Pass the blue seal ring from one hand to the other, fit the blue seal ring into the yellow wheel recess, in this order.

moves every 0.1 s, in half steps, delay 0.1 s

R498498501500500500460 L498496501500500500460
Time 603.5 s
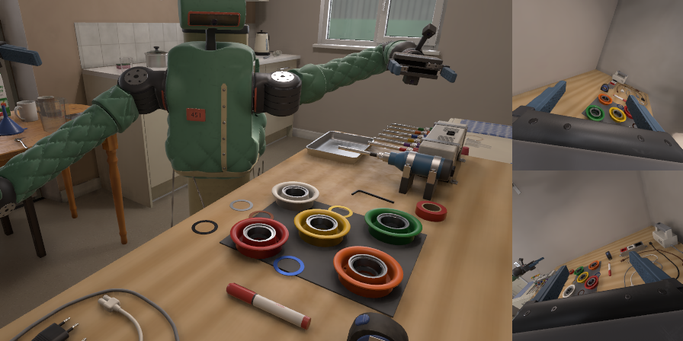C523 R412520378592507461461527412110e324615468 L596527458484507402402491515110e636532634

R508500502499500502460 L492498498502500499460
R522504502501500504460 L486502490507500498460
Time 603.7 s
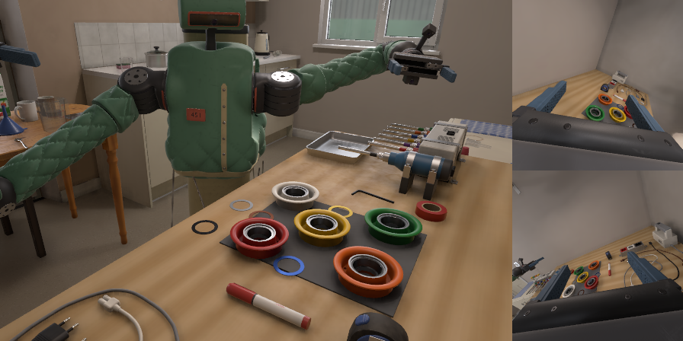C523 R413520378592507461461527412093e324615468 L596527458484507402402491515098e636532634

R549512501502502509460 L471508478511502497477
R575520498502502515460 L458514466518504495500
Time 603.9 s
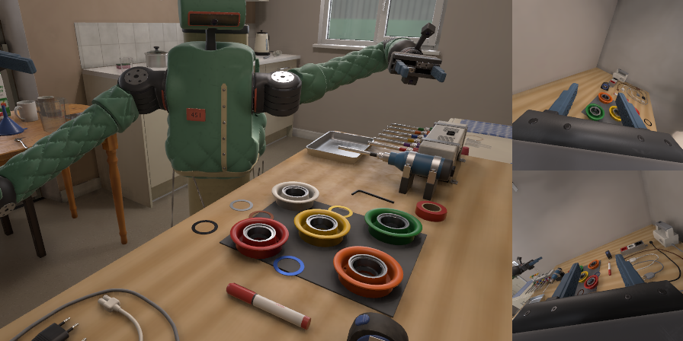C523 R416521378592510461460527412054e325614467 L595528456484511402401491515069e636530633

R595526495503504519471 L448518455523504492500e526438414
R601528496505504520500 L442518453525504490500e532454399
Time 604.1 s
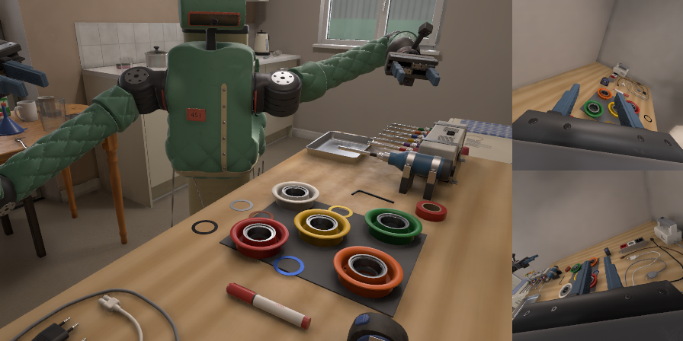C523 R426524378591516461458525413015e327612464 L590530452483518403402492516064e637523627

R606532498504504522500 L440520453527504491500
R604532499504502524500e547472457 L442520455527504493500
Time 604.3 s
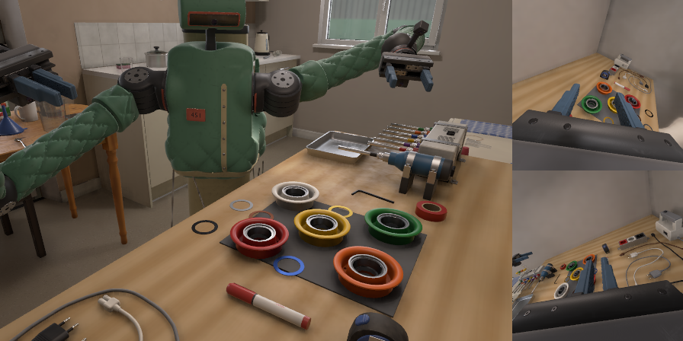C523 R437528377588523460454524414014e330609461 L584532446483529406402494516064e641517617

R596532499504502524500e549472457 L443520457525504492500
R585532499504504522500e548474461 L450520462523504492500
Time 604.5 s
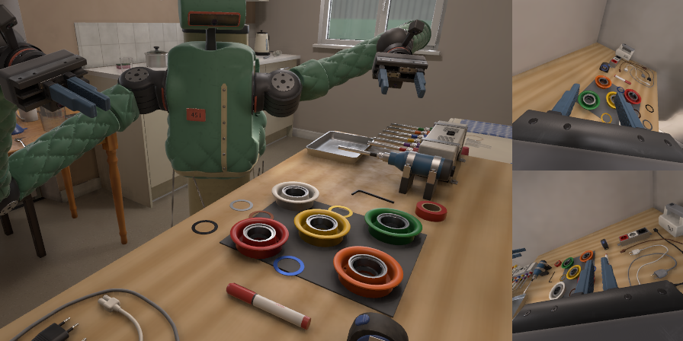C523 R449532376586532459452520415014e334606456 L577535441482539409402495517064e643513606

R577530500505504520500 L456518465521504493500
R564526501503502518500 L460516470516504494500
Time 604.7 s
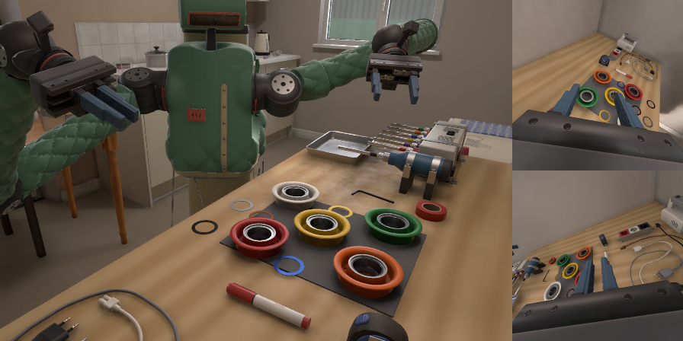C523 R458535376582539459449518416014e339602452 L573538436482547413402497518064e646512595

R556524501504502516500 L465514476514504495500
R551524502504502516500 L468512479514504495500
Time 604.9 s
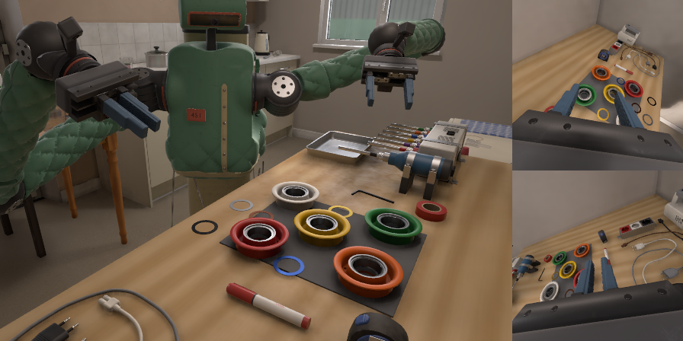C523 R465539376579545459447516416014e343600449 L569540433482552417402498519064e648512586

R551524502502502515500 L468514479514504495500
R552526500504500516500 L469516477514504495500
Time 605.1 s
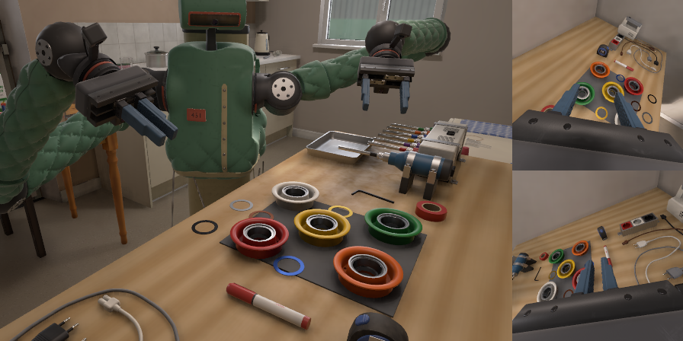C523 R471542376576550459446514417014e347597446 L566542430482557420402498520064e649512579

R550528499503500518500 L469516477516504496500e470422444
R551528502503502518500 L467516476516504494500e452394447
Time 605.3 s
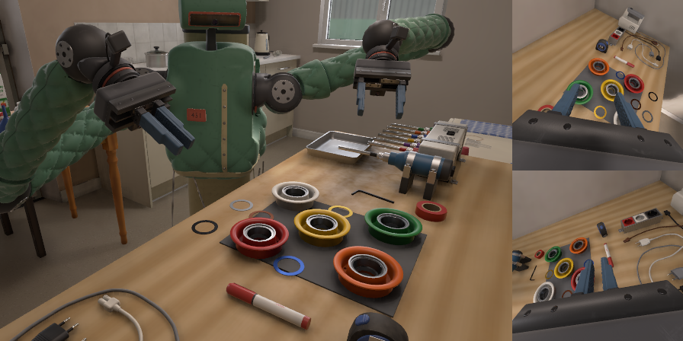C523 R477545375573556460445512417014e351595444 L563544427482562423402499522064e648508572

R558538501505502520500 L461520475518504495500e448400434
R568548500507502527500 L457528469521506493500e449414415
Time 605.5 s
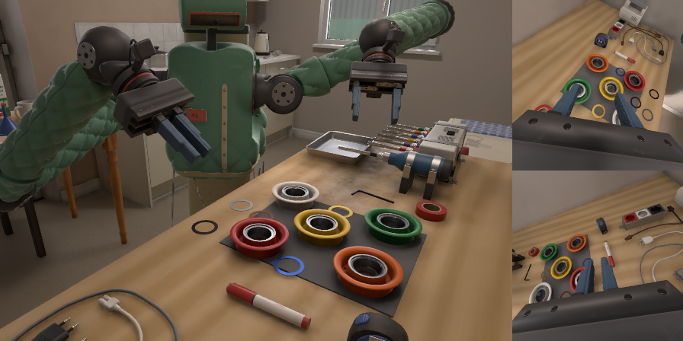C523 R483549375568561460444509418014e355593441 L559546424483567428403500523064e643497568

R577560498508502533500 L456536465523508492500
R577568500509502536500 L456542463525508492500
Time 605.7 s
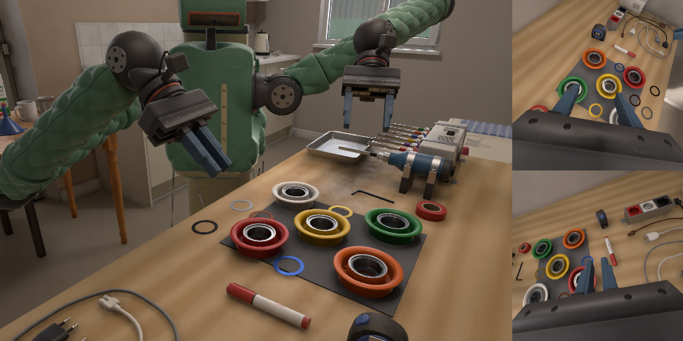C523 R491555375561569462442505418014e361589438 L554550421483573434403500525064e637487560

R574576502510502538500 L454546465525508492500
R564580501510502540500 L453548468525510492500
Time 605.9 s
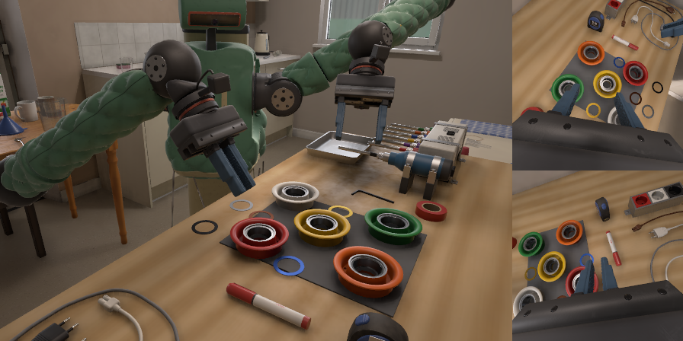C523 R500563374551578464442501419014e369585435 L550555416484580442404500528064e632480550

R557582503512500541500 L455552473525510492500
R546584504514500541500e589482485 L465554478522510494500
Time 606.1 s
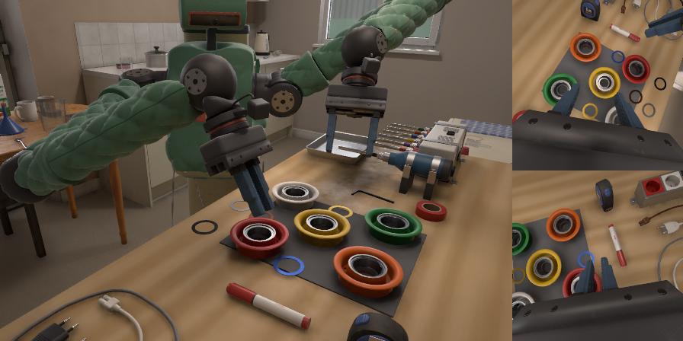C523 R507573374538586467442495419014e378581433 L545561412484586451405501531064e627476540

R536572506511500534500e577490490 L474546482516508494500
R524550504508500525500e557496495 L482532489511506497500e486514438
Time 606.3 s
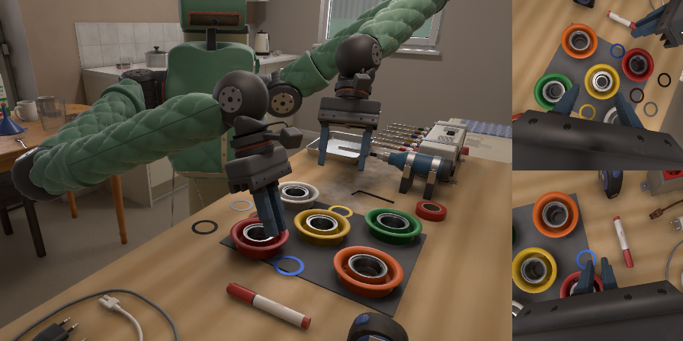C523 R511582374525593472443491418014e387579431 L541567410485590458406500535064e623474530

R509524505505502514500 L488514497505504497500e499520458
R501506504500502506500 L495504503
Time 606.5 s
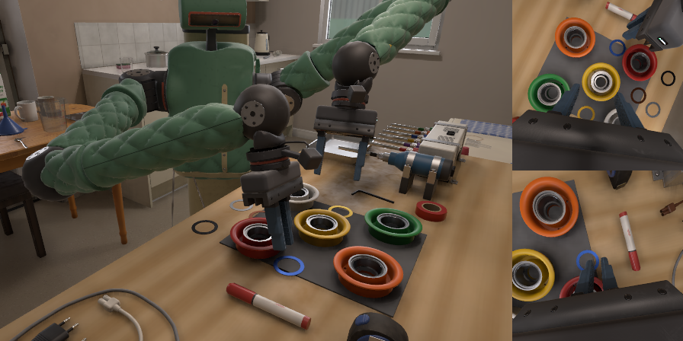C523 R514587374517595474444488418014e392578430 L540571409485591462407500536064e621475525

L497496503500500500500
L497496503
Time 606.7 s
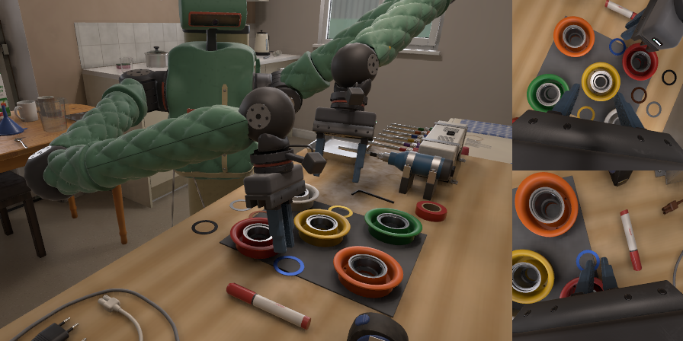C523 R514587375516595474443487419014e394578430 L540571409485591462407500537064e621476524

hold
hold
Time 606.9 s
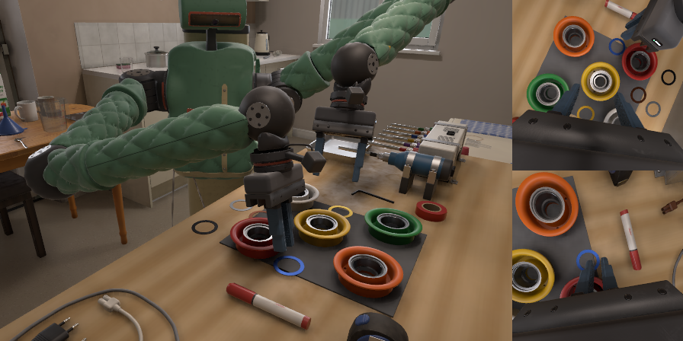C523 R514587375516595474443487419014e394577430 L540571409485591462407500536064e621476523

hold
R497494503 L497494503
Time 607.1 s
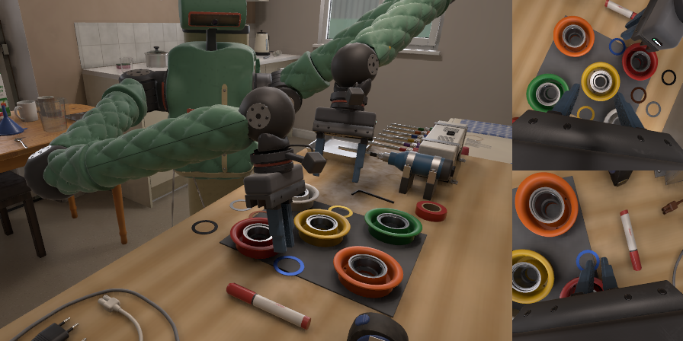C523 R514587374516595474443487419014e394577430 L540571409485591462407500536064e621476523

hold
hold
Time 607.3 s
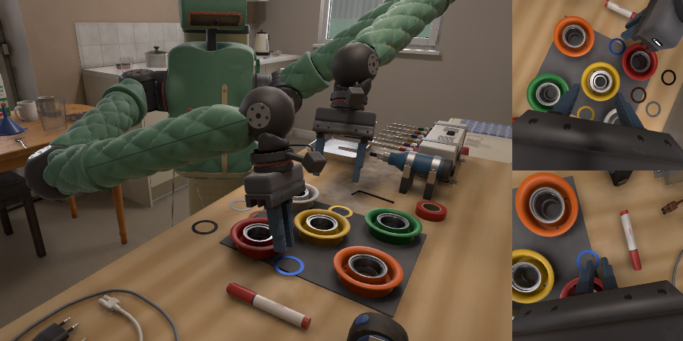C523 R514587375516595474443487419014e394577430 L540571409485591462407500536064e621476523

hold
R498498501502500501500
R498504501507500504500
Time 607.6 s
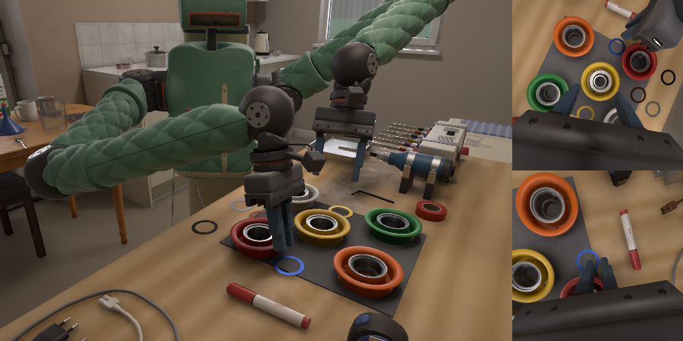C523 R514587375516595474443487419014e394577430 L540570409485591462407500536064e621476524

R498512501514500508500
R498522499522498512500e538486496 L499496502
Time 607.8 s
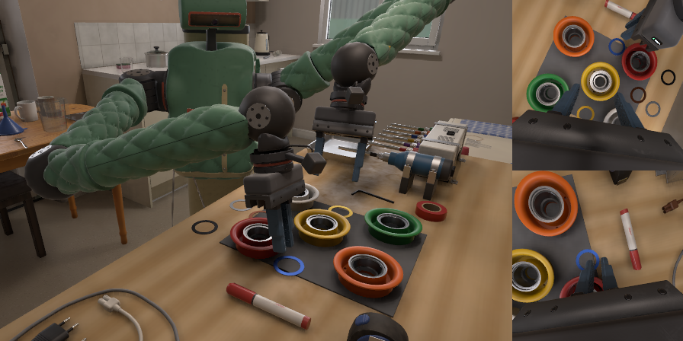C523 R513588374515596476443488418014e395577430 L540571409485591462407500536064e621476524

R498528499529498516500e541464495
R498530501529500516500e539452494
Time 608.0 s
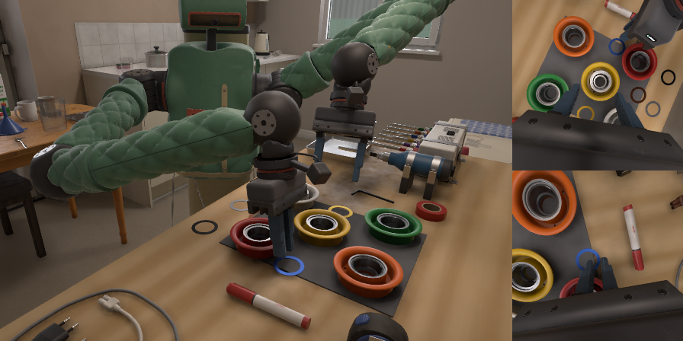C523 R514590374510598484444492417014e397576430 L540570409485591462407500536064e621476524

R498526501521500514500e534462497
R496522501512500508500e523478498
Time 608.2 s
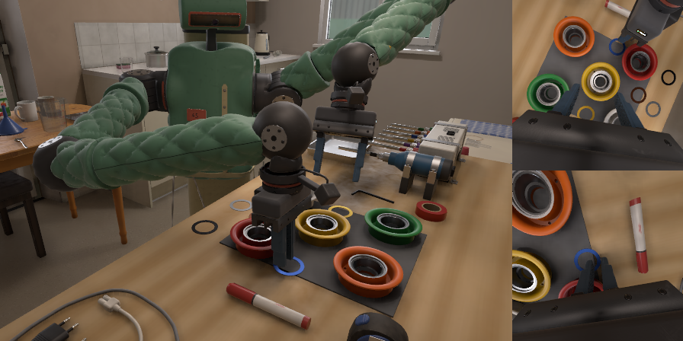C523 R514594374504600495445498417014e400570429 L540571409485591462407500536064e621476524

R496518501e511488499 L497496503
R496510501500500500500e509488498
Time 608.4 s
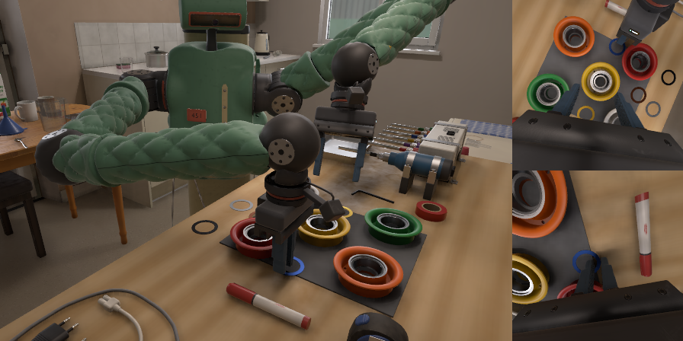C523 R513597374500600500445501417014e402567429 L540570409485591462407500536064e621476524

R498504501e506486500
R496500499
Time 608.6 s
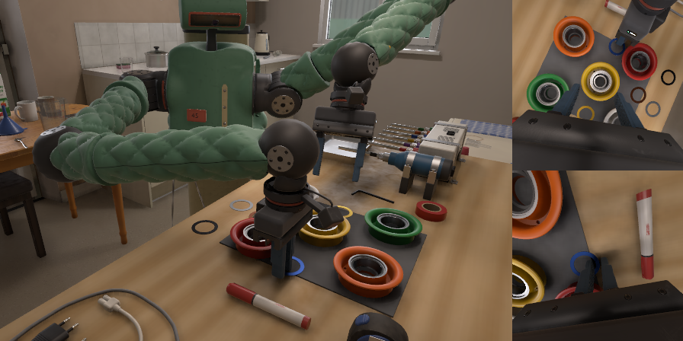C523 R513599374500600501445501417014e401566429 L540570409485591462407500536064e621476524

R492498492
R489498489
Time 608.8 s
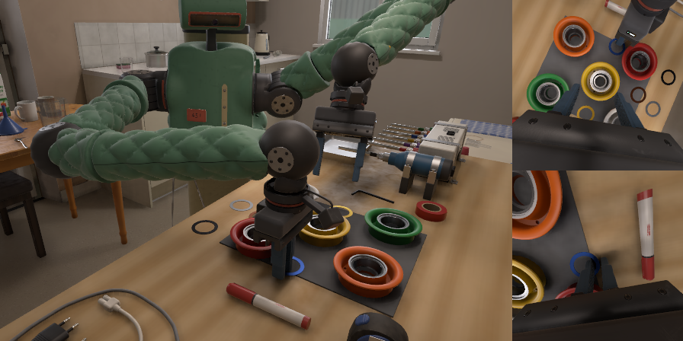C523 R513599374500600500445501417014e401564429 L540571409485591462407500536064e621476524

R489498489
R491498494
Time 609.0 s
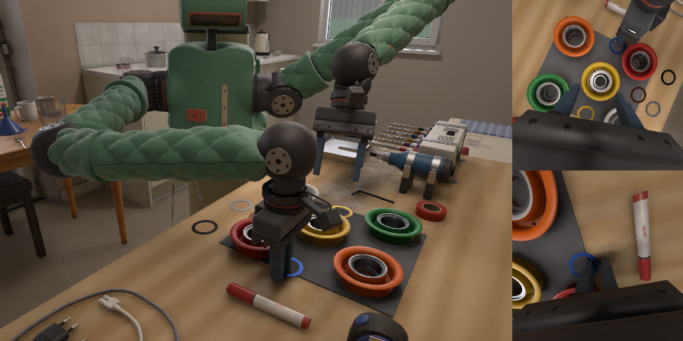C523 R512599372500600501445501417015e400564429 L540570409485591462407500536064e621476524

hold
R499496504
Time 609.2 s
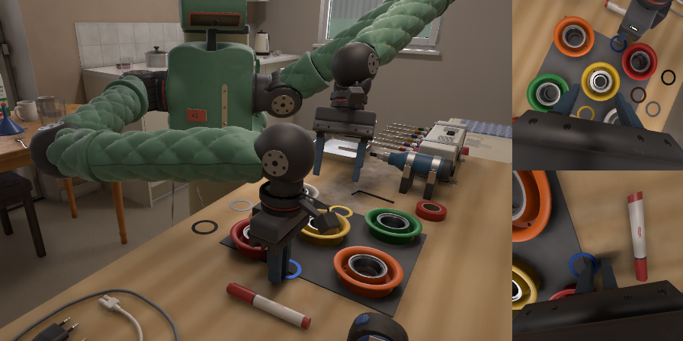C523 R511599371500600501445501417014e400564429 L540570409485591462407500536064e621476524

R501496504
R501500504
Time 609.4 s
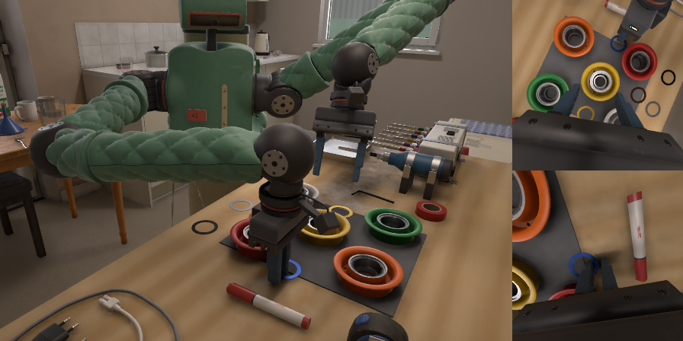C523 R511599371500600501445501417014e400564429 L540570409485591462407500536064e621476524

R499502504
hold
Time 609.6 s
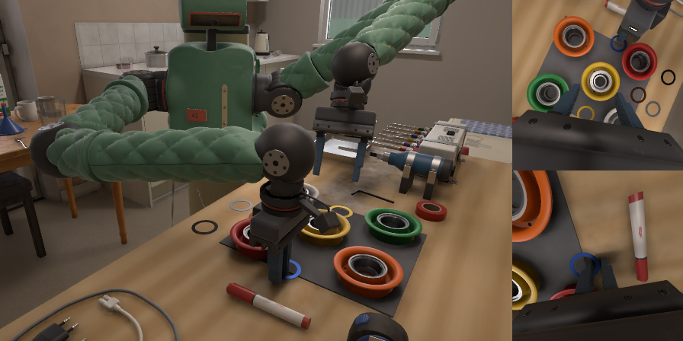C523 R512600372500600500445501417014e400564429 L540570409485591462407500536064e621476524

R498500501
hold
hold
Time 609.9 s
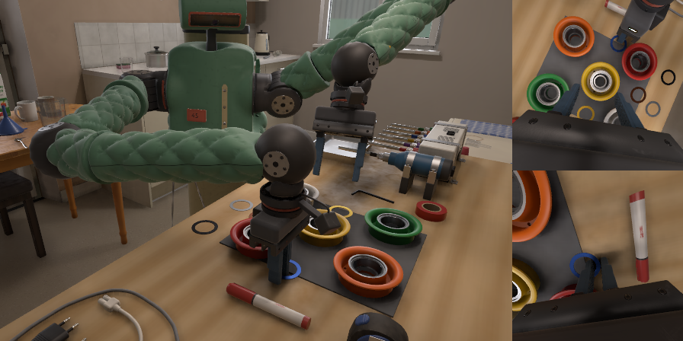C523 R512600372500600500445500417014e400564429 L540570409485591462407500536064e621476524

R498500501500500500486
hold
hold
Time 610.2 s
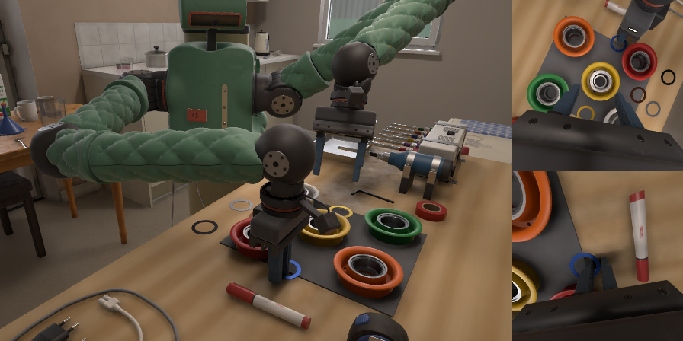C523 R512600372500600500445500417014e400564429 L540570409485591462407500536064e621476524

hold
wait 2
R498494501 L493498496498502499500
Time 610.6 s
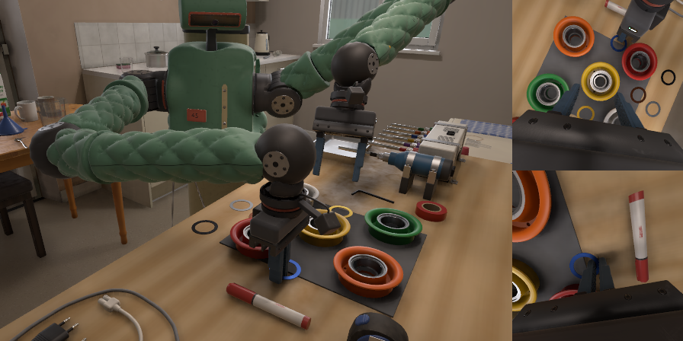C523 R512600371500600500445500417008e400564429 L540570409485591462407500536064e621476524

R498488499 L487500488498506501500
R499474498502502499500 L478502475498510501500e506530456
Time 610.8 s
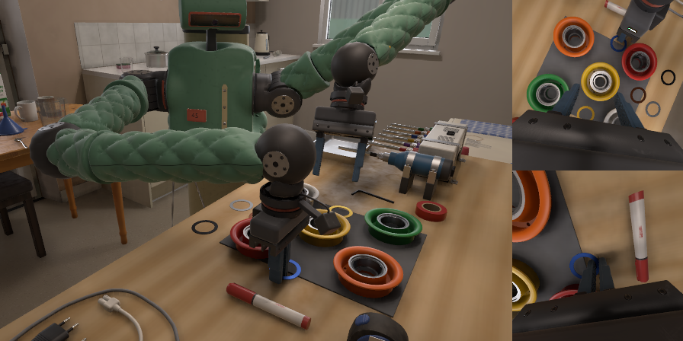C523 R512600371500600500445500417008e400564429 L539571408485591462407500537064e621476523

R501462498505502497500 L472502467495512503500e511544445
R501454502508500494500 L467504460495514503500e504540441
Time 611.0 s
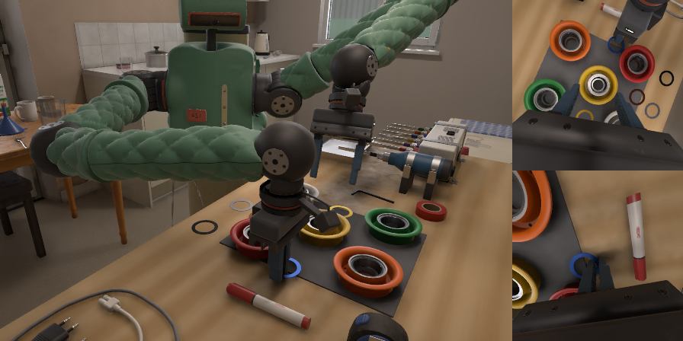C523 R512598371501600501444501417008e401563429 L537571406483591462409500540064e621478520

R504450509510500492500 L464504459495514503500
R509456521515502490500e515486500 L462504458493514504500
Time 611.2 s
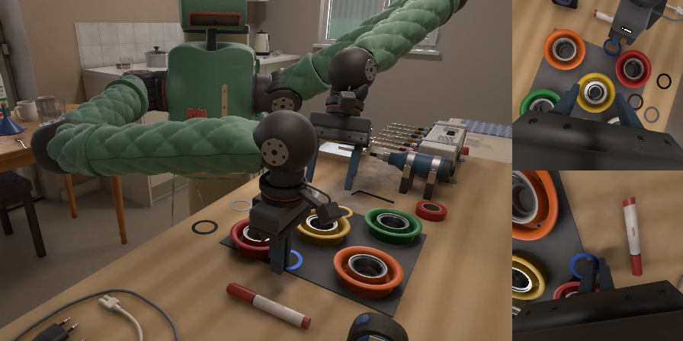C523 R512593371502600504444505417008e401561429 L534572401480590461411500545064e622482515

R516460533523504485500e515482500 L463504461493516504500e497538441
R526466542528504483500e516502500 L467504462495516503500e506554439
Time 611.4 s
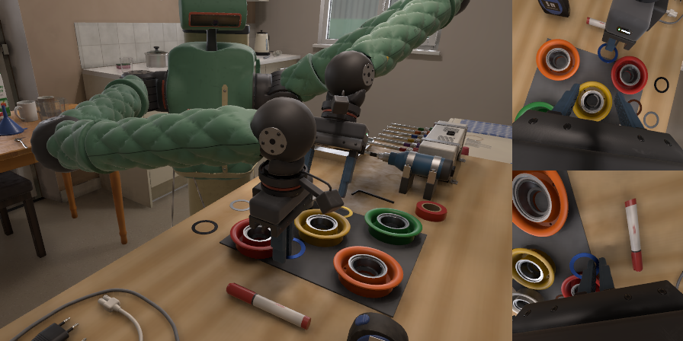C523 R513589373506599509444511418008e402559429 L530573396477589460413500550064e620483510

R531474546530504481500 L471506463495514503500e501548444
R523484537523504484500 L477502471495510503500
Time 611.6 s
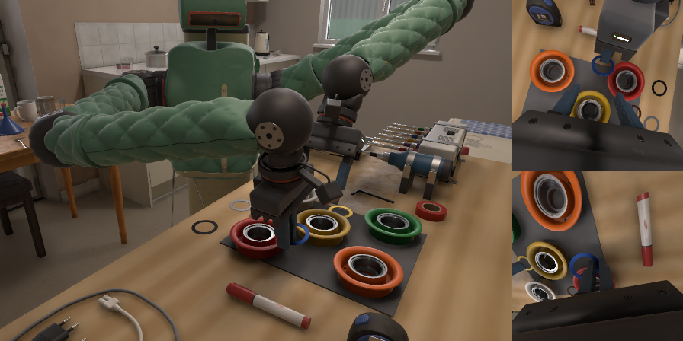C523 R516585377513597519444523421008e402558429 L526574392474588460416500555064e621488505

R513486527515502490500 L481498485495506503500
R504490516508500494500 L489496495
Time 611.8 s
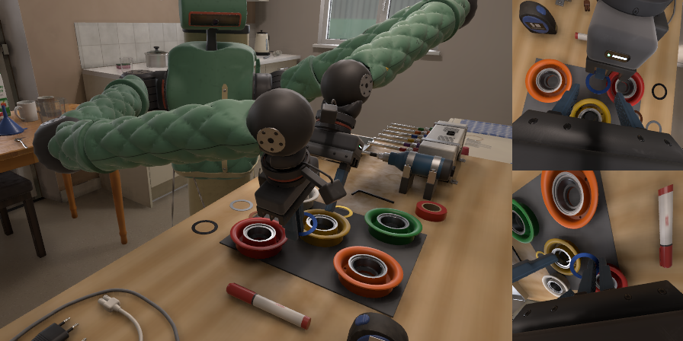C523 R519584381519594528444533424008e403561429 L524575388471587460419500558064e621490502

hold
L499496502500500500500
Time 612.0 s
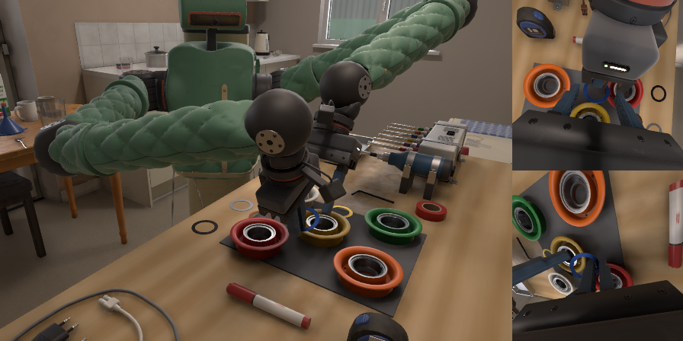C523 R520583382521593531445537425008e403562429 L523574387470586459419500559064e620490501

hold
L498498501
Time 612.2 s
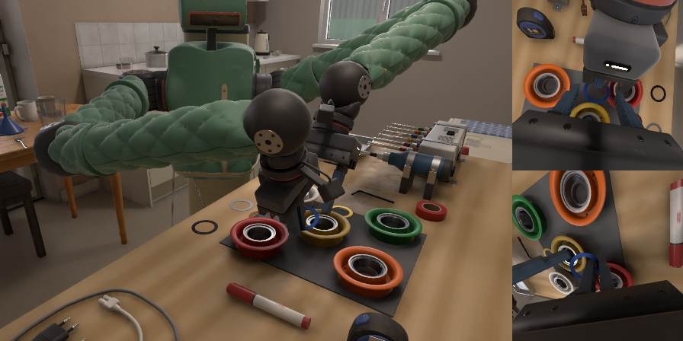C523 R520583382521593531445538425008e403563429 L523574387470586459419500559064e620490501

L496502501
L494508498
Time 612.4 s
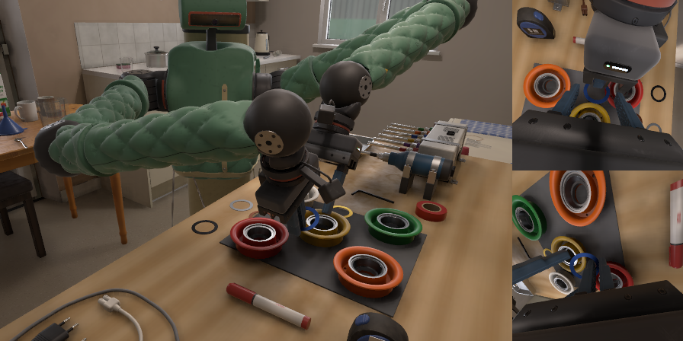C523 R520583382521593531445537425008e403563429 L523574387470586460419500559064e620490501

L493514496
L491518494
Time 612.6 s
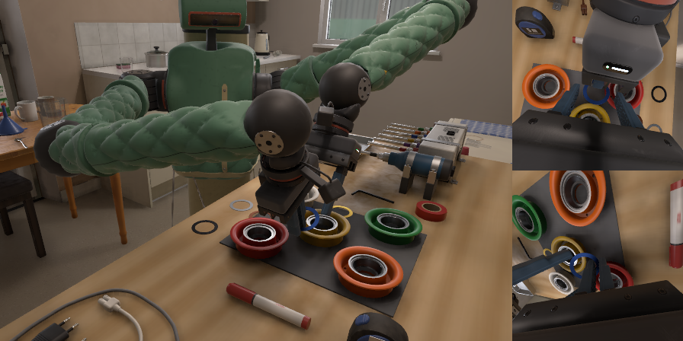C523 R520583382521593531445537425008e403563429 L523575387470586460419500559064e620491500

L491516494
L493510496
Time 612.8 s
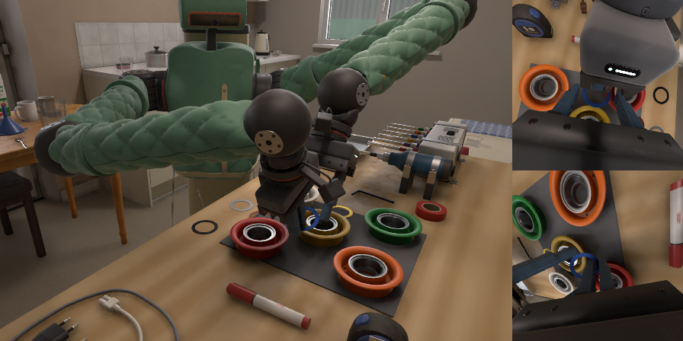C523 R520583382521593531445537425008e403563429 L522578386470587460419500559064e619491498

hold
L498498501
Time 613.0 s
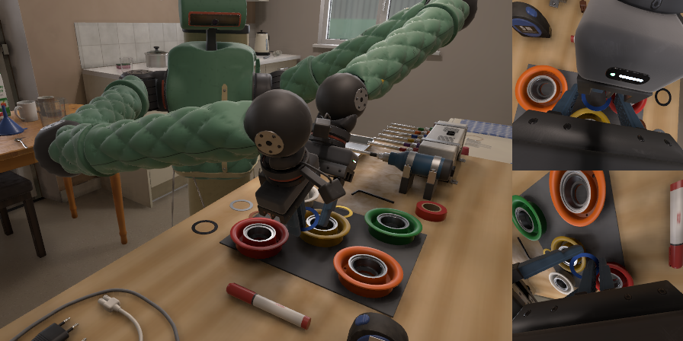C523 R520583382521593531445537425008e403563429 L522579385470586460419500559064e618491497

L498498501500500500460
L498498501500500500460
L497496503500500500460
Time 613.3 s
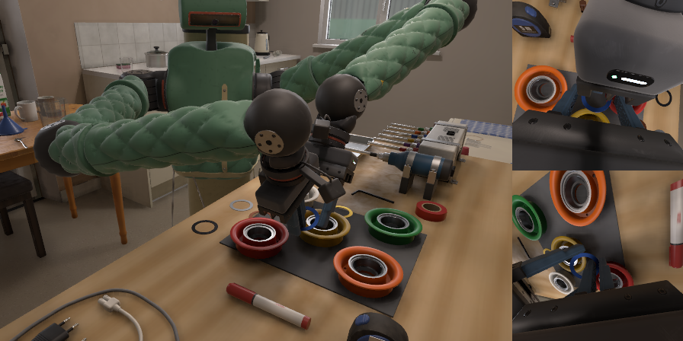C523 R520583382521593531445537425008e403563429 L521580385470586460419500559064e618491497

L499496504500500500460
L499496504500500500490
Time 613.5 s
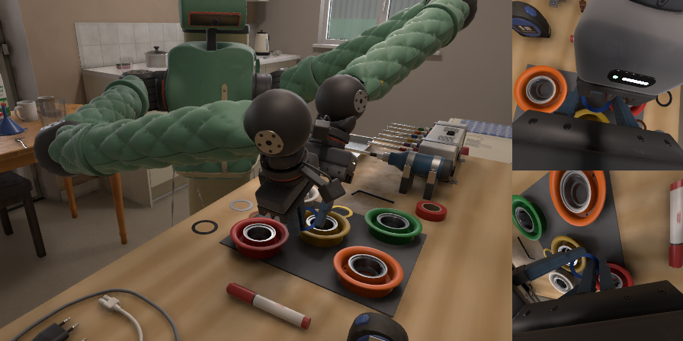C523 R520583382521593531445537425008e403563429 L521580385470586460419500559053e618491497

L497496503500500500490
L497496503501500498490
hold
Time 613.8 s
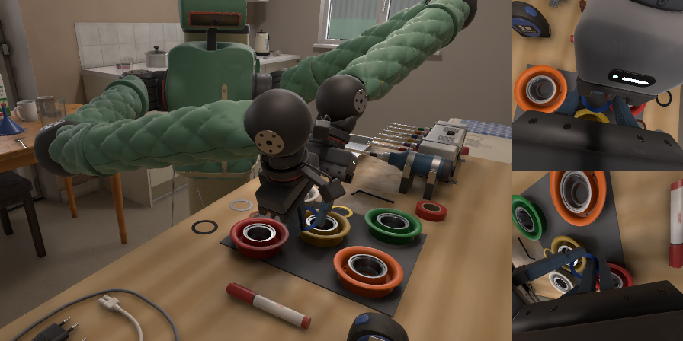C523 R520583382521593531445538425008e403563429 L521580385470586460419500559053e618491497

hold
hold
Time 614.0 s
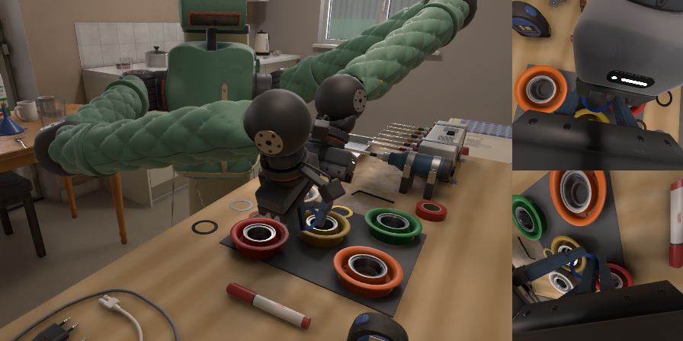C523 R520583382521593531445538425008e403563429 L521580385471587460419500559053e618491497

hold
R499496502500502500510
R498496501500502500506
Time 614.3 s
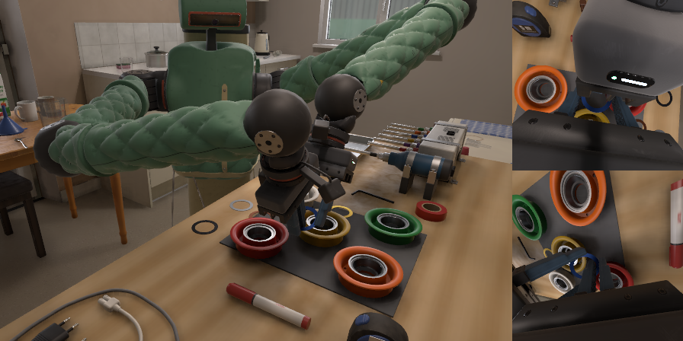C523 R520583382521593531445538425008e403563429 L521580385471587460419500559053e618491497

hold
hold
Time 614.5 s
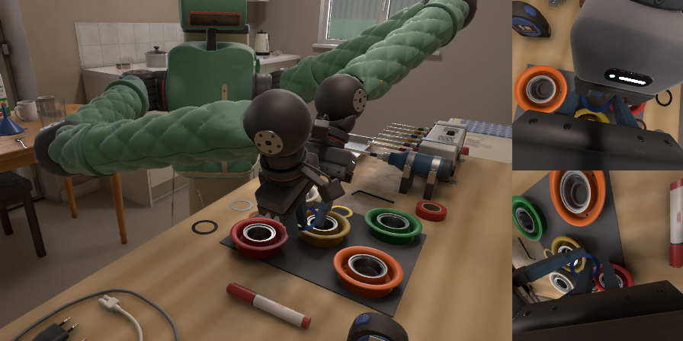C523 R520583382521593531445538426018e403563429 L521580385471587460419500559053e618491497

hold
R499494502 L499498502
R496490499 L499500502
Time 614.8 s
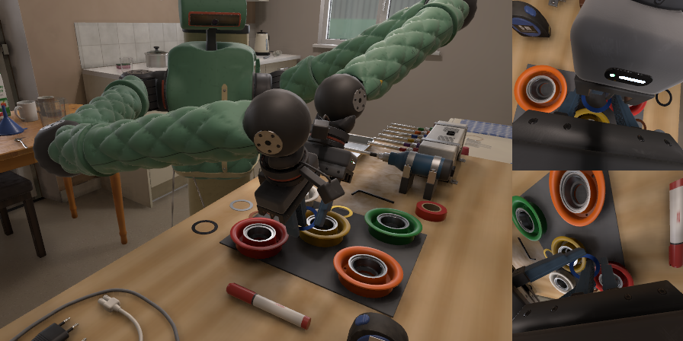C523 R519583382521593531445538426014e403563429 L521580385471587460419500559053e618491497

R491486494 L499502504
R485484488498500499500 L500502506
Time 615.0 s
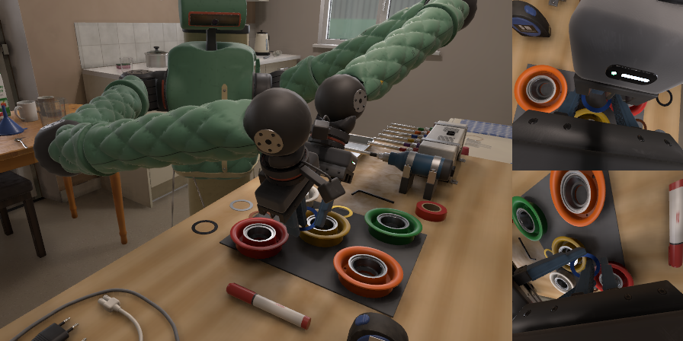C523 R519582382521593531445538426014e403562429 L522580385471587460419500559053e618491497

R478482482496500501500 L503502511498498501500
R468480481490502499500 L511502522498492501500
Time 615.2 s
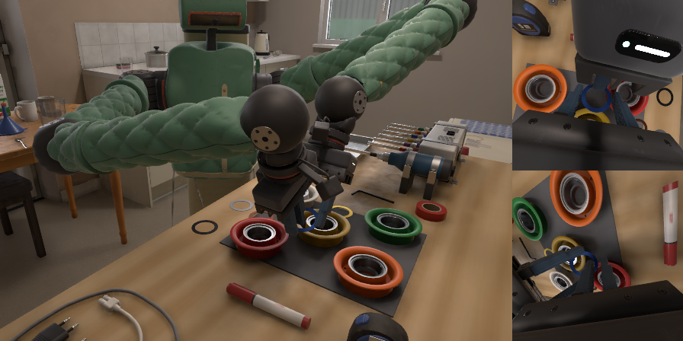C523 R518581380521593531445537426014e402561429 L522581385471587460419500559053e618491497

R461478483482504497500 L520504532495486503500
R454476487474508495536 L524502540493482502500
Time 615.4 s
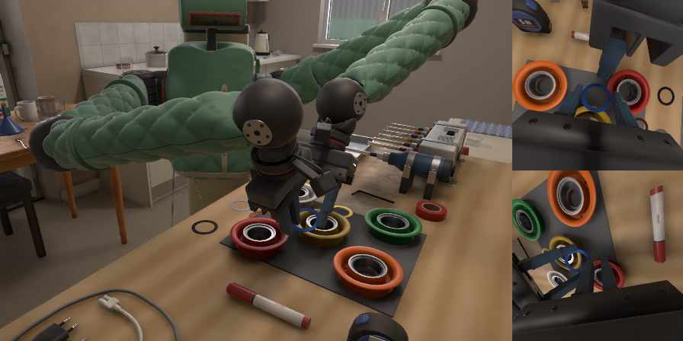C523 R515579378521594528444535425014e400560429 L523582387471586458418500557053e620491499

R449472490470508496500 L530504548493480502500
R448472492468508495500 L530504548495480503500
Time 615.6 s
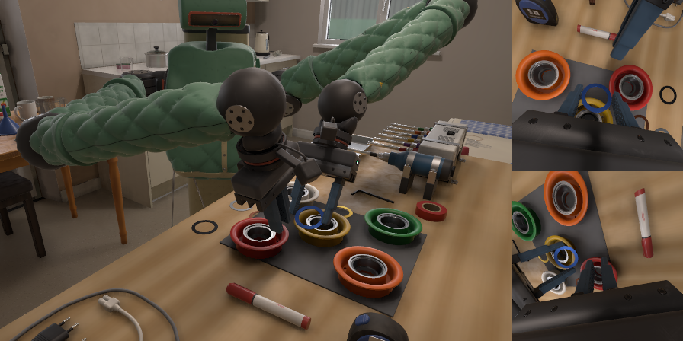C523 R511577376524595518443529423014e393558429 L526582391473585454414500551053e622490503

R449470490468510495500 L531506546495480503500
R451472491468508495500 L527506538495482503500
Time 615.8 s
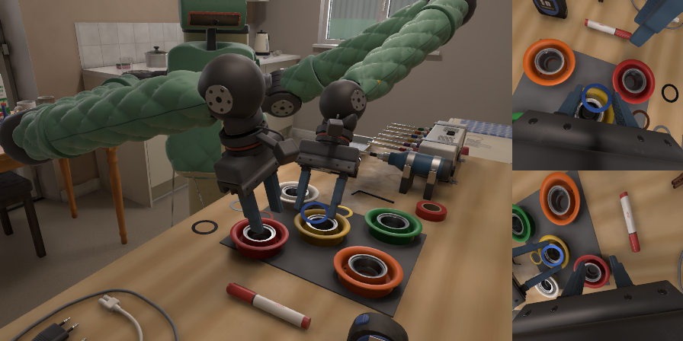C523 R505574375525597506441520422050e384557430 L529583396475583450411500545053e624489509

R453474491470508496500 L517502528498486501500
R458478493476506496500 L508500517
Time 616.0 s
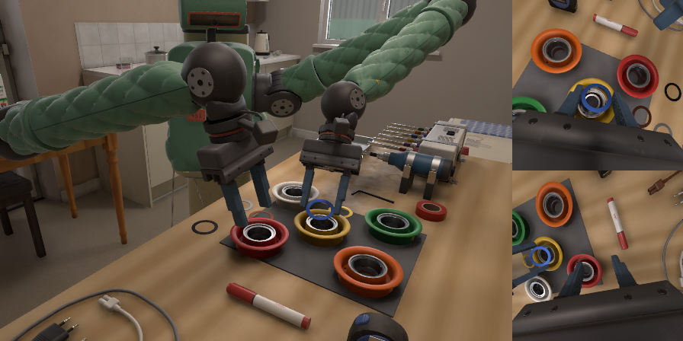C523 R500571374527596493438512422050e377555431 L533584401478582447408500539053e627490513

R470482496482506497500 L502498507500498500500
R482488499490504499500
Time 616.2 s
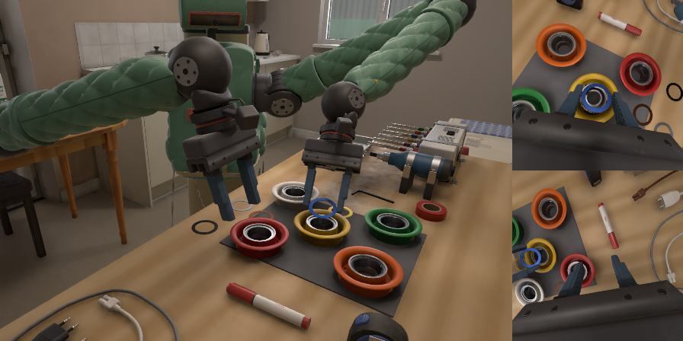C523 R495569373528595484437505423050e370554432 L534584402479582446407500536053e628490515

R495492503496500499500
R498496501
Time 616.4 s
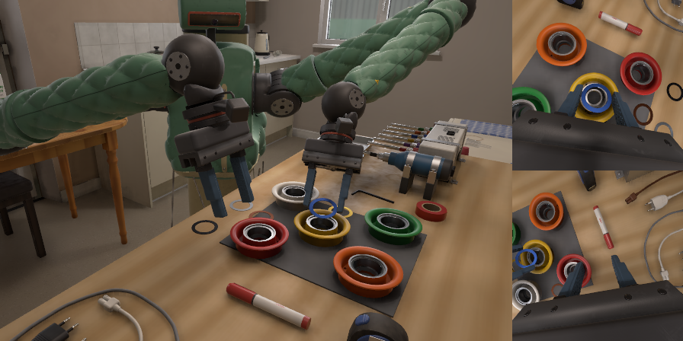C523 R494568373528594479435502424050e368554433 L534584402479582446407500536053e628490515

hold
hold
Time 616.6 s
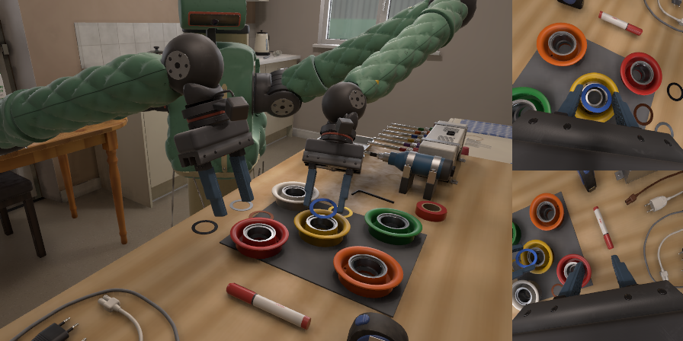C523 R494568373529593479436502424050e368554433 L534584402479582446407500536053e628490515

hold
L499496504
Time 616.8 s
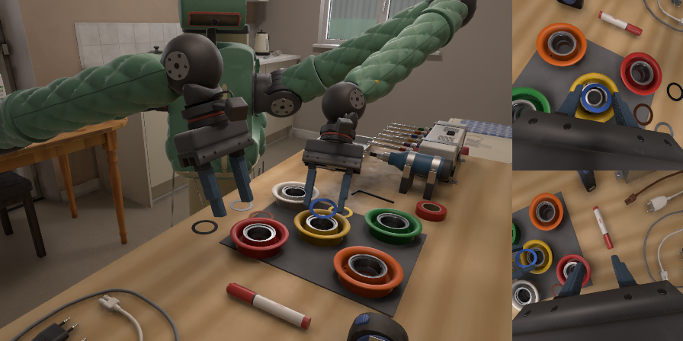C523 R493568373529593479436502424050e367554433 L534584402479582446407500536053e628490515

R497496503
L497496503
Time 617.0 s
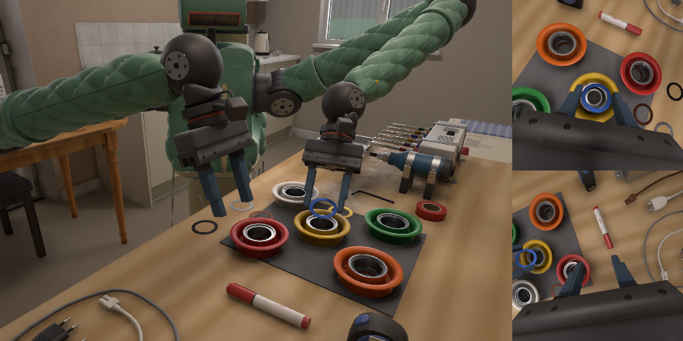C523 R493568373529593479436502424050e367554433 L534584402479582446407500536053e628490515

L497496503
hold
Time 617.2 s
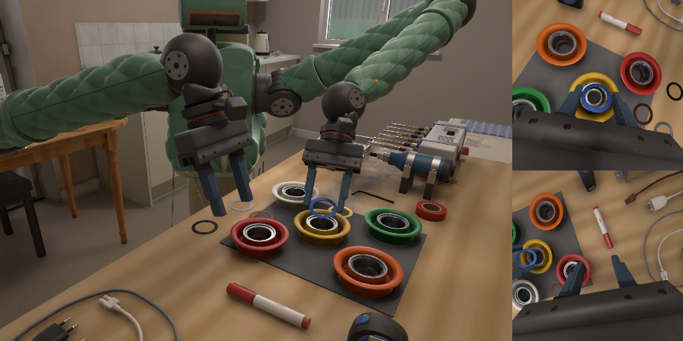C523 R493568373529593479436502424050e367554433 L534584403479582446407500536053e628490515

hold
L498504501
L498510501
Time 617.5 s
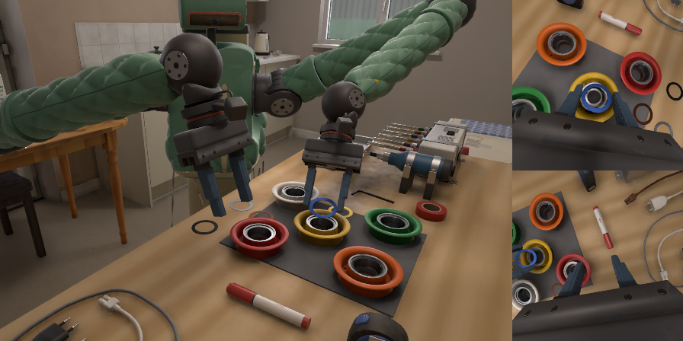C523 R493568373529593479436502424050e367554433 L534584403479582446407500536053e628490515

L498516501
L499518502
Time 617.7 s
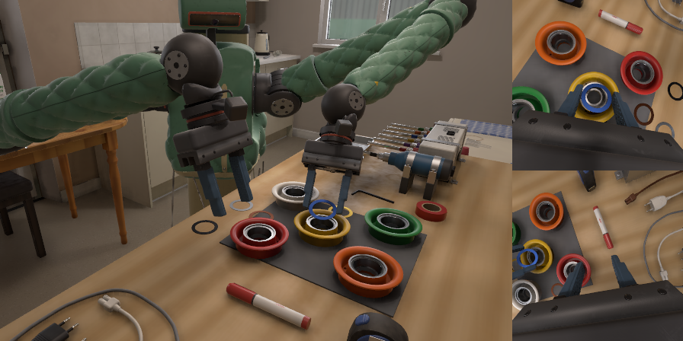C523 R493568373529593479436502424050e367554433 L534585403479582446407500536053e628490514

L499518502
L498512501
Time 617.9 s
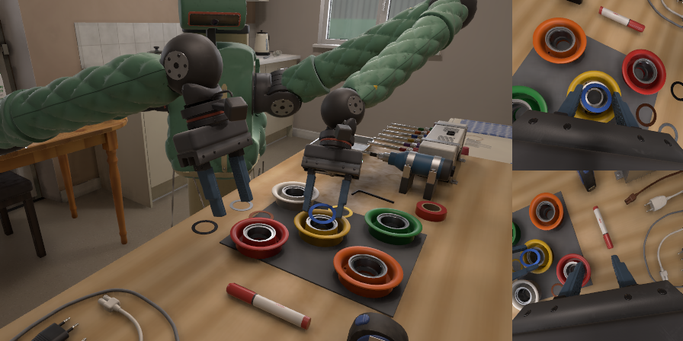C523 R493568373529593479436502424050e367554433 L534588402479582446407500536053e628491513

L498508501
L498504499
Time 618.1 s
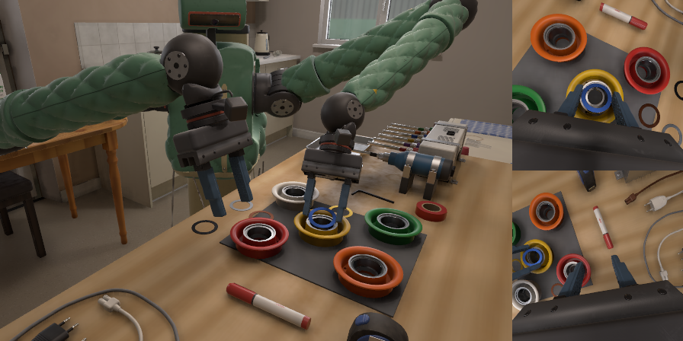C523 R493568373529593479436502424050e367554433 L534590402479582446407500536053e628491512

L498500499
L496498499
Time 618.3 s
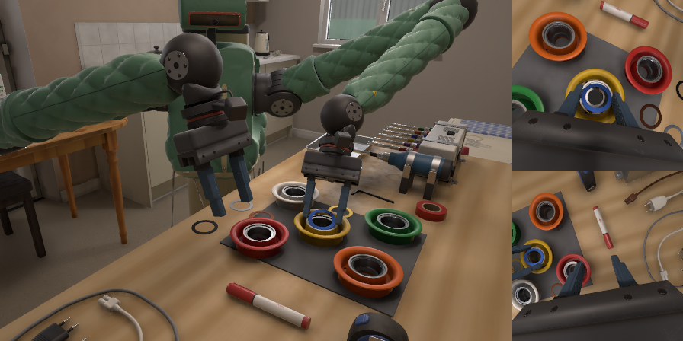C523 R493568373529593479436502424050e367554433 L534591402479582446407500536053e628492512

L496498499
hold
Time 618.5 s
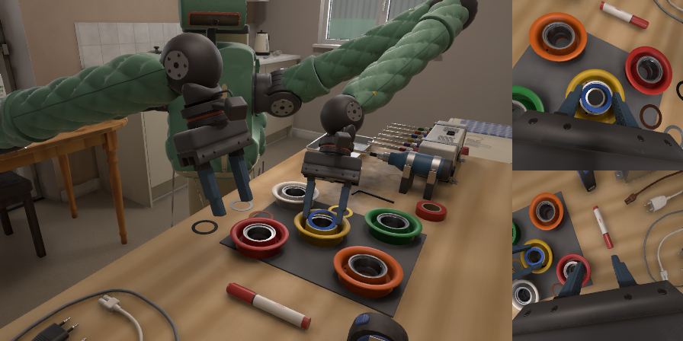C523 R493568373529593479436502424050e367554433 L534591402479582446407500536053e628492512

L498498499
hold
hold
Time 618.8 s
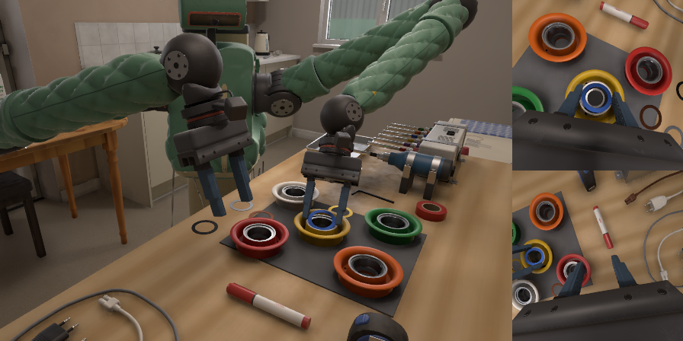C523 R493568373529593479436502424050e367554433 L534591402479582446407500536053e627491511

L498498501498500499510
L498498501498500499507
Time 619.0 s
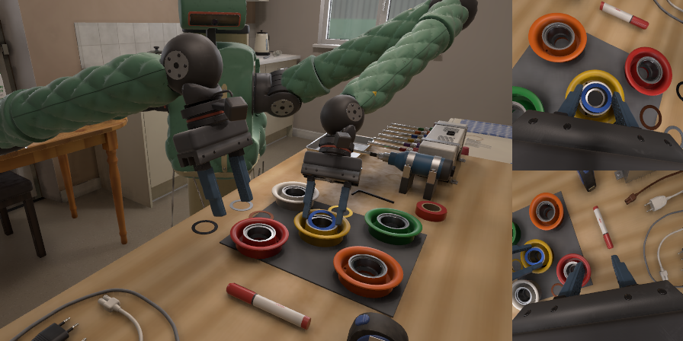C523 R493568373529593479436502424050e367554433 L534591402479582446407500536053e627491511

hold
hold
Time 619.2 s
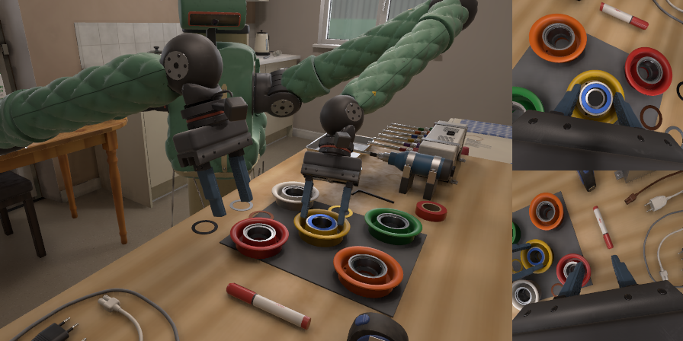C523 R493568373529593479436502424050e367554433 L534591402479581446407500536060e627492511

hold
L499494502
L499488502
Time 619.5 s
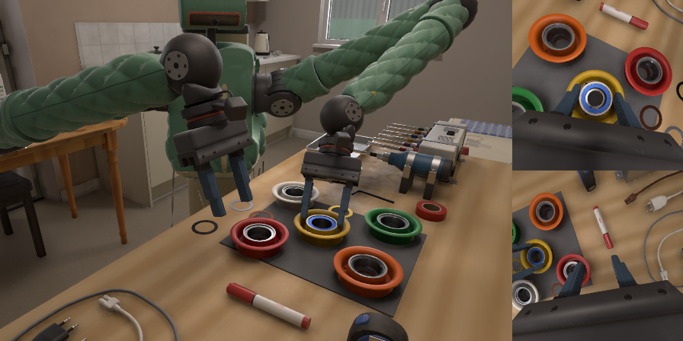C523 R493568373529593479436502424050e367554433 L534591402479581446407500536060e628492511

L500476506502500499500
L501464513507500498500
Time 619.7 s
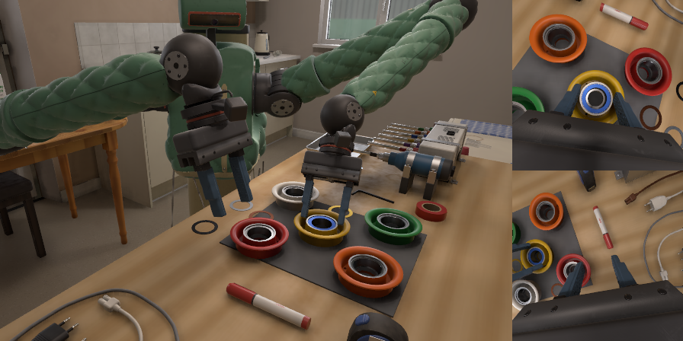C523 R493568373529593479436502424050e367554433 L534590402479581446407500536060e628491512

L504448522512498495500
L510438532517500492500
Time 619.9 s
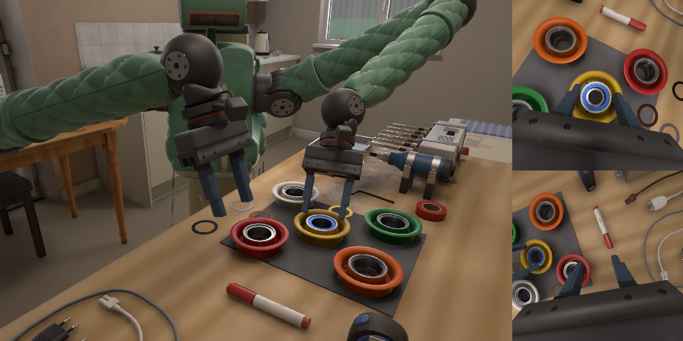C523 R493568373529593479436502424050e367554433 L534586403480583448407500536060e627489514

L510434538521500491500
L511438536523500492500
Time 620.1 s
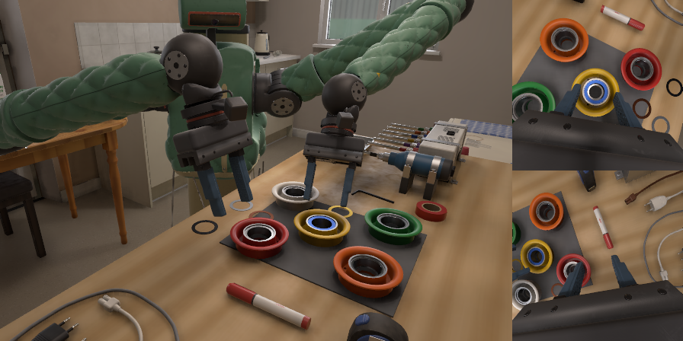C523 R493568373529593479436502424050e367554433 L535580406482586453406500535060e627486518

L509450527519500493500
L505466520512500495500
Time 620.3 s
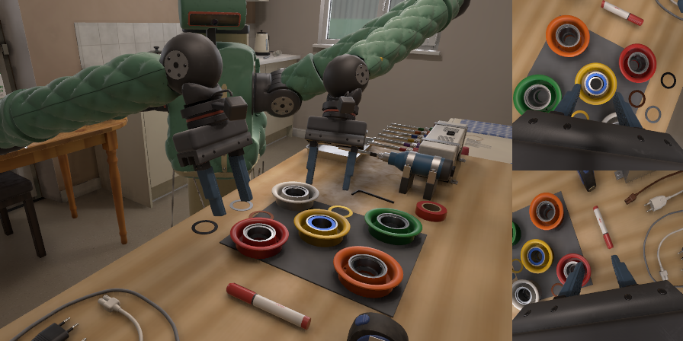C523 R493568373529593479436502424050e367554433 L537574409485590460406500535060e626484520

L501482511
L501492504
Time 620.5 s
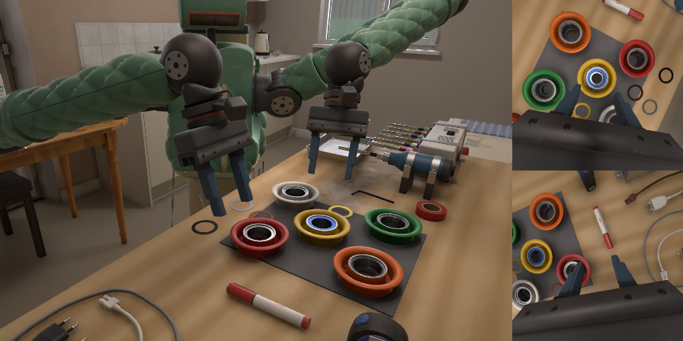C523 R493568373529593479436502424050e367554433 L537570412486592464407500535060e626483522

hold
hold
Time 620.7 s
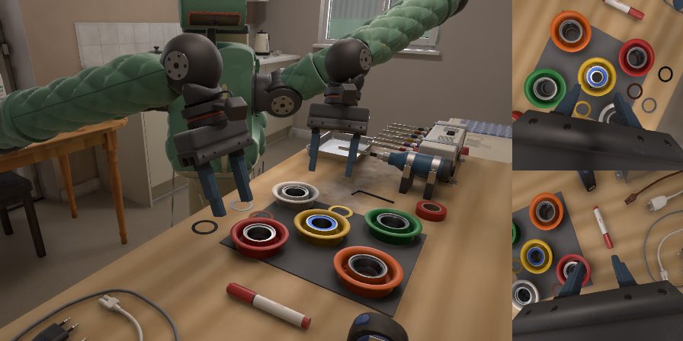C523 R493568373529593479436502424050e367554433 L538569412487592464407500535060e626483522

hold
hold
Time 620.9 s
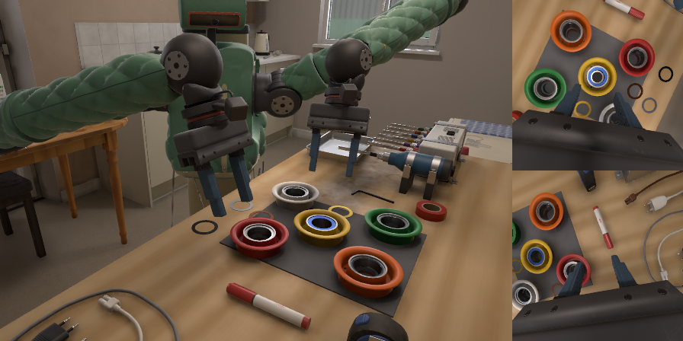C523 R493568373529593479436502424050e367554433 L538570412487592464406500535060e626483522

hold
hold
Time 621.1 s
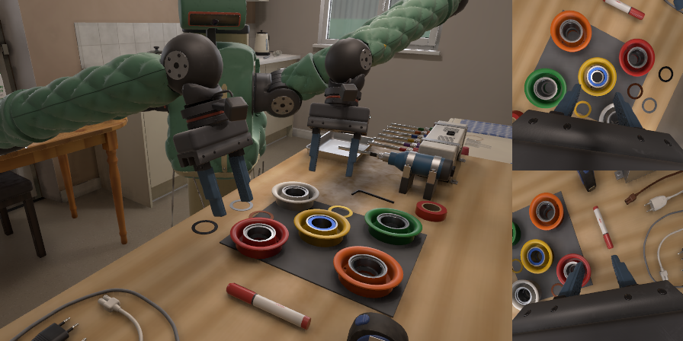C523 R493568373529593479436502424050e367554433 L538569412487592464406500535060e626483522

hold
hold
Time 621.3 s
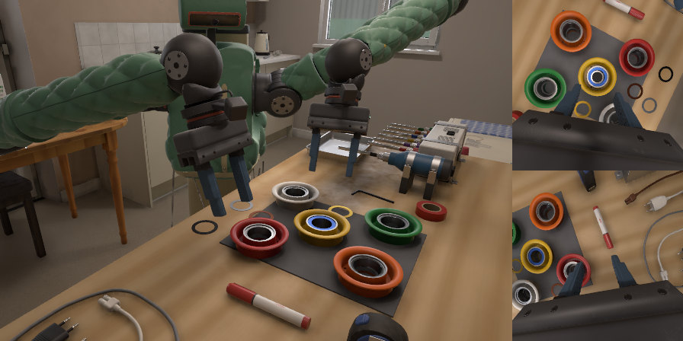C523 R493568373529593479436502424050e367554433 L538570412487592464406500535060e626483522

hold
hold
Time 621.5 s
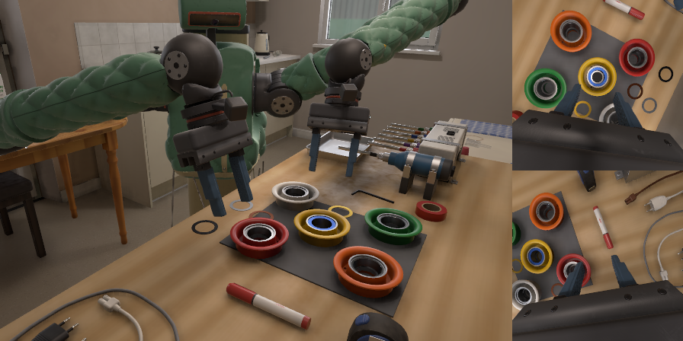C523 R493568373529593479436502424050e367554433 L538570412487592464406500535060e626483522

done
